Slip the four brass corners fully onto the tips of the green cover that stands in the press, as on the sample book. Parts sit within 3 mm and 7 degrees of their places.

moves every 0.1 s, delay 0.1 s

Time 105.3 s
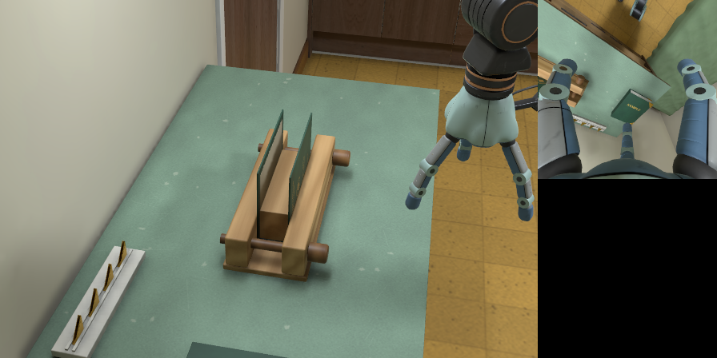C537 R568652448500600499485499401142t500418647i571541647m429541647e649568472

hold
B505502498
B516507495
B531513490
B542518487
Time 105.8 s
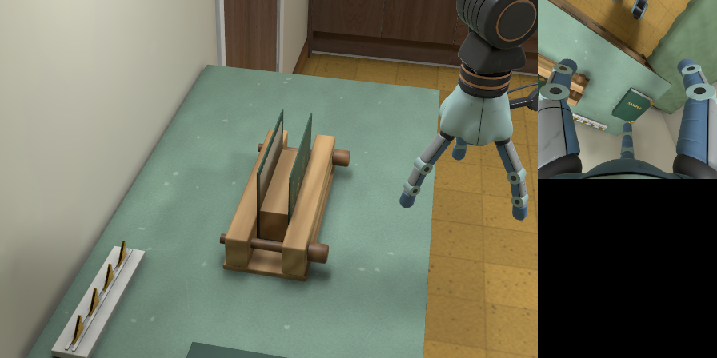C537 R564651448499600499484499401142t500418647i571541647m429541647e646568472

B546520485
B542518486
B531513490
B516507495
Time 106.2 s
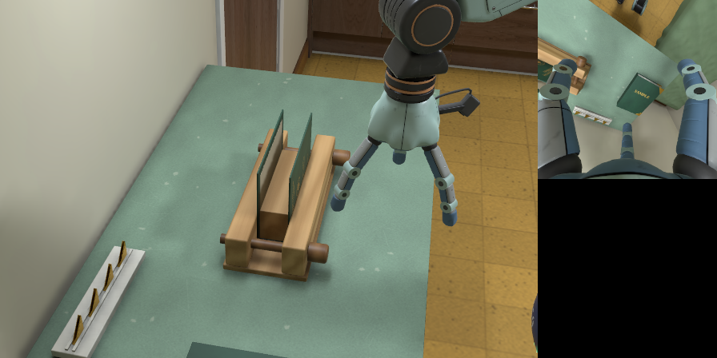C537 R542652446500600499480499402142t500418647i571541647m429541647e627568467

hold
hold
hold
hold
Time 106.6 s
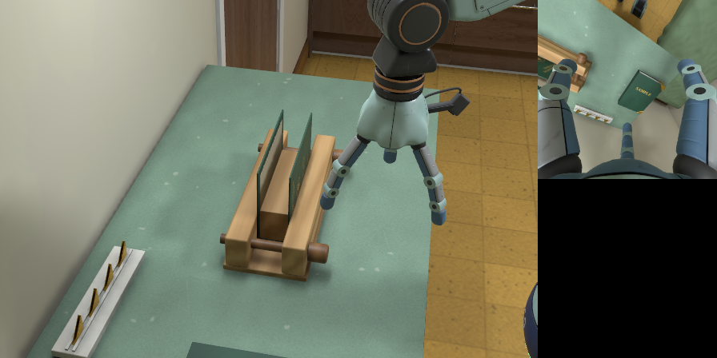C537 R541651447500600499479499402142t500418647i571541647m429541647e622568466

hold
hold
hold
R494501503t500508500i493496500m507496500
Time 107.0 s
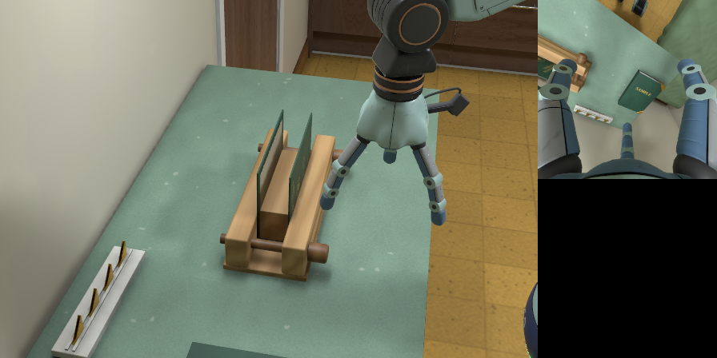C537 R540652447500600499479499402142t500418647i571541647m429541647e622568466

R485503507499500501500t500512500i490494500m510494500
R477506511498500502500t500511500i490494500m510494500
R470508514497499503500t500509499i491495499m509495499
R463512518496499505500t500506500i491495500m509495500
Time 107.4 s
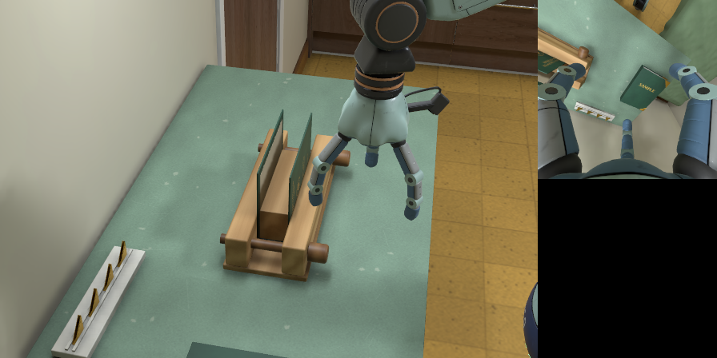C537 R533653450498600497479497402124t500430647i560535647m440535647e618568465

R457515521495499506500t500505500i490495500m510495500
R454517523495499507500t500505500i490494500m510494500
R453518523494499507500t500507500i490494500m510494500
R454519522493498508500t500508500i490494500m510494500
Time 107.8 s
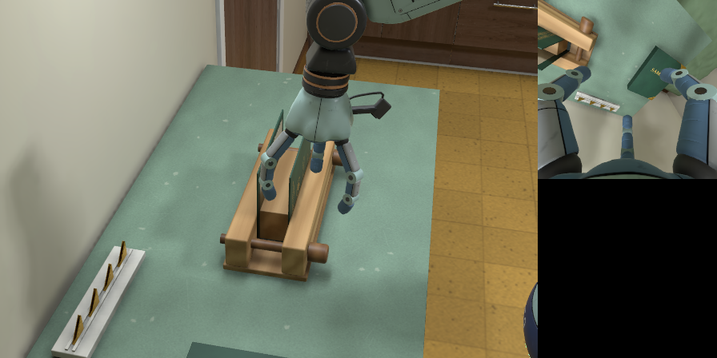C537 R514660459490599489482487403101t500437647i549528647m451528647e605571465

R454521523493498509500t500508500i490494500m510494500
R454521523493499509500t500508500i490494500m510494500
R455521522493499509500t500508500i490494500m510494500
R454523522493499510500t500509500i489494500m511494500
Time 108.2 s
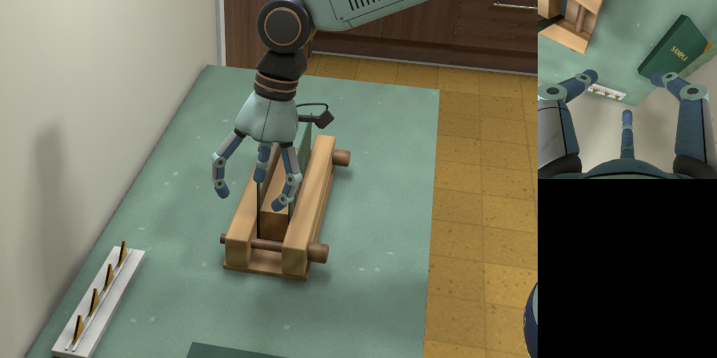C537 R493669469479595478486475404077t500447647i538522647m462522647e589578470

R455524522493499510500t500511500i489494500m511494500
R455524522493499509500t500512500i489494500m511494500
R455525521493499509500t500512500i489494500m511494500
R456527521493499509500t500512500i489493500m511493500
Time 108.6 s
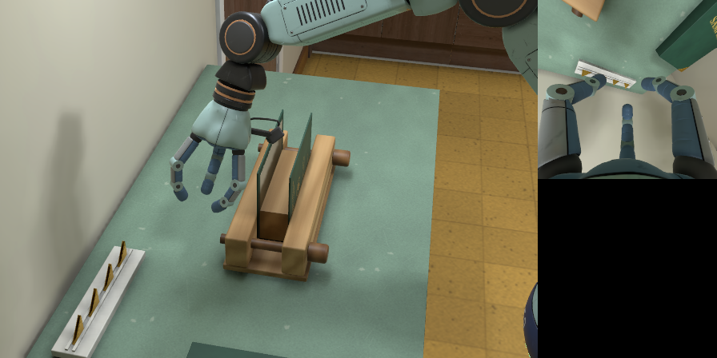C537 R473679478468589468492464407050t500460647i525515647m475515647e574589477

R457527521494499509500t500513500i493496500m507496500
R457528520494499509500t500513500i495497500m505497500
R459530519494499508500t500513500i497498500m503498500
R462531517495499507500t500503498i493496497m507496497
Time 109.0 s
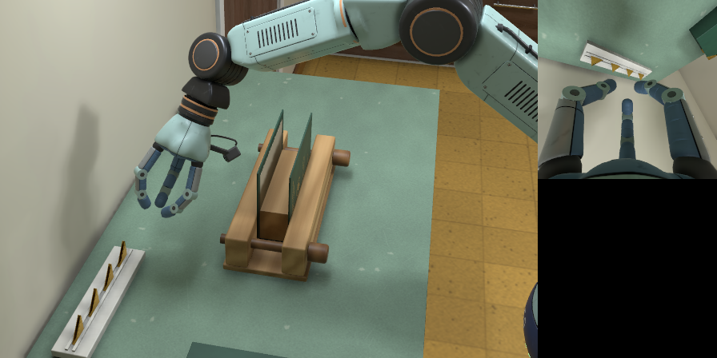C537 R454691487459582459498455411026t500475647i517510647m483510647e559607486

R467530515496500506500t500512494i482489490m518489490
R475527511497500505500t500504498i495497497m505497497
R482524507t500513496i488493493m512493493
R489520504499500502500t500517492i482491487m518491487
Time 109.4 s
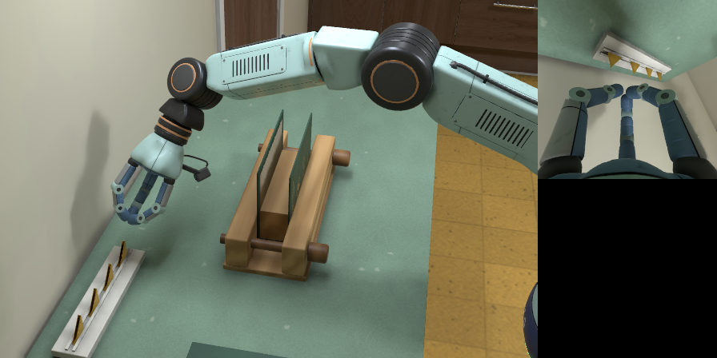C537 R442703493454576455502450413004t500485643i507503642m493503642e550629492

R494515502t500497503i508505504m492505504
R498508501i509507505m491507505
R499503500i510507505m491507505
Ri505504503
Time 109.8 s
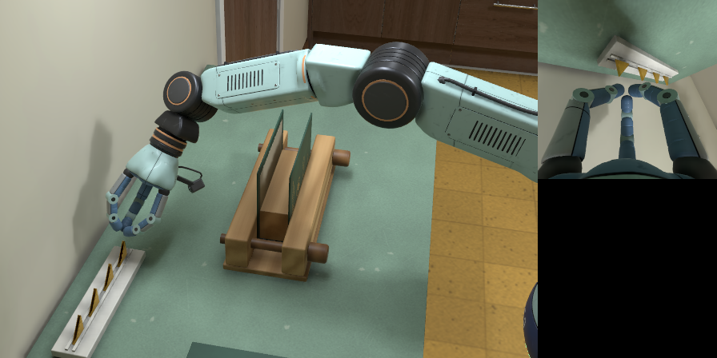C537 R439708494453575454503450414012t500485646i512506645m488506645e547638494

hold
hold
R500500501
R500501502
R499504503499500501500
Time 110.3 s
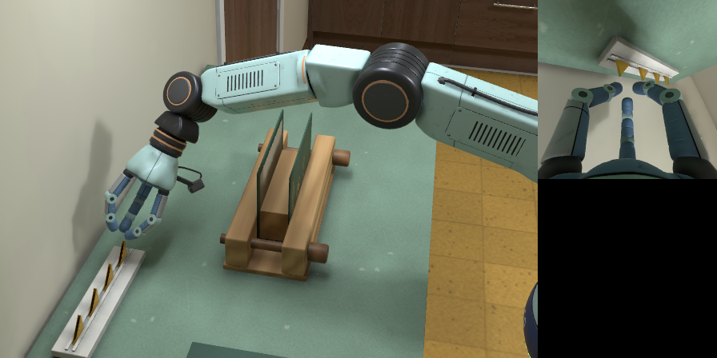C537 R439709494453575454503450414018t500483646i515509647m485508646e547638494

R499506503
R499508503
R499510502500499500500
R500512501
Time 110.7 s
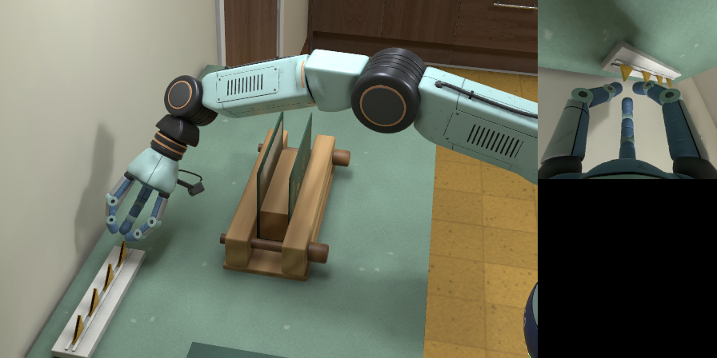C537 R439711495452575454504449414018t500483646i515509647m485508646e547640495

R500513500
R500513500
R500511500t500505500i495497500m504498500
R502507499
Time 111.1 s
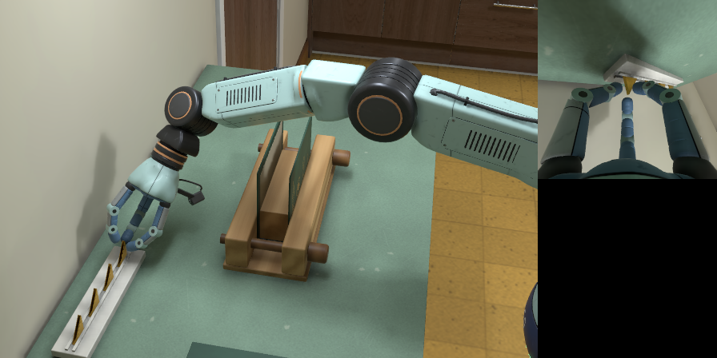C537 R439717496453575453504449414018t500483646i515509647m485508647e546645495

R504505499i495497499m504498500
R505503499t500505500i495497499m504497500
R505502499t500504500i495497500m504497500
Rt500505500m505497500
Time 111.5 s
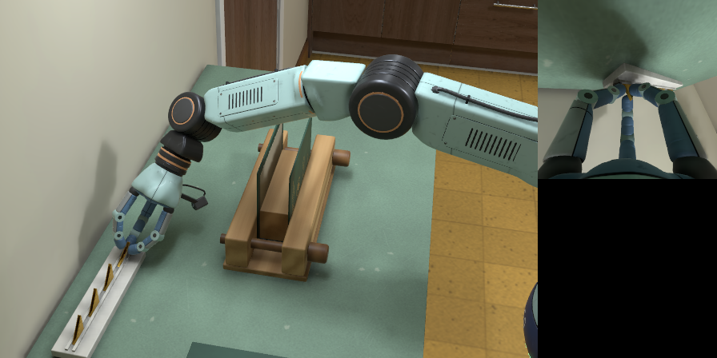C537 R440719495453575453504449414006t500489647i509505647m489506647e547643495

Rt500505500i500500499m500500499
Rt500503500i498499499m503499499
Rt500502498i493496496m507497496
R500499499
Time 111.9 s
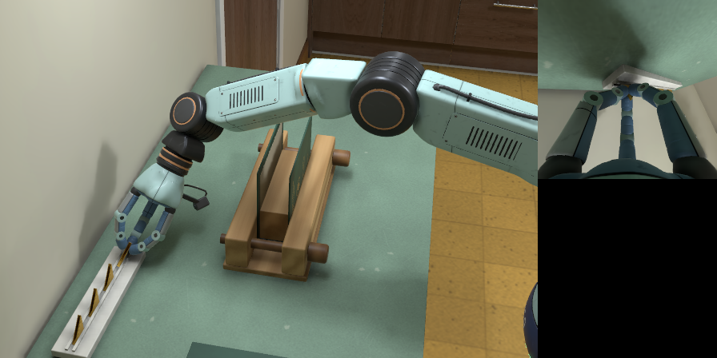C537 R441719495453575453504449414003t500494647i509505647m490505647e547642495

R501492500
R502483502i494498497
R507475509504501499500
R514471518509502497500
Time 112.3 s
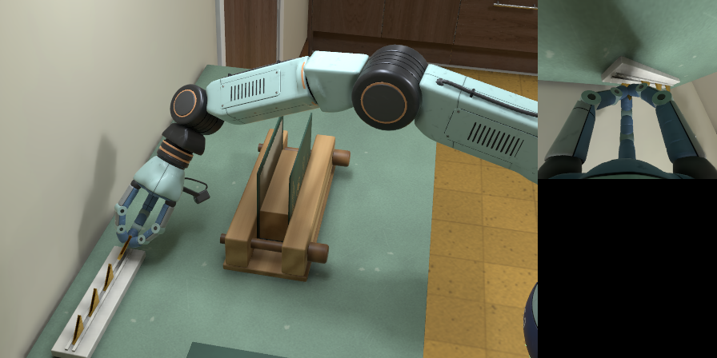C537 R442713497453576455503451413001t500493646i508503647m490504647e548636495

R523467528514504494500
R529468535519505492500
R532471539523506491500
R534472541526507489500
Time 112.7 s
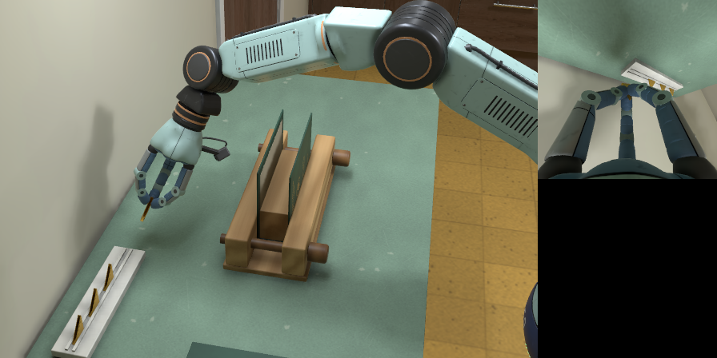C537 R452701509458587475495471405001t500493646i508503647m490504647e554621494

R534475541528507487500
R535477542529507486500
R535480541529507486500
R536481541530508486500i493499498
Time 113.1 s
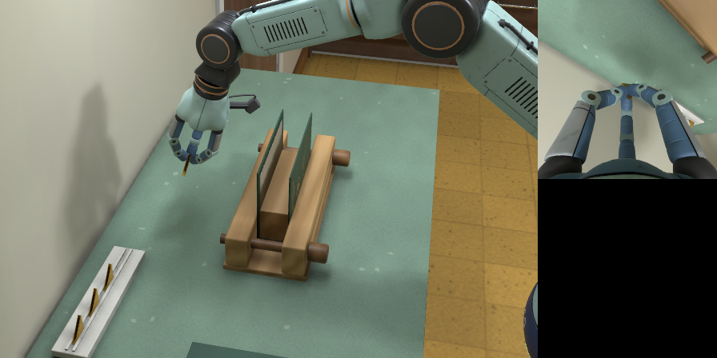C537 R468691528474595516484512402001t500493646i508503647m490504647e561606489

R536482540530508486500
R537484540529507486500
R538486540527507486500i493499497
R540488540526508486500t500501500
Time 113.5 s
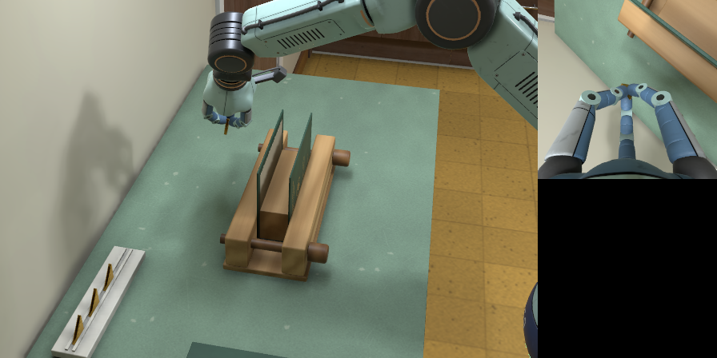C537 R485684547496583556481554418001t500493645i508503648m490504647e564601485

R540492535523507488500
R540496530520505490500
R535503518515504492500
R530509506510503494500
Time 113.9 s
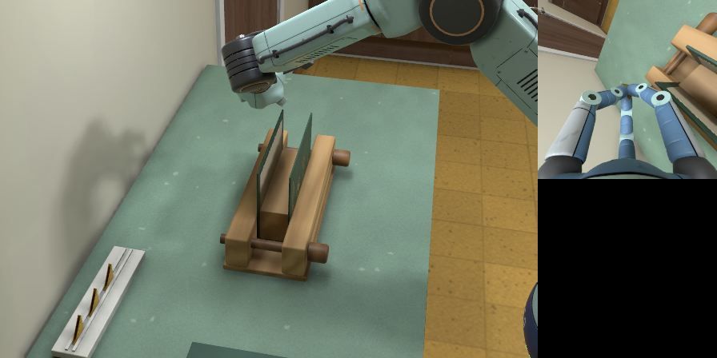C537 R503680562513561578486579440001t500493646i508503647m490504647e565600486

R518511496506502497500
R509510491m507499497
R503506493
hold
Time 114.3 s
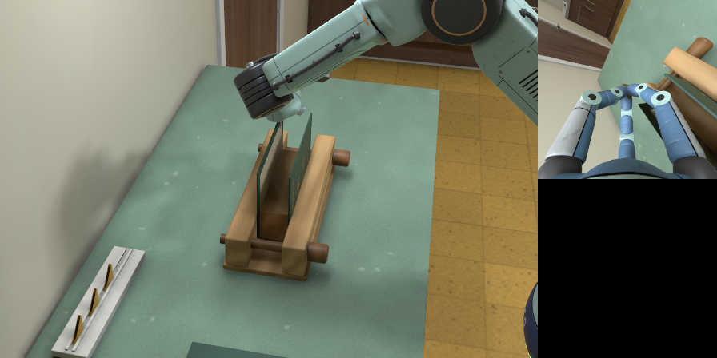C537 R510684560517555582488584447001t500493646i508504647m490504647e566599485

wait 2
R499501500
R497502500i493499496
R497502498
R498502496
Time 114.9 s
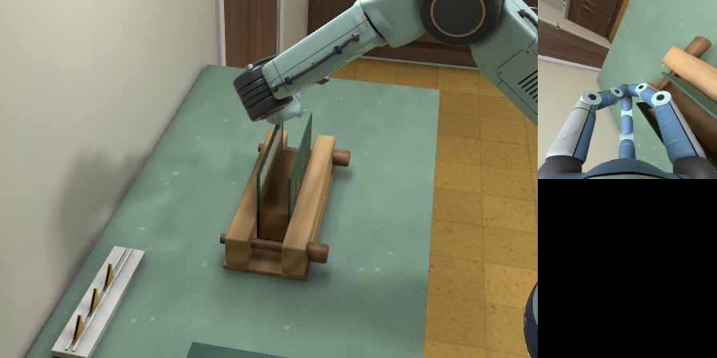C537 R509685560518555582488584447001t500493646i508504647m490504647e565600485

R498501495
R498501495
R499501495
R499501495
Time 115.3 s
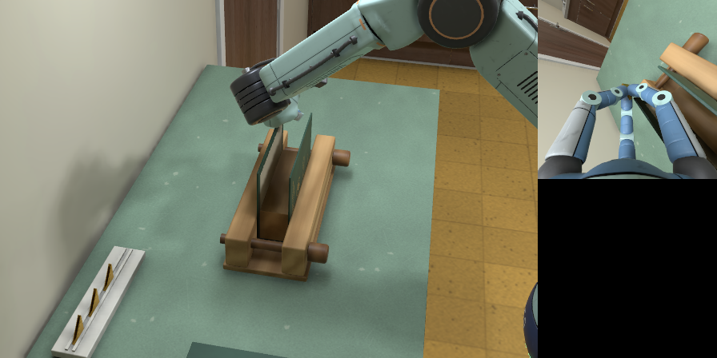C537 R508685558517555582488584447001t500493646i508504647m490504647e564600484

R499501494
R499501494
R499501495
R499501495i493499497
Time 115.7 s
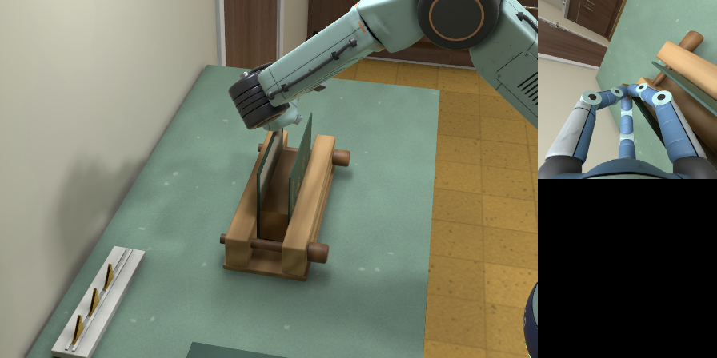C537 R508686555517555582488584447001t500493646i508504647m490504647e564600483

R499501496
hold
R500500499
hold
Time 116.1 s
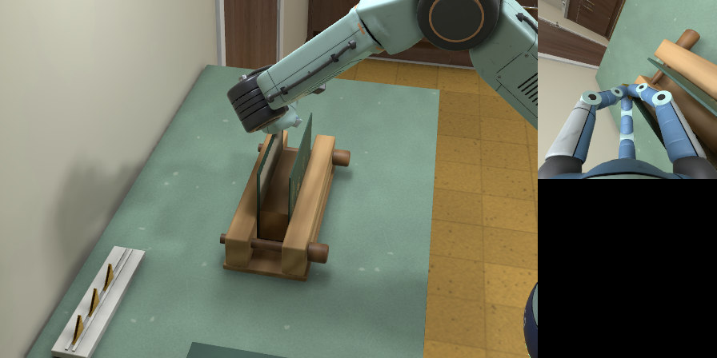C537 R508686554518555582488584447001t500493646i508504647m490504647e564600482

hold
R499500498
R499501495
R499501494
R499501495
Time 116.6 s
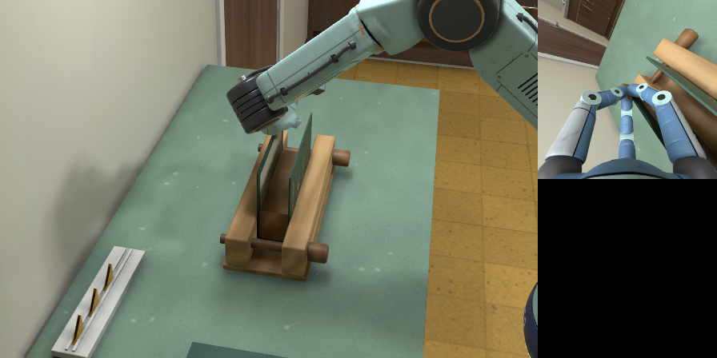C537 R507686552518555582488584447001t500493646i508504647m490504647e564600482

R499501496
R499501497i495499498m505499498
Ri498500499m502500499
R500501499t500499500i501501500m499501500
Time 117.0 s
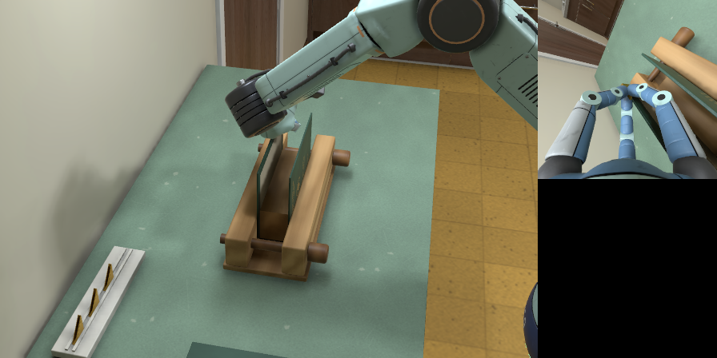C537 R507686551518555582488584447001t500493646i508504647m490504647e563600481

Rt500496500i503502500m497502500
Rt500494500i504503500m496503500
Rt500491500i507505499m494504499
Rt500493501i505503500m497503500
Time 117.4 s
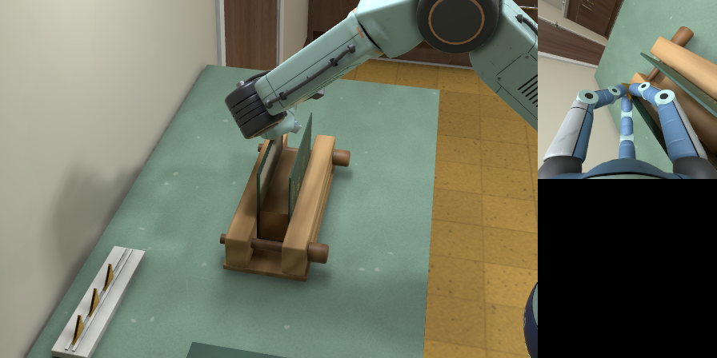C537 R507687551518555582488584447009t500489646i511506647m487507647e563600481

Ri503502500
R500499500
R499493497
R497486492
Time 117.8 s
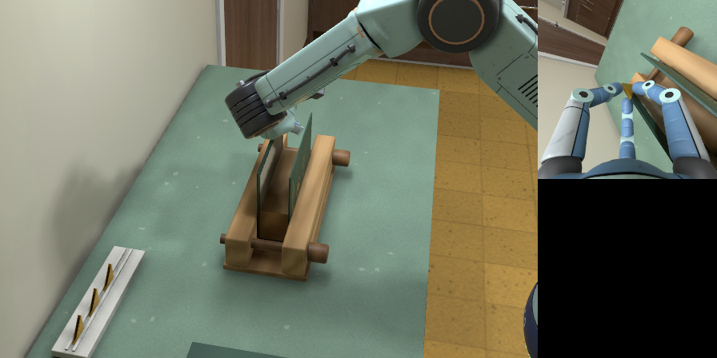C537 R507686550518555582488584447018t500483647i515508647m485509647e563600481

R490482484496499502500
R481481476492498504500
R471487467486496507500
R464495463482495509500
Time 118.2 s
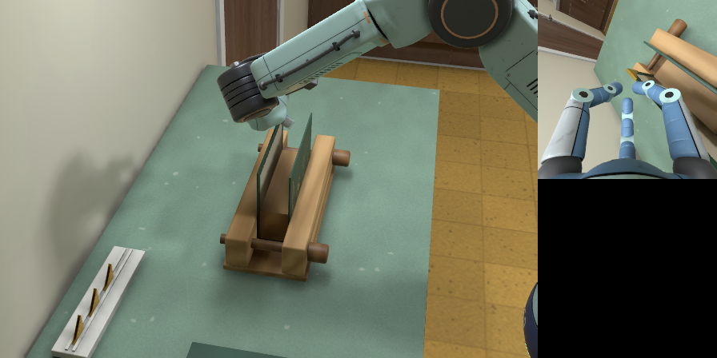C537 R501679542513562577485578440018t500483647i515508647m485509647e566597478

R461500462478494511500
R458504461475494512500
R459508463473493513500
R459511464472493514500
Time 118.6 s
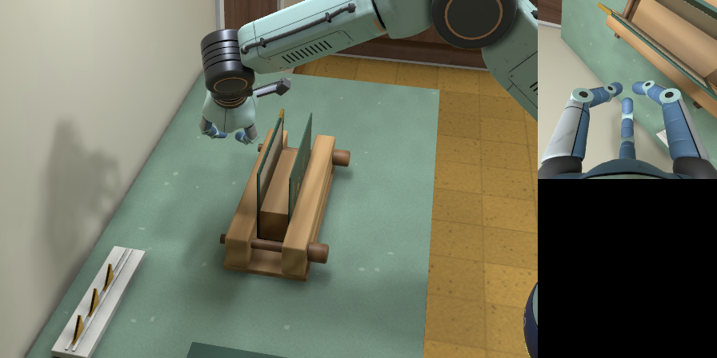C537 R483680524495585553481551416018t500483647i515508647m485509647e566596476

R460513465471493514500
R458515464470493514500
R459517465470493513500
R459520466471493513500
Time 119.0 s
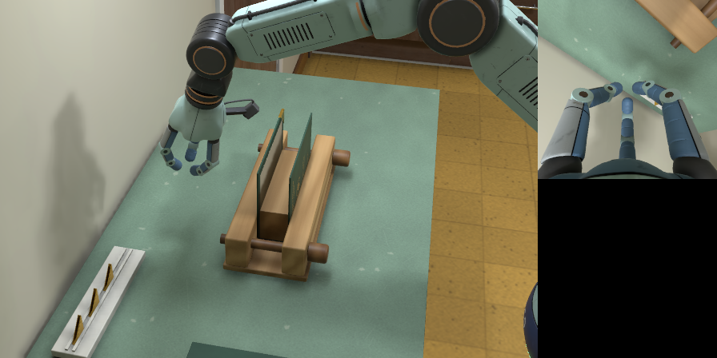C537 R462687505472596507485502401018t500483647i515508647m485509647e561603481

R459522466472493513500
R460525467473494512500
R463527470476494510500
R467528473480495508500
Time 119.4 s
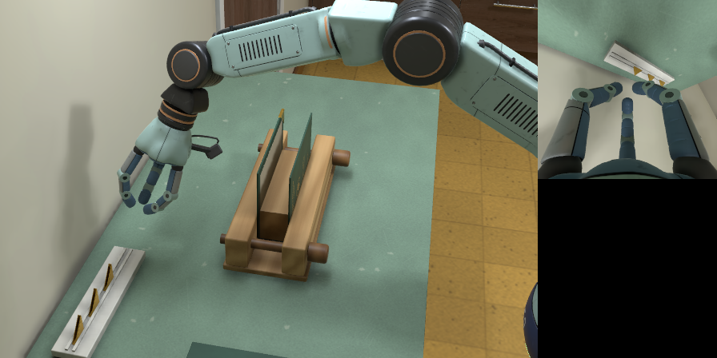C537 R447695491459587473495468405018t500483647i515508647m485509647e554615485

R473528478485496506500
R481526484489498505500
R489522491493499503500
R495517496
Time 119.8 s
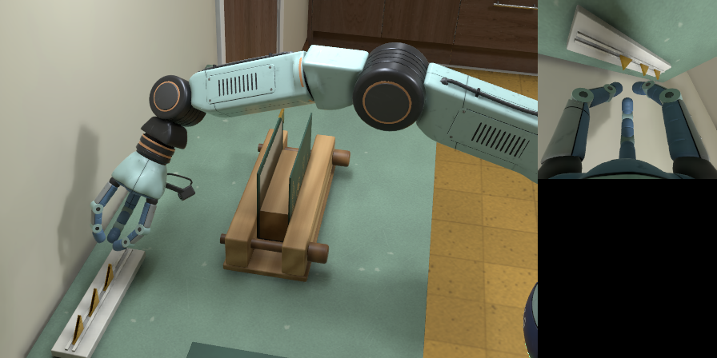C537 R436705482454576454502450414018t500483647i515508647m485509647e546635488

R498510499
R499503500
R500501500
hold
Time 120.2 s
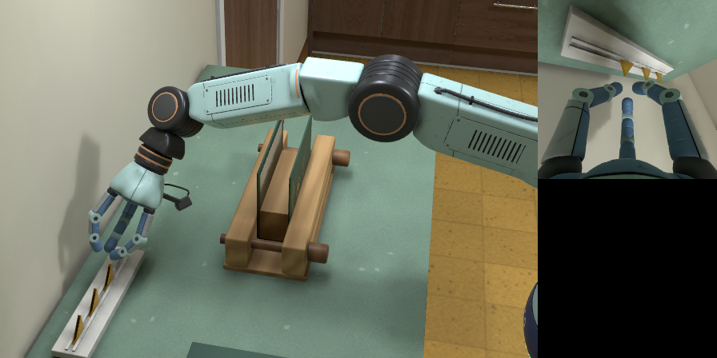C537 R435709481454576453503449414018t500483647i515508647m485509647e545640488

R500501500
R501506500
R501511500
R500515500
R500516499
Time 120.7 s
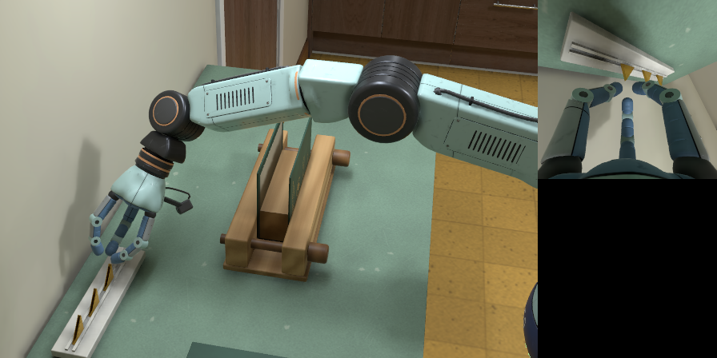C537 R435711481454576453503449414018t500483647i515508647m485509647e545640488

R500515499
R501512500t500505500i495497500m505497500
R502509500
R504505499t500505500i495497500m505497500
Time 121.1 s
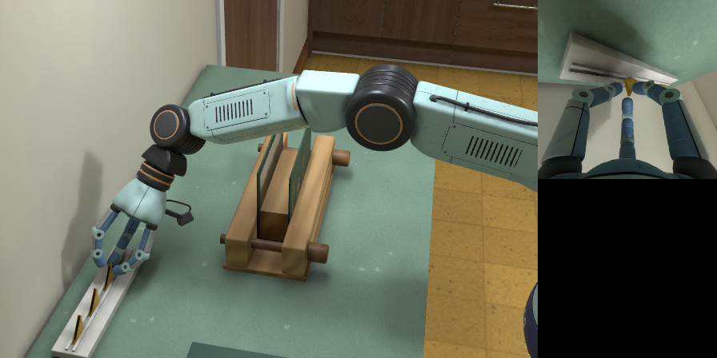C537 R435718481454576453503449414017t500484647i514508647m485509647e544644488

R505503498t500505500i495497499m506497499
R505502499t500505500i495497499m506497499
Rt500505500i499500500m501499500
Ri498500499m502499499
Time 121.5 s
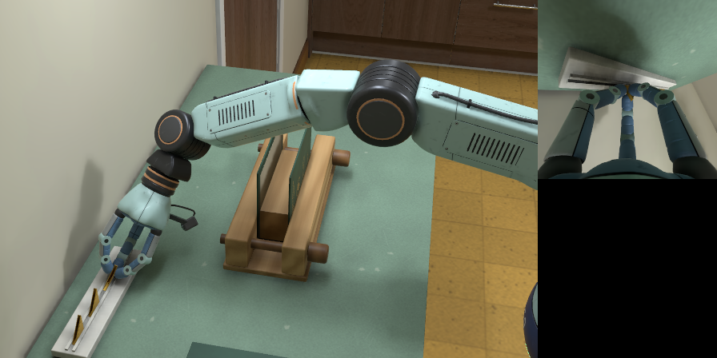C537 R437719481454576453503449414005t500491647i509505647m490506647e544641488

Rt500502498i495497497m506497496
hold
R500499500m506497497
R501492501i495499498
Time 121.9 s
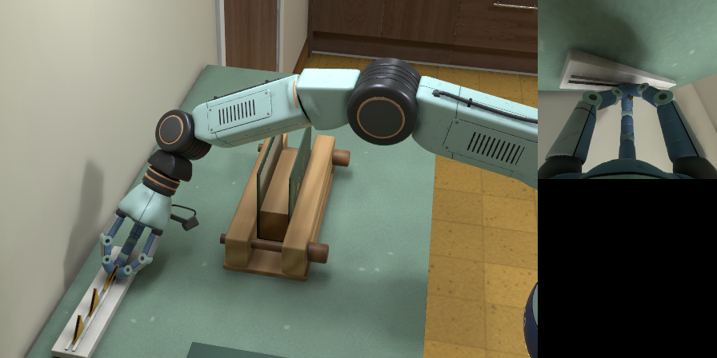C537 R437719481454576453503449414002t500493646i509504647m491505647e545641488

R503483504
R510478513503501499500
R517476524507501498500
R525473534511502496500
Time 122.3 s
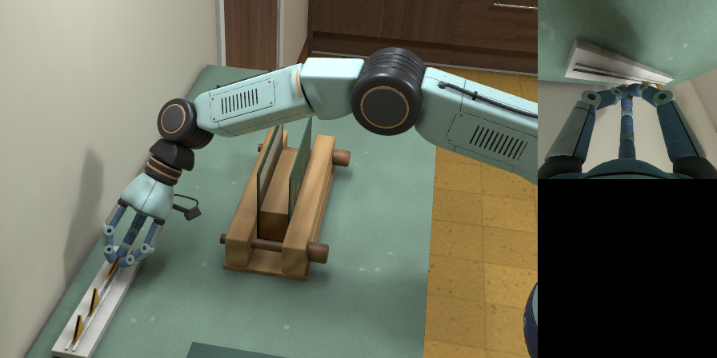C537 R439714483454577455502450413002t500493645i509504647m491504647e546635488

R529473539514503494500
R531474541517504493500
R533475542520505492500
R533477542521505491500t500501500
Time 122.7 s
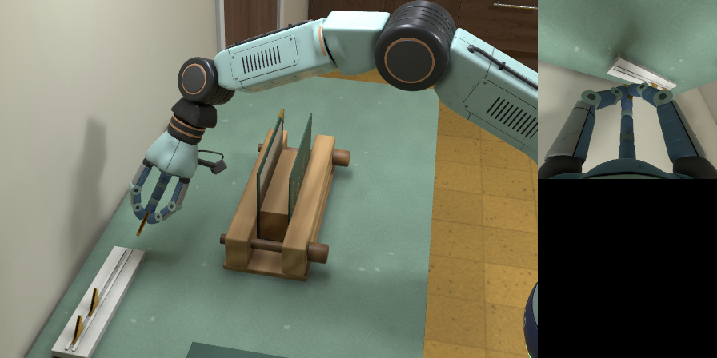C537 R451702500458587473495468405002t500493645i509504647m491504647e554617490

R534477543522505490500
R534478543523505490500
R534479543524505490500
R535480542525506489500
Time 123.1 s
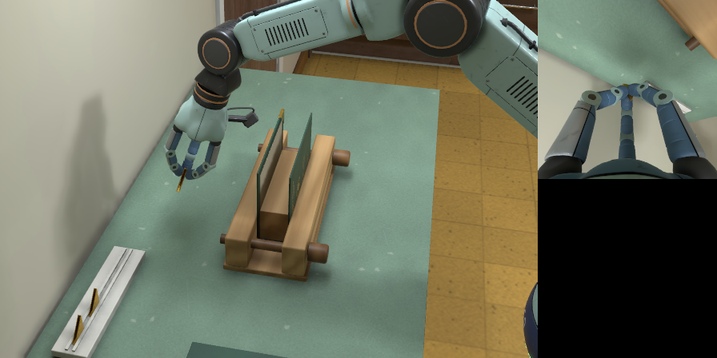C537 R466693519469595504486500401002t500493646i509504647m491504647e562604488

R535481542525506489500
R536482542524506488500
R537483542524506488500
R537484540523506489500
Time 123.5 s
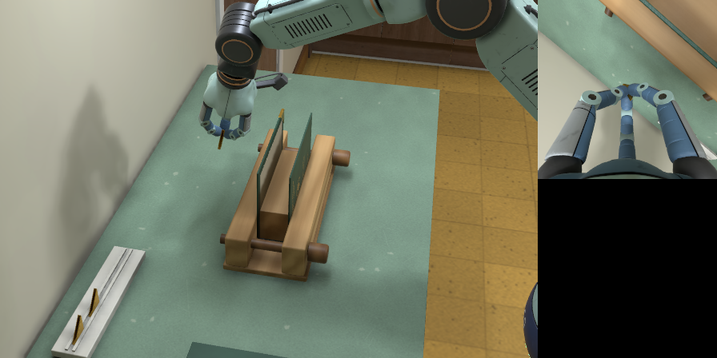C537 R483685538486591539482537409002t500493646i509504647m491504647e568597485

R540486540522506489500i494499498
R543489538521506490500
R544492535520505490500i494499497
R546498526518504491500
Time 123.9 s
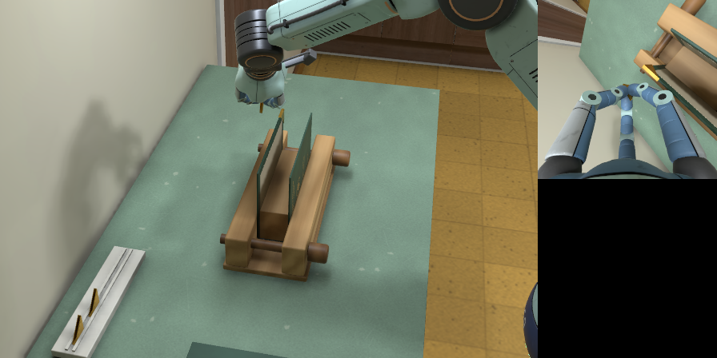C537 R501678556503575566483565426002t500493646i509504647m491504647e571594485

R544506515515504492500
R534513499511503494500
R521518486508503496500
R511517482505502497500
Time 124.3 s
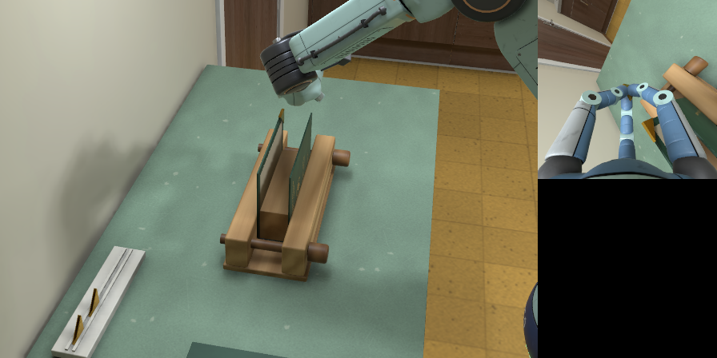C537 R519680563514558580488581443002t500493646i508504646m491504647e574591485

R505512486
R502506492
hold
R500501500
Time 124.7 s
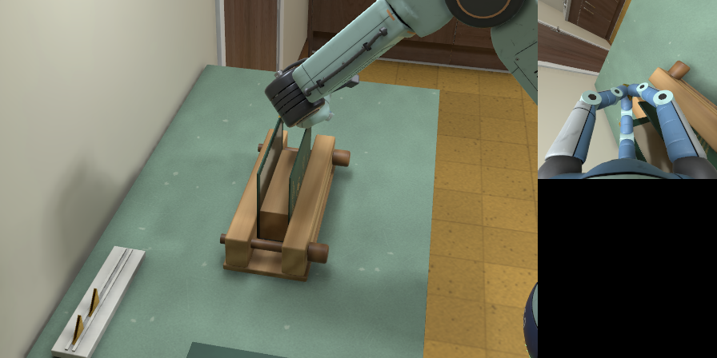C537 R522685557517554582489584447002t500493646i508504646m491504647e572592483

hold
R500500500
R500500498
R500501496
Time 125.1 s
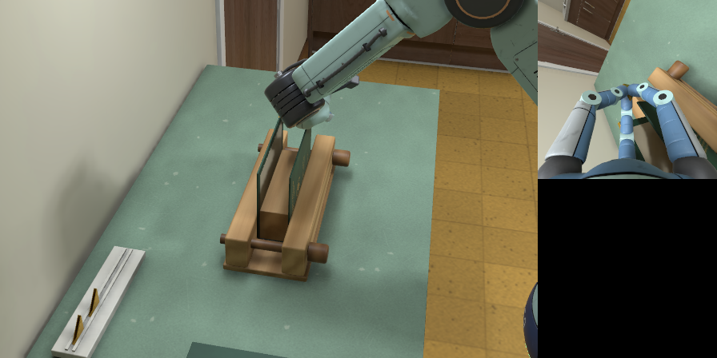C537 R522685557517554582489584447002t500493646i508504646m491504647e572593483

R499501494
R499501494
R499501495
R498501495
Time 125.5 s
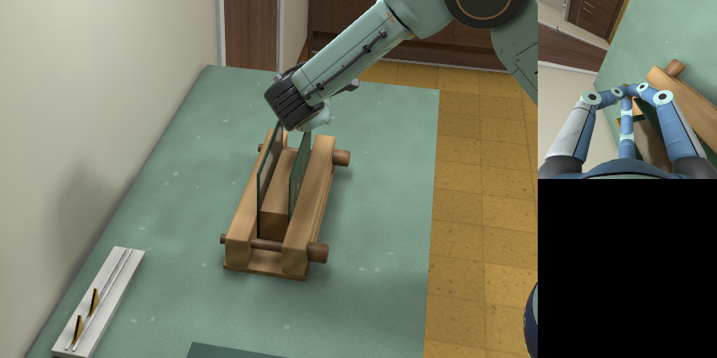C537 R522685555517554582489584447002t500493646i508504646m491504647e572592482

R498501495
R499501495
R499501495
R499500495
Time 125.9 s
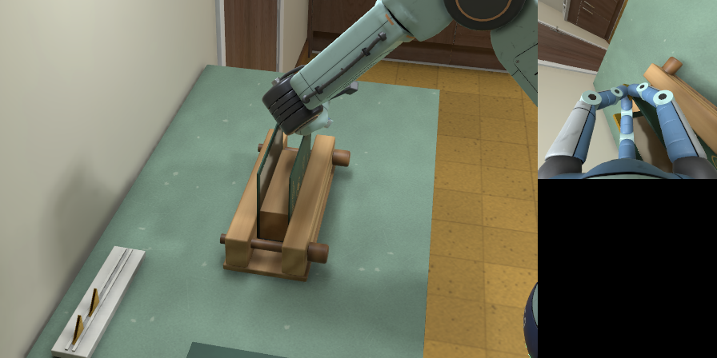C537 R522686553517554582489584447002t500493646i508504646m491504647e571593481

R499500497
hold
hold
R499501497
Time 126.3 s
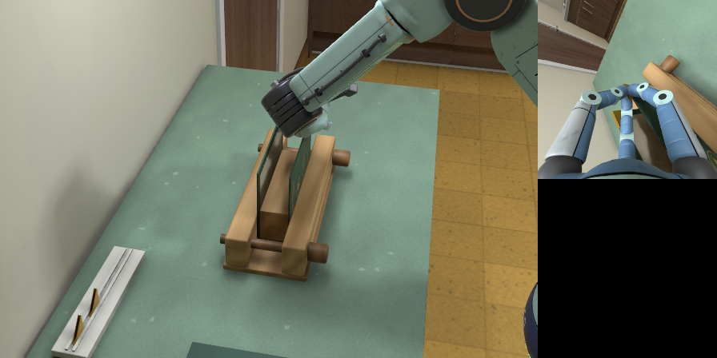C537 R521686552517554582489584447002t500493646i508504646m491504647e571593481

R499501494
R499501494
R499501495
R499501496
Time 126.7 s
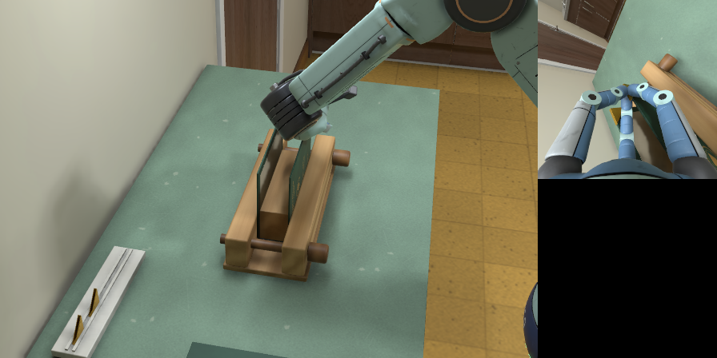C537 R521686550517554582489584447002t500493646i509504646m491504647e571593480

R499501497i495499498m504498498
R500501498t500501500i498500499m501499499
R500501499t500499500i501501500m499501500
Rt500497500i503502500m497502500
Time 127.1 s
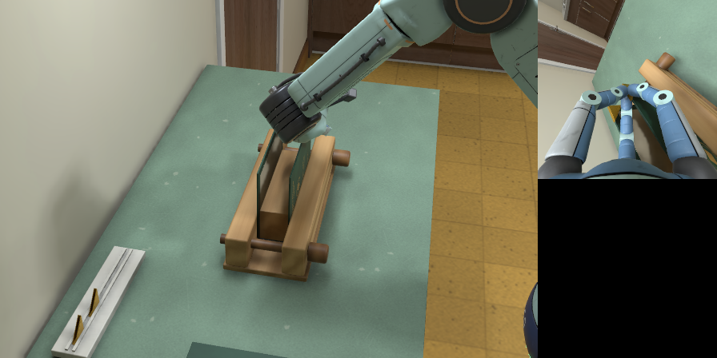C537 R521687548517554582489584447002t500493646i509504646m490504647e570593479

Rt500494500i505503500m496503500
Rt500490500i506504500m495504500
Ri504503500m497503500
Rt500496500
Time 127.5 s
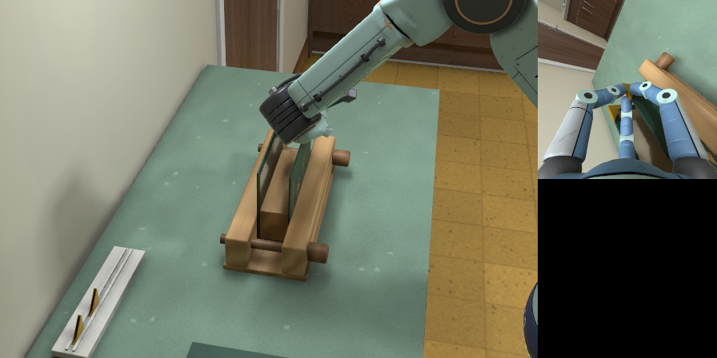C537 R521687548517554582489584447012t500487646i513506646m487506647e570593479

R500499499
R499493496
R497486492
R492479486497499502500
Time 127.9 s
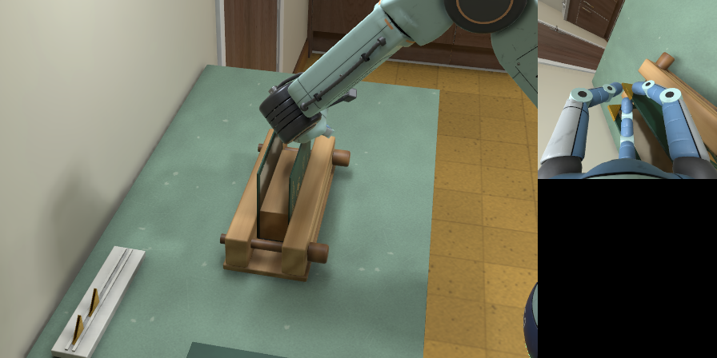C537 R521686548517554582489584447018t500483646i515508646m485508647e571592479

R486477479494498504500
R477480470490497505500
R468487464486497507500
R462495463484496508500
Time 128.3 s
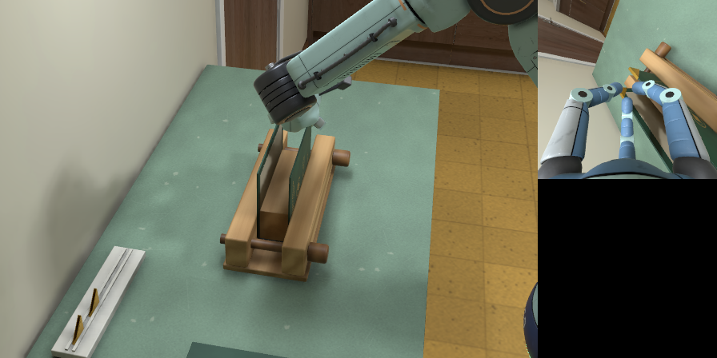C537 R514677538512562578487578439018t500483646i515508646m485508647e576588475

R460500463482495509500
R459505463480495510500
R460508465479495511500
R459510465477494511500
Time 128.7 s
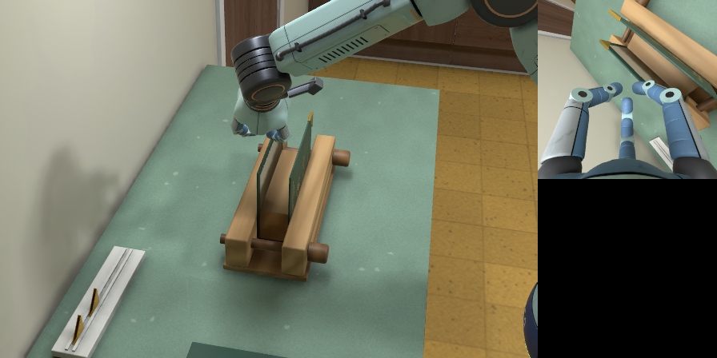C537 R497677521498581559482558421018t500483646i515508646m485508647e575588472

R459512466476494511500
R460514467476494511500
R460516467476494511500
R460517468476494511500
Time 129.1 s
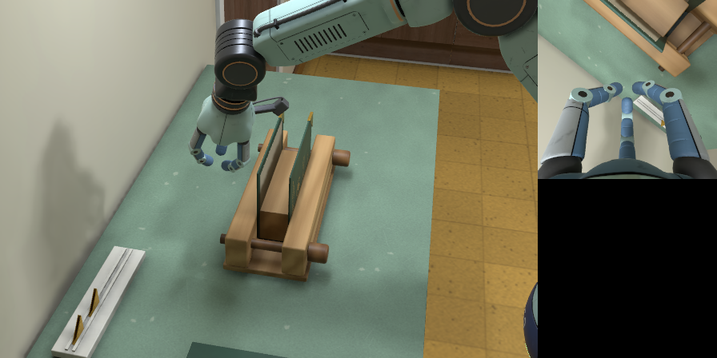C537 R478682505481594528483525405018t500483646i515508646m485508647e570592474

R458519467476494511500
R459521468476495510500
R460522469477495509500
R459523469478495509500
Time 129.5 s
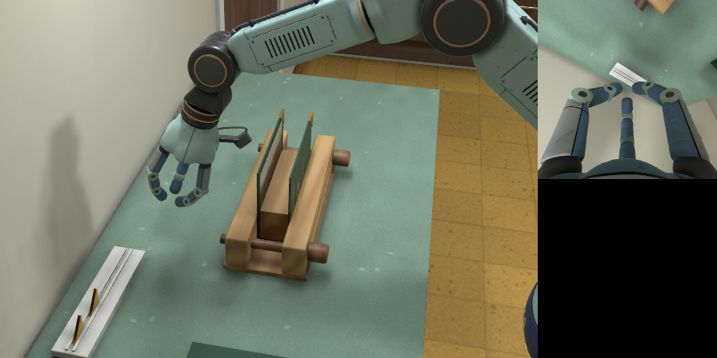C537 R460689489466594493489489401018t500483646i515508646m485508647e562601477

R460525469480495509500
R463525471482496508500
R467524475485497506500
R473523479489498504500
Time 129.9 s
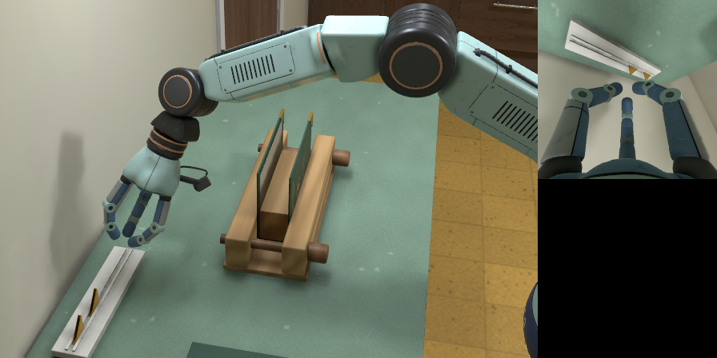C537 R443698475457583465499460408018t500483646i515508646m485508647e551619480

R479521484492498503500
R485518489495499502500
R491514494497500502500
R496508497
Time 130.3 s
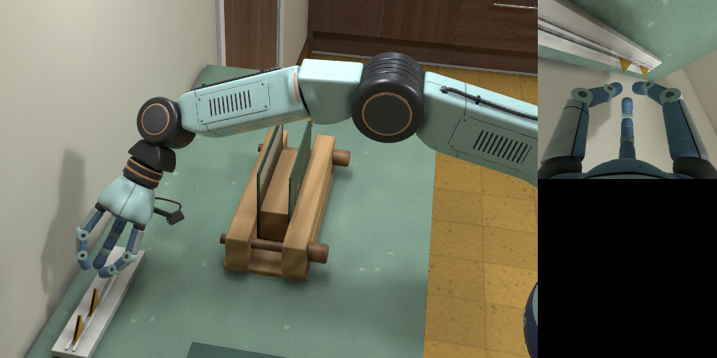C537 R433707467455576454503449414018t500483646i515508646m485508647e544637481

hold
hold
hold
hold
R501506500
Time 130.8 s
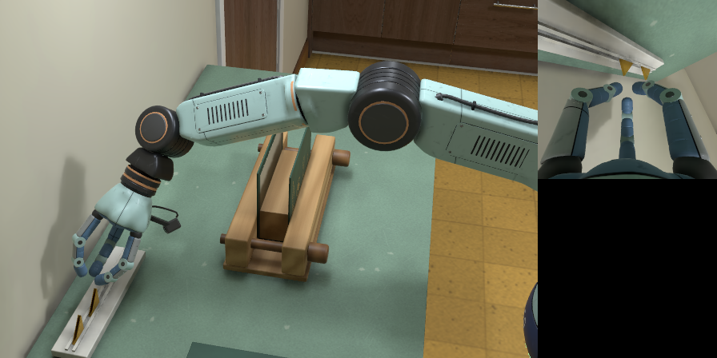C537 R432709466454575453504448414018t500483646i515508646m485508647e543639481

R501512500
R501516500500500499500
R500516500
R500515500
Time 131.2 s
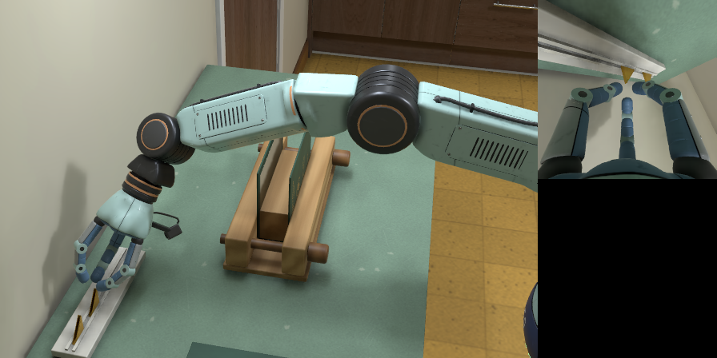C537 R432713466454575453503448414018t500483646i515508646m485508647e543641481

R501512500t500504500i496498500m505497499
R502509500
R504506499i496498500m505498500
R505503499t500504500i496498500m504498500
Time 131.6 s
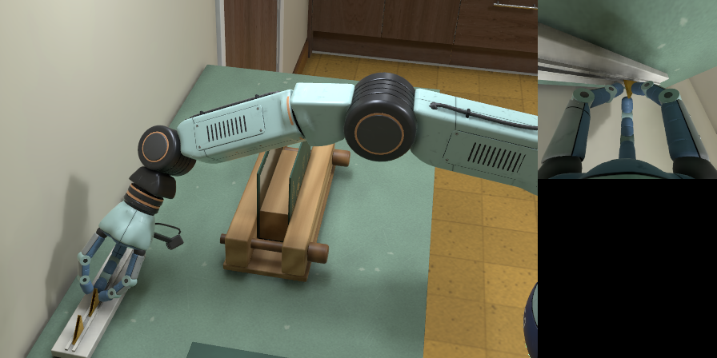C537 R432718466454575453503448414012t500486646i513507647m488506646e542643481

R505502499i496498500m504498500
Rt500504501i496498500m505497500
Rt500504501i500500499m501500500
Rt500504500i500500499m500500499
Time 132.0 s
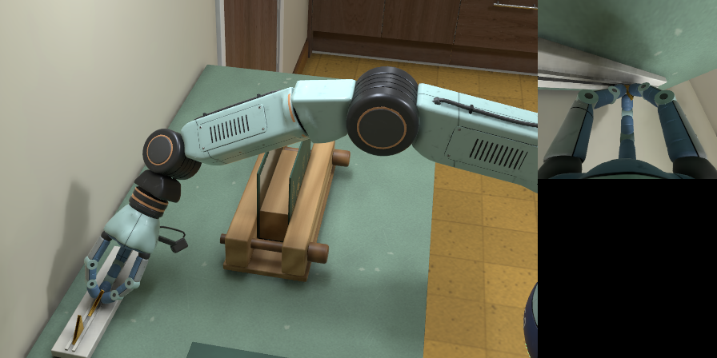C537 R434719466454575453503448414005t500490646i510505647m491505647e543641481

Rt500502499i498499499m504499498
R500499500t500502498i493497498m508496497
R501492500
R501484500499501499500
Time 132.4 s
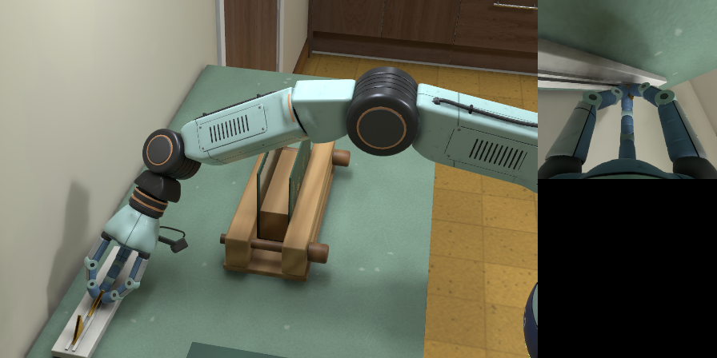C537 R434719466454575453503448414003t500493646i510505647m491505647e543641481

R504474501495506496500i494498497
R509468502490511491500m506498497
R516465504485517486500
R522466505481522482500
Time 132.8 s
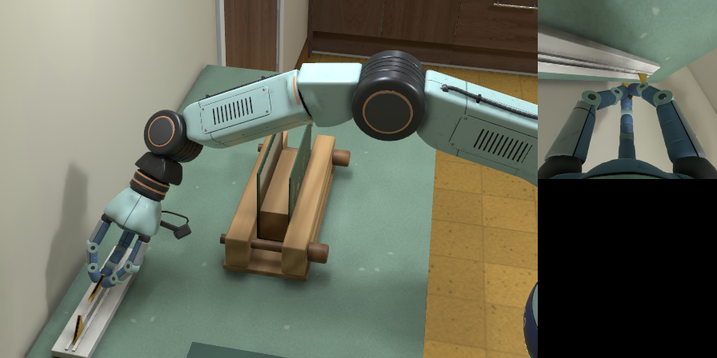C537 R436709466455575451492442419001t500493646i509504647m492503647e545633481

R525469506480524479500
R526475507480524478500m507499497
R527479507480524477500
R526481507480523476500
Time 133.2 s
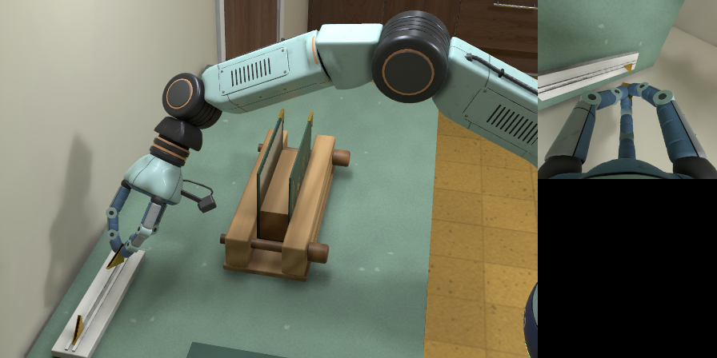C537 R447696469458572445449431448001t500493646i509504647m492503647e551619484

R526483507480523476500
R526486507481523476500
R526487508481522474500
R526488508482521474500
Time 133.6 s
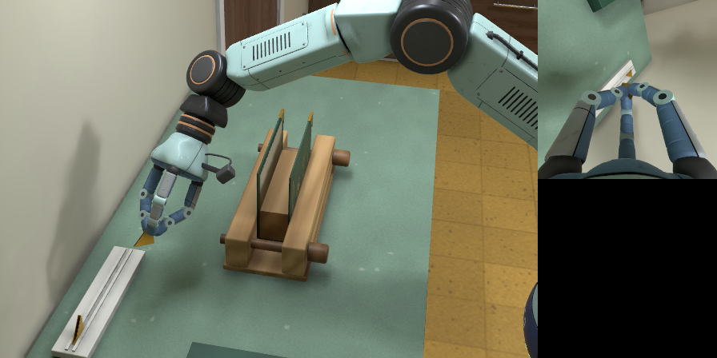C537 R460687472463568437413451498001t500493646i509504647m492503647e559609487

R526489509483522474500
R527490508483522473500
R527491509483521472500
R527492510483520471500
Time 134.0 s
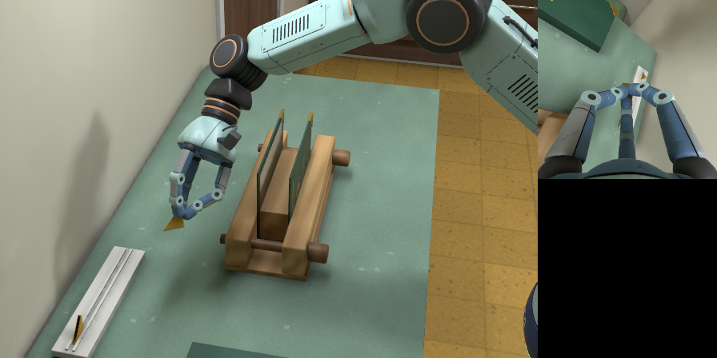C537 R470683475467565432406486532001t500493646i509504647m492503647e563604489

R527494511484520470500
R528494511485520470500
R529495512485520470500
R531497513486519469500
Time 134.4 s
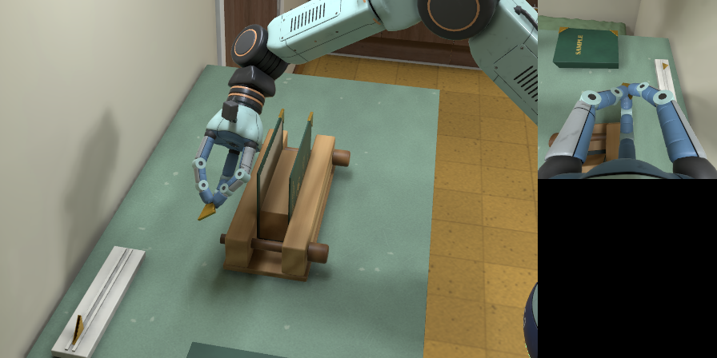C537 R482680480472561425425535556001t500493646i509504647m492503647e568600492

R531498515486518469500
R532500516487518469500m507498496
R532503519488517470500
R530506520490514472500
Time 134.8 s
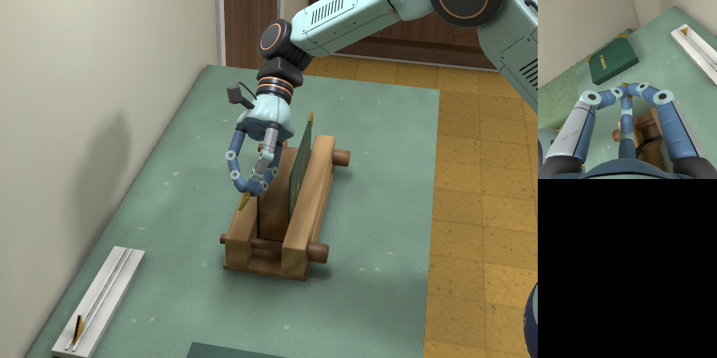C537 R496679486477556420468573560001t500493646i509504647m492503647e572598496

R525509519492511477500i493499497
R521510518494509482500
R515509514496505490500
R510508511498502496500
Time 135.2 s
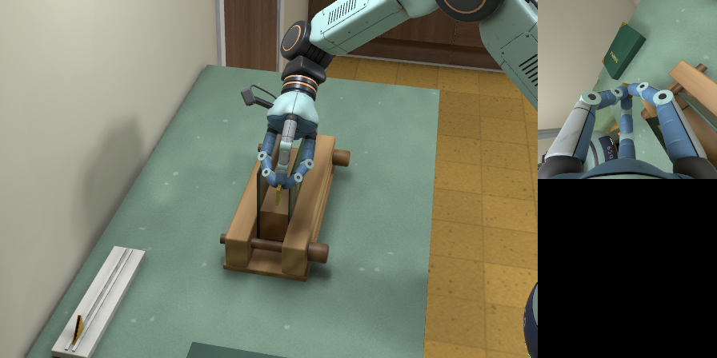C537 R507682494481552417507585552001t500493646i509504647m492503647e574599501

R505505506
hold
hold
hold
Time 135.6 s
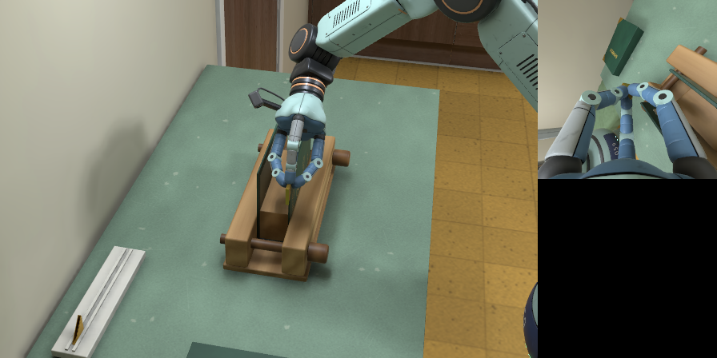C537 R510684497481551416511586550001t500493645i509504647m492503647e574600504

R499500501t500500501
R498500503
R498501505
R499501505t500501499m507499497
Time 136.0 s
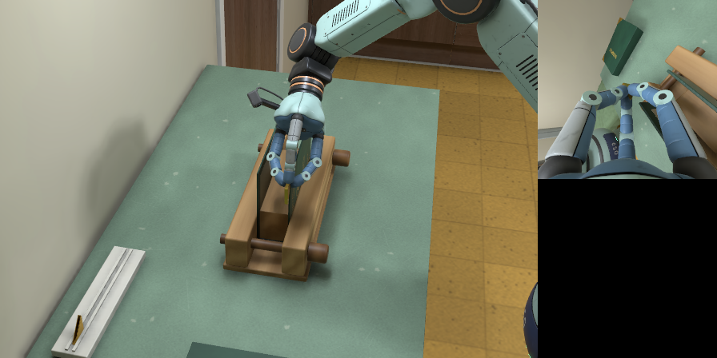C537 R510684498482551416511586550001t500493646i509504647m492503647e574601504

R501501505
R501500506
R501500506
R501501506
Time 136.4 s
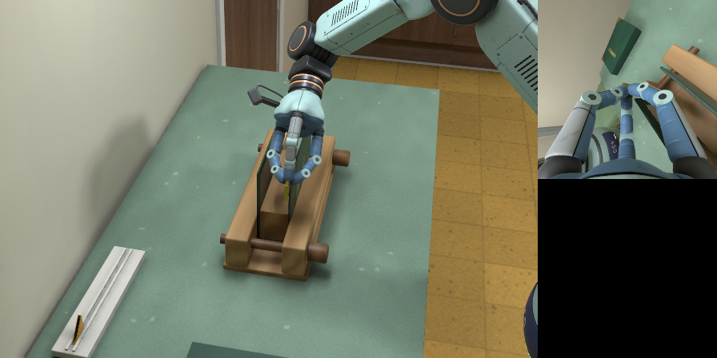C537 R510684501482552416510586550001t500493646i509504647m492503647e574602506

R501501505
R501501505
R502500506
R501500506
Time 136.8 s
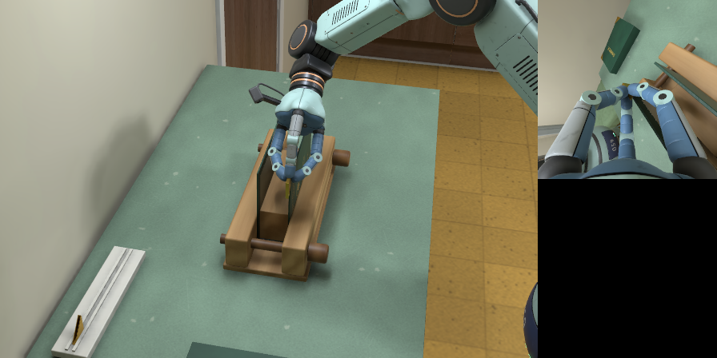C537 R510685503482551416511586550001t500493646i509504647m492503647e574603507

R501501505
R501501503
hold
hold
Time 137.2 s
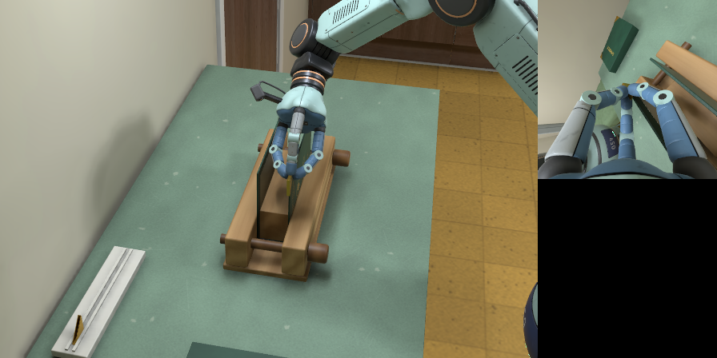C537 R511685505481551416510586550001t500493646i509504647m492503647e574603508

R500500502
R500501505
R501502506
R501501506
R501501505
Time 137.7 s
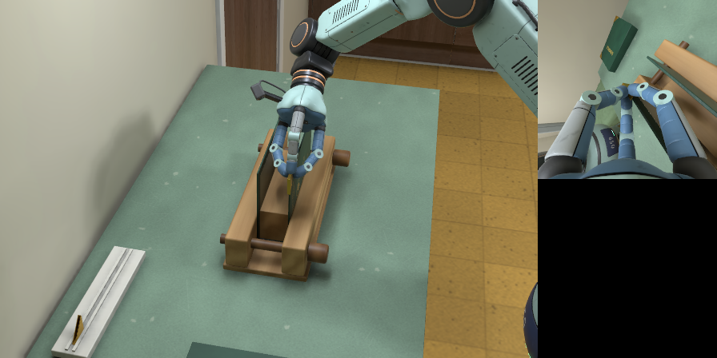C537 R511685506481551416510586550001t500493646i509504647m492503647e574604509

R501501503t501500500i495499498m505499498
R501501502i498500499m502500499
R500501501t500499500i501501500m499501500
Rt500497500i503502500m497502500
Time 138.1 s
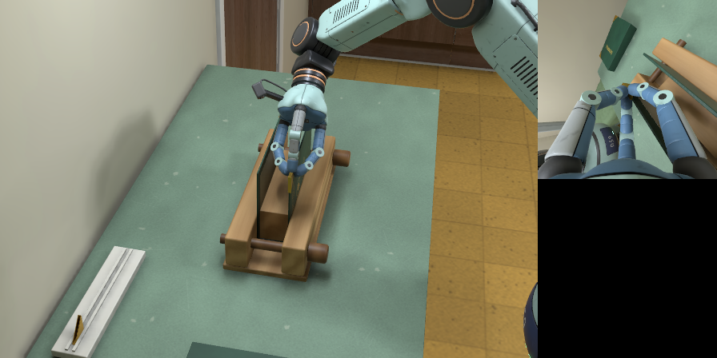C537 R511686508481551416510586550002t500493646i509504647m491503647e574605510

Rt500495500i504503500m496503500
Rt500492500i506505499m493505499
Rt500493501i504503500m495504500
Ri502502500m497502500
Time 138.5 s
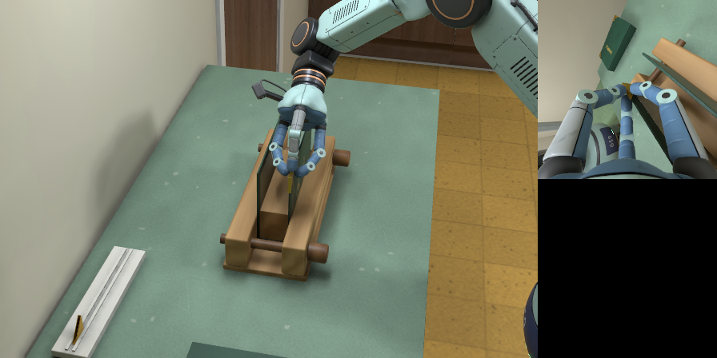C537 R511686508481551416510586550011t500488646i513507647m487506647e574605510

R500499500m500501500
R501493503t500499500
R500485506501499501500
R493477504503496507500
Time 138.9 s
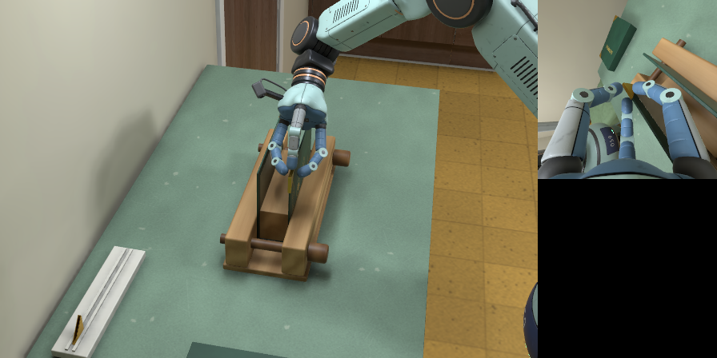C537 R511685508482551416511586550018t500484647i515509647m485508647e574605510

R484473499505492515500
R472479488508488523500
R463489479511485529500
R461497475512483532500
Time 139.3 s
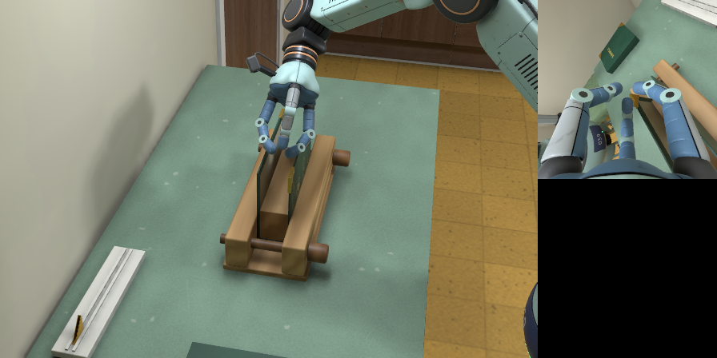C537 R504675507480554418486581557018t500483646i515509647m485509647e575602506

R462502475513482533500
R466505477513482531500
R468506477514481531500
R470507478515481531500
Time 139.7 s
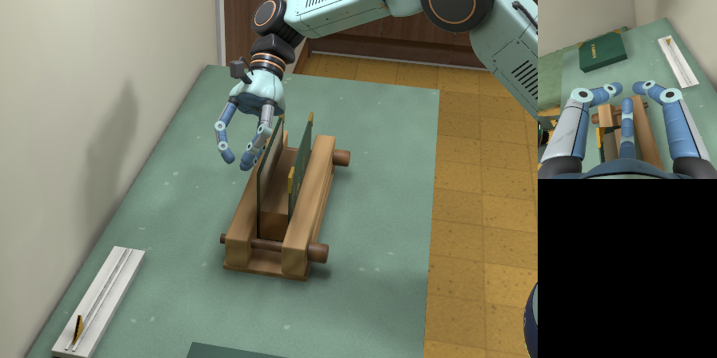C537 R488675497474559423438551560018t500483646i515509647m485509647e570603500

R471508478516481530500
R472508479516480529500
R472508479516479529500
R473509480517479528500
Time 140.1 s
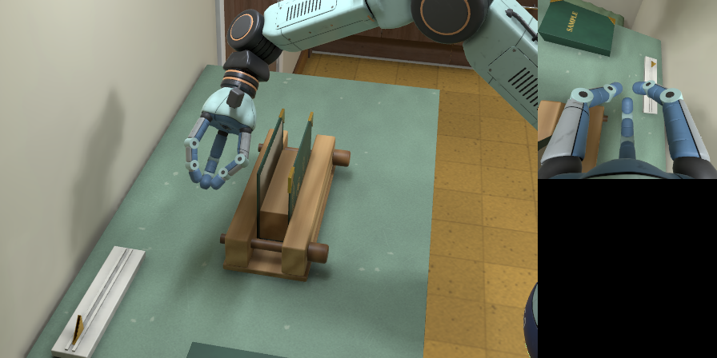C537 R475679487469563429410503542018t500483646i515509647m485509647e565604495

R474510480517479527500
R474510479518479527500
R473511479518478527500
R473512479519478526500
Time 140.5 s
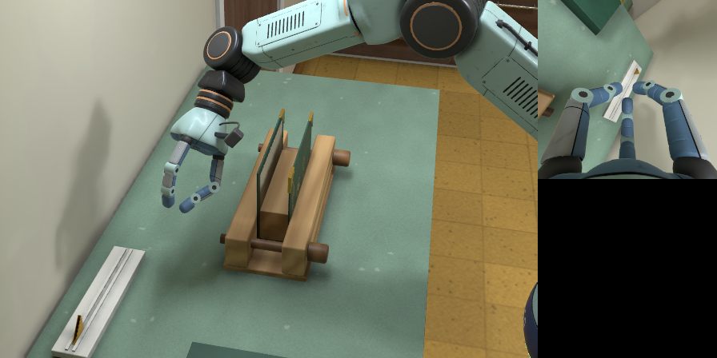C537 R463683478464567435410458507018t500483646i515509647m485509647e561607489

R473513479519478525500
R472513478520477524500
R471515477521477524500
R470517476521476524500
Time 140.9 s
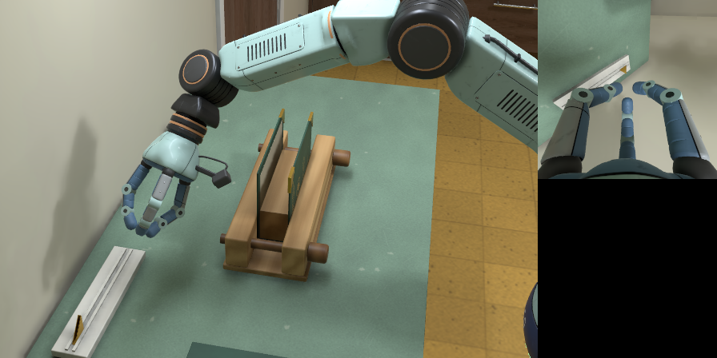C537 R451689469459570442436432463018t500483646i515509647m485509647e555613484

R470519476521476522500
R469522476520478520500
R470524476519480519500
R476524480515483515500
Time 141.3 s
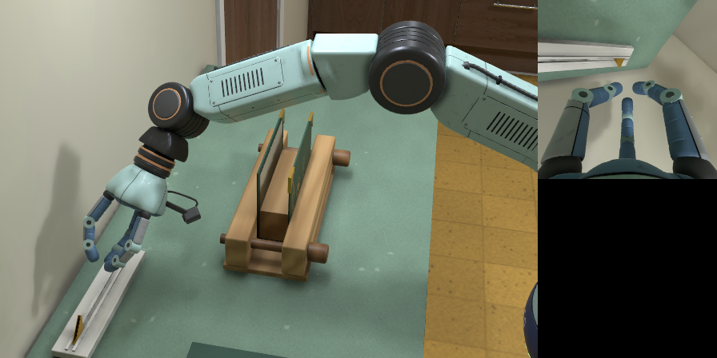C537 R438697459455573449479436426018t500483646i515509647m485509647e548624478

R481523485512487511500
R488519492506494506500
R494515495502498502500
R498508498
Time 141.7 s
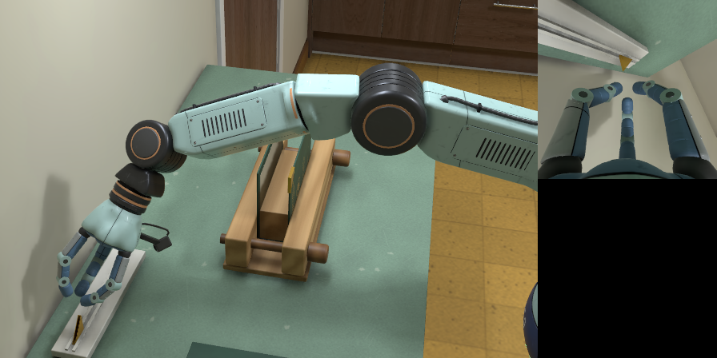C537 R429707452452574453505449414018t500483646i515509647m485509647e543637473

hold
hold
hold
hold
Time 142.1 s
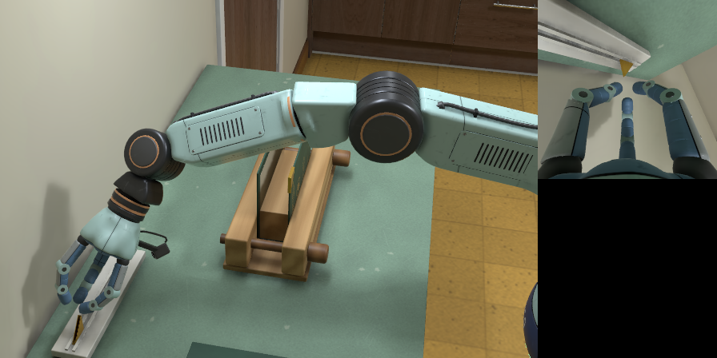C537 R429709452452574453505449414018t500483646i515509647m485509647e542639473

R500506500500500501500
R500511500
R500515500
R501516501
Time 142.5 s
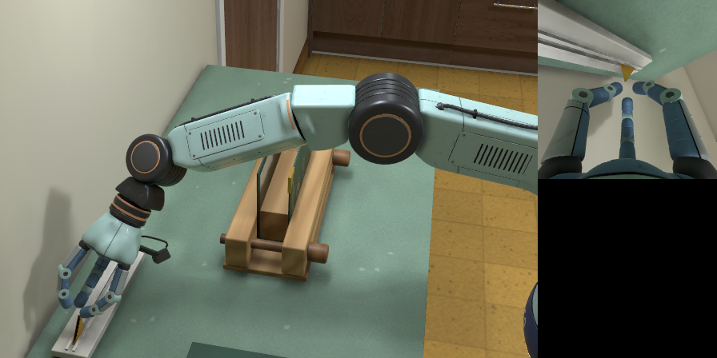C537 R429712452451574453505449414018t500483646i515509647m485509647e542639473

R501516501
R500512500t500505500i495498500m505497500
R502508499
R504506498t500505500i495497500m505497500
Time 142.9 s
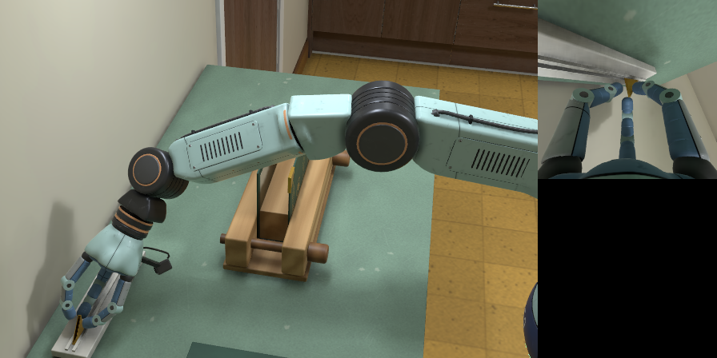C537 R429718452451574453505449414014t500485647i514508647m487508647e541643473

R505503498t500505500i495497500m505497500
R505502499t500505500i495497500m505497500
R503501500t500505500i499499499m501499499
Rt500505500i500500499m501500499
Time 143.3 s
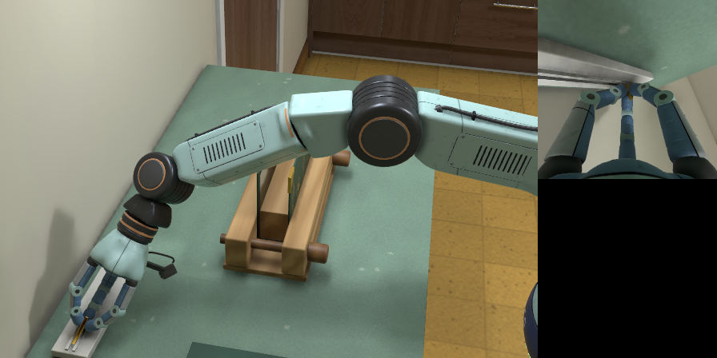C537 R431719451451574453505449414004t500492647i509505648m490505648e542640473

Rt500502499i495497497m506497497
Rt500501498i493496497m508496496
R501499499t500501498m509495496
R501493500i494498498m507497497
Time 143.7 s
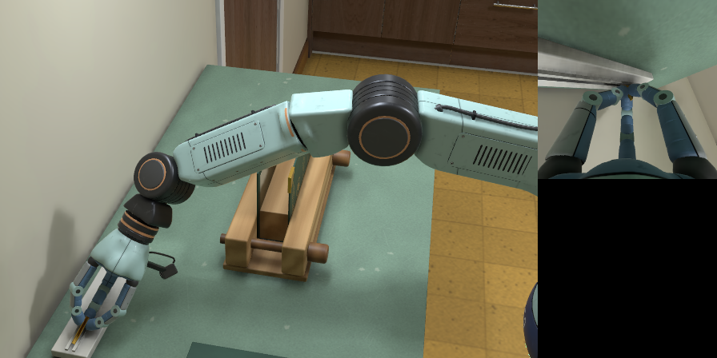C537 R431719451451574453505449414001t500493646i509504647m491504647e542640473

R501484501499501499500
R505475504495506495500m507498497
R511469507490512491500
R518468511484517486500
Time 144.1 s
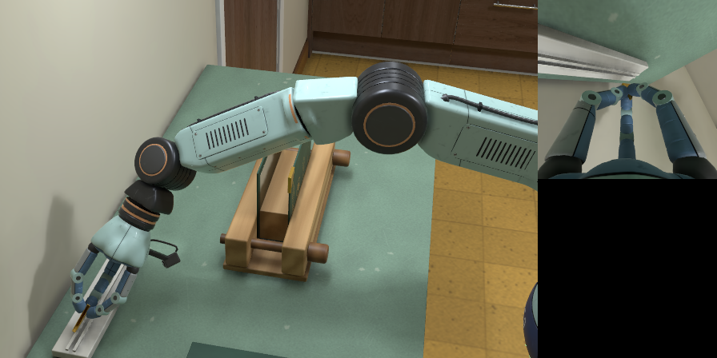C537 R433711452452574453497445417001t500493646i509503647m491504647e543635473

R522471514480521481500i493499497
R523474516479524478500
R523478516479524478500
R523481516479524477500
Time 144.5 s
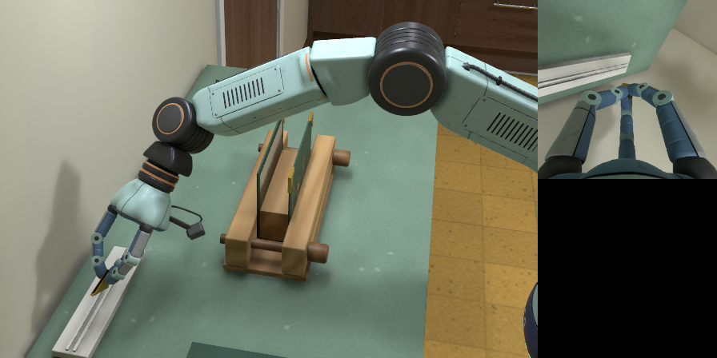C537 R442699458456572446456431443001t500493646i509504647m491504647e549622478

R522483515479523477500
R521485515480522476500
R521485515480523475500
R521487515481522475500
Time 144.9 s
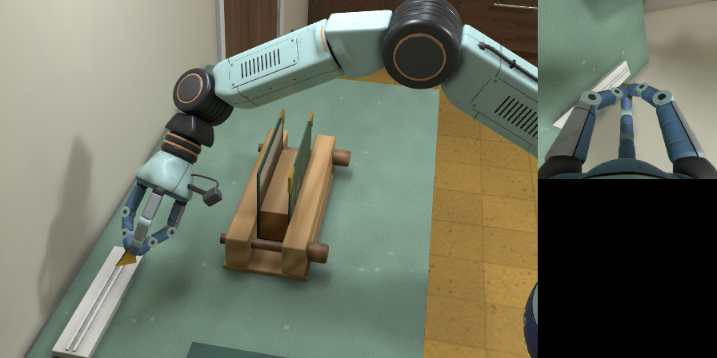C537 R452692465460569439420442486001t500493646i509504647m491504647e554615482

R521487516482522474500
R521489515482522473500t500501500
R521490515483521473500
R521491516483520472500
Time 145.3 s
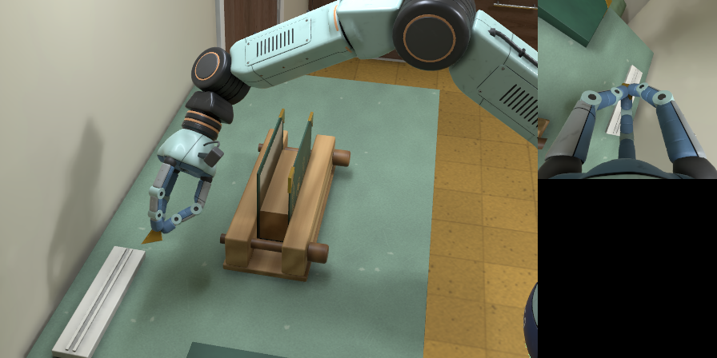C537 R461686471465565433406479528001t500493646i509504647m491504647e558610487

R521491516483520472500
R522491517484520471500
R523492518485521470500
R523494518486520470500
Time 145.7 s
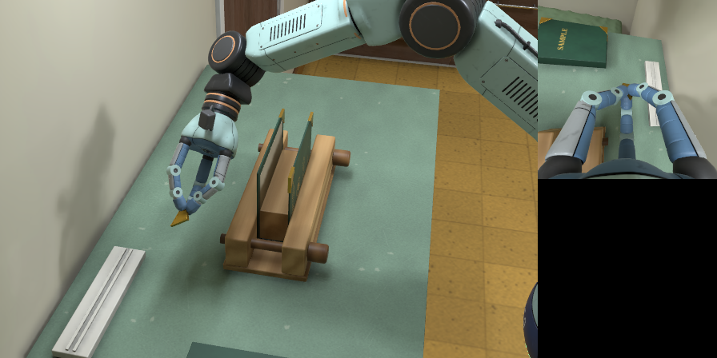C537 R471682478471562427421528555001t500493646i509504647m491504647e561608491

R523495519486519470500
R525496522486518469500
R526497523487518469500
R526500524488517470500
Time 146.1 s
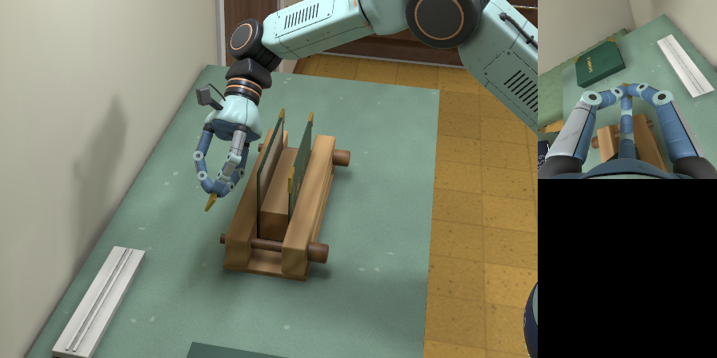C537 R482680487476558422461568562001t500493646i509504647m491504647e564606497

R525503524489515472500i493500497
R522507523491512477500
R518509520494509482500
R513509516497505489500i493499497
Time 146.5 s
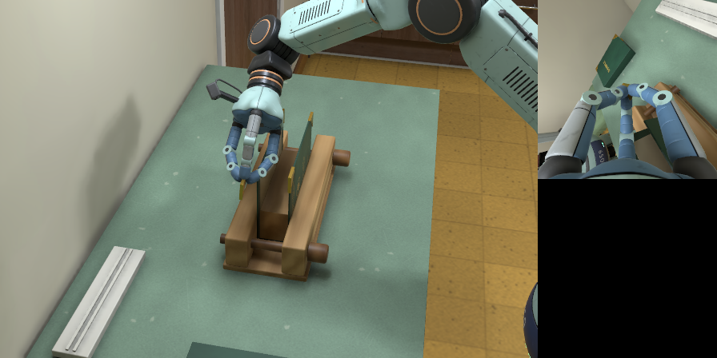C537 R492682497481553418504584554001t500493646i508504647m491504647e567608503

R509507511499502496500m508498496
R504504506
hold
hold
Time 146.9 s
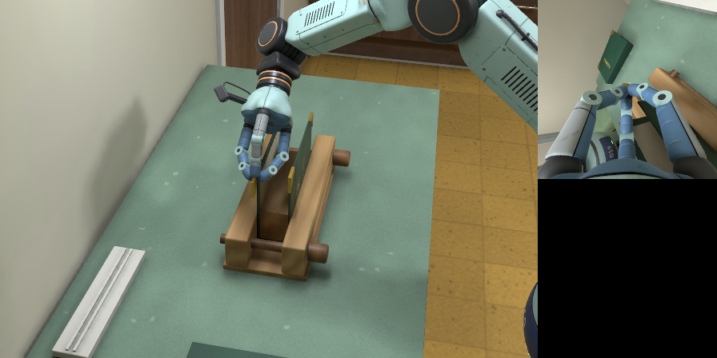C537 R496684502481553417511585552001t500493646i508504647m491504647e568609506

hold
R500501501
R501501503
R501501505
R501500506
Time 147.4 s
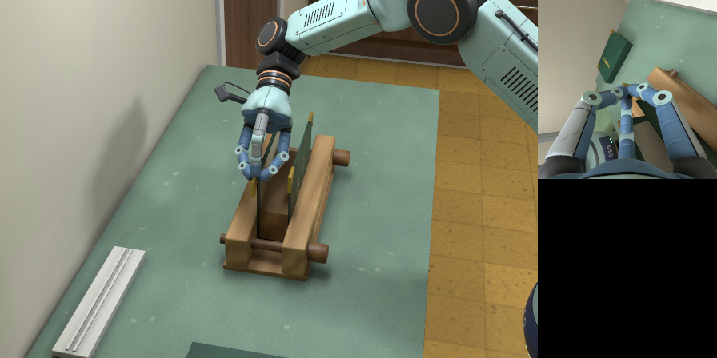C537 R496684503481553417511585552001t500493646i508504647m491504647e568610507

R501501505
R501501505
R501501505
R501500505
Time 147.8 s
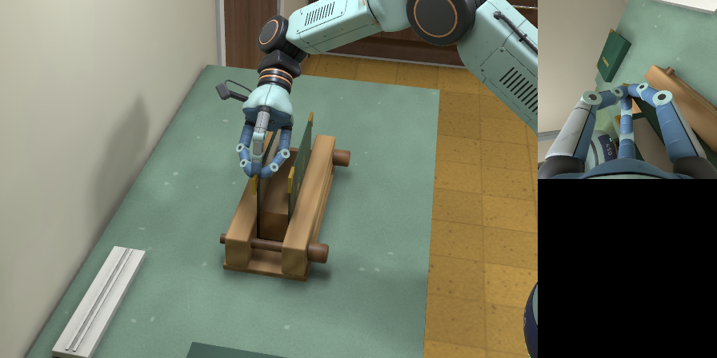C537 R496685505482553417511585552001t500493646i508504647m491504647e568611508

R501501506
R502501506
R501501504
hold
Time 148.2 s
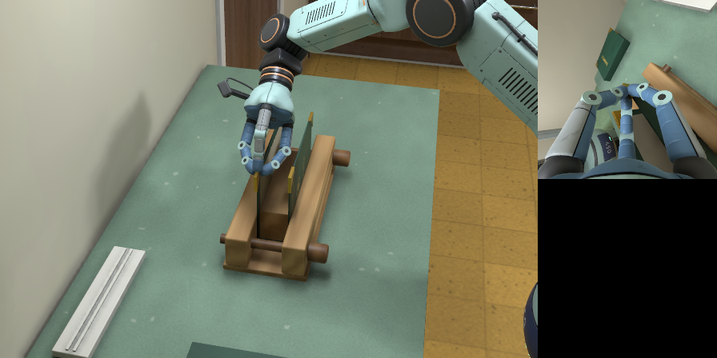C537 R497685507482553417511585552001t500493646i508504647m491504647e568612509

R500500500
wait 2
R501500503
R501501506
R501502506
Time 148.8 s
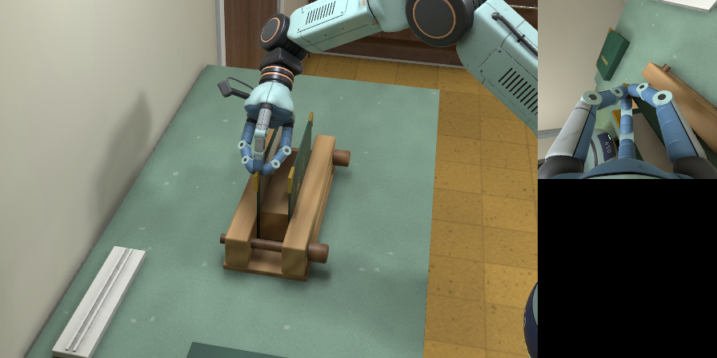C537 R497685508482553417511585552001t500493646i508504647m491504647e568612510

R501501505
R501501504
R501501503i495499498m506498498
R500501502t500501500i498500499m502499499
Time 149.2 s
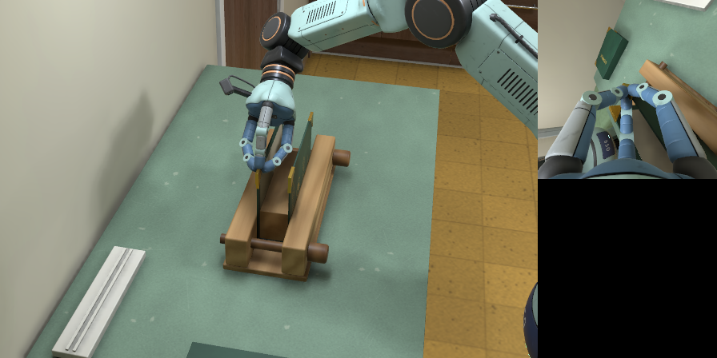C537 R497685510482553417511585552001t500493646i508504647m491504647e568614511

R500501501t500499500i501501500m499501500
Rt500496500i503502500m497502500
Rt500494500i504503500m496503500
Rt500491500i507505499m494505499
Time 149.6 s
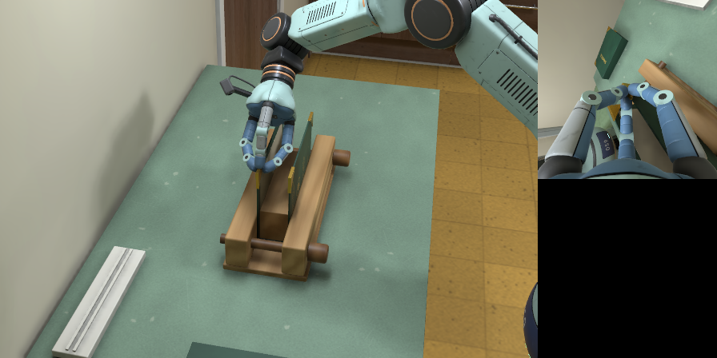C537 R497686511482553417511585552004t500492646i510505647m489504648e568614511

Ri504503499m496503499
hold
R500499501t500504501i496498501m505498500
R501494503t500504501i496498501m505498500
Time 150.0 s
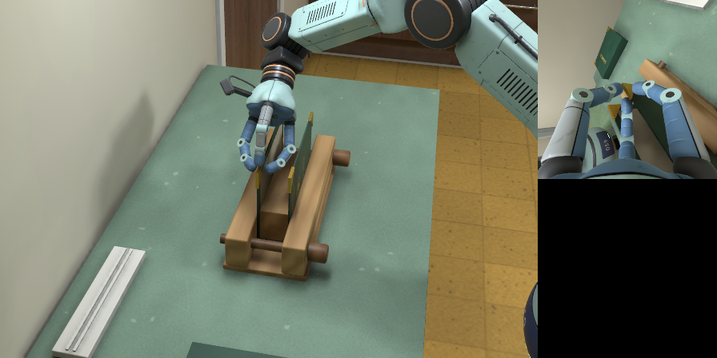C537 R497686511482553417511585552018t500484646i515508646m485508647e568614511

R501487505t500493500i506504500m495504500
R502476507t500480500i516509500m484510500
R502467506
R499463494i511506500
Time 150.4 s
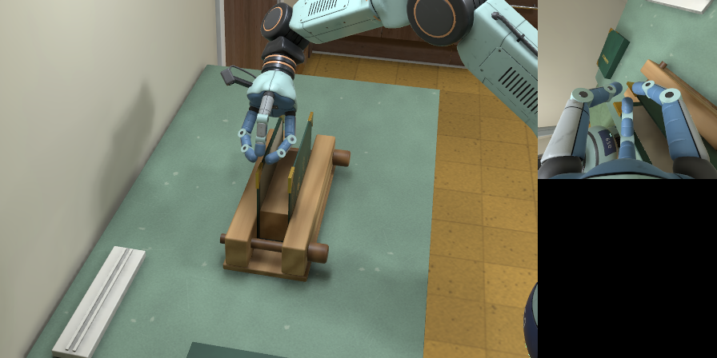C537 R498680513482553417511585552025t500479647i518510647m483510647e569612512

R495463480
R494470474
R495479477
R496486483
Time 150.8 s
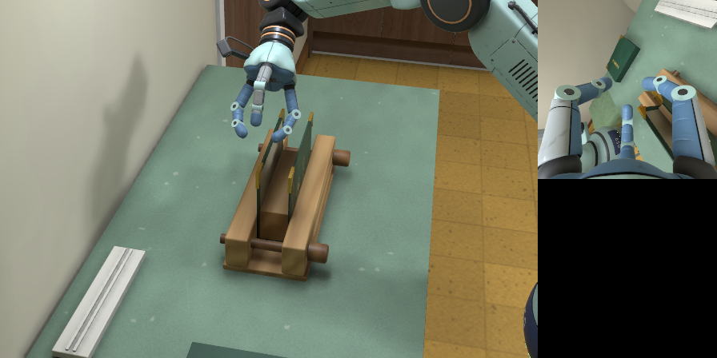C537 R497665506481553417511585552049t500467647i528516647m472517647e572604506

R497490489
R498496494
R499499498
hold
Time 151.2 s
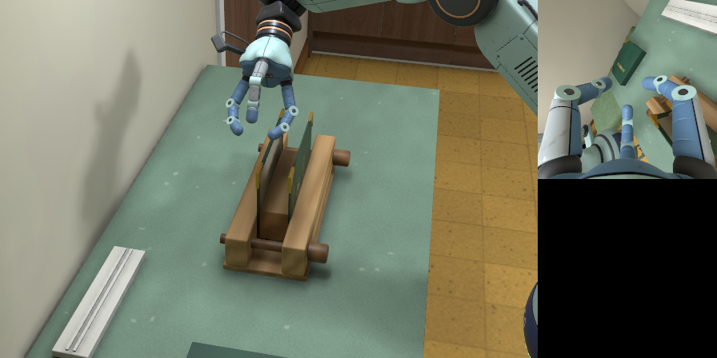C537 R495660501482553417511585552050t500467647i529516647m472517647e573601502

hold
hold
hold
hold
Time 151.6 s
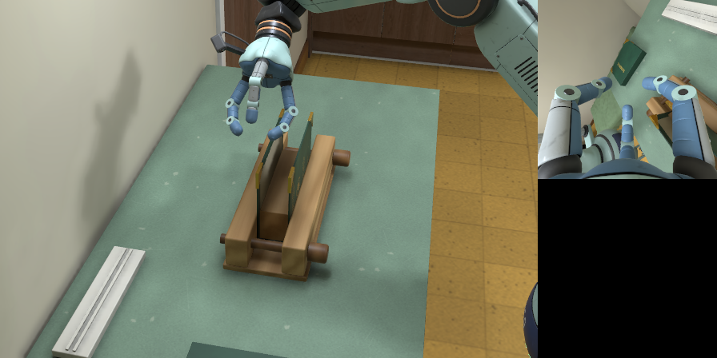C537 R495660501482553417511585552050t500467647i529516647m472517647e573601502

hold
hold
hold
hold
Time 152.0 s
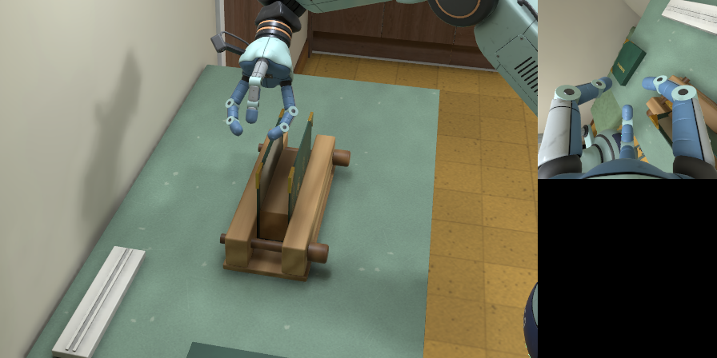C537 R495660501482553417511585552050t500467647i529516647m472517647e573601502

done
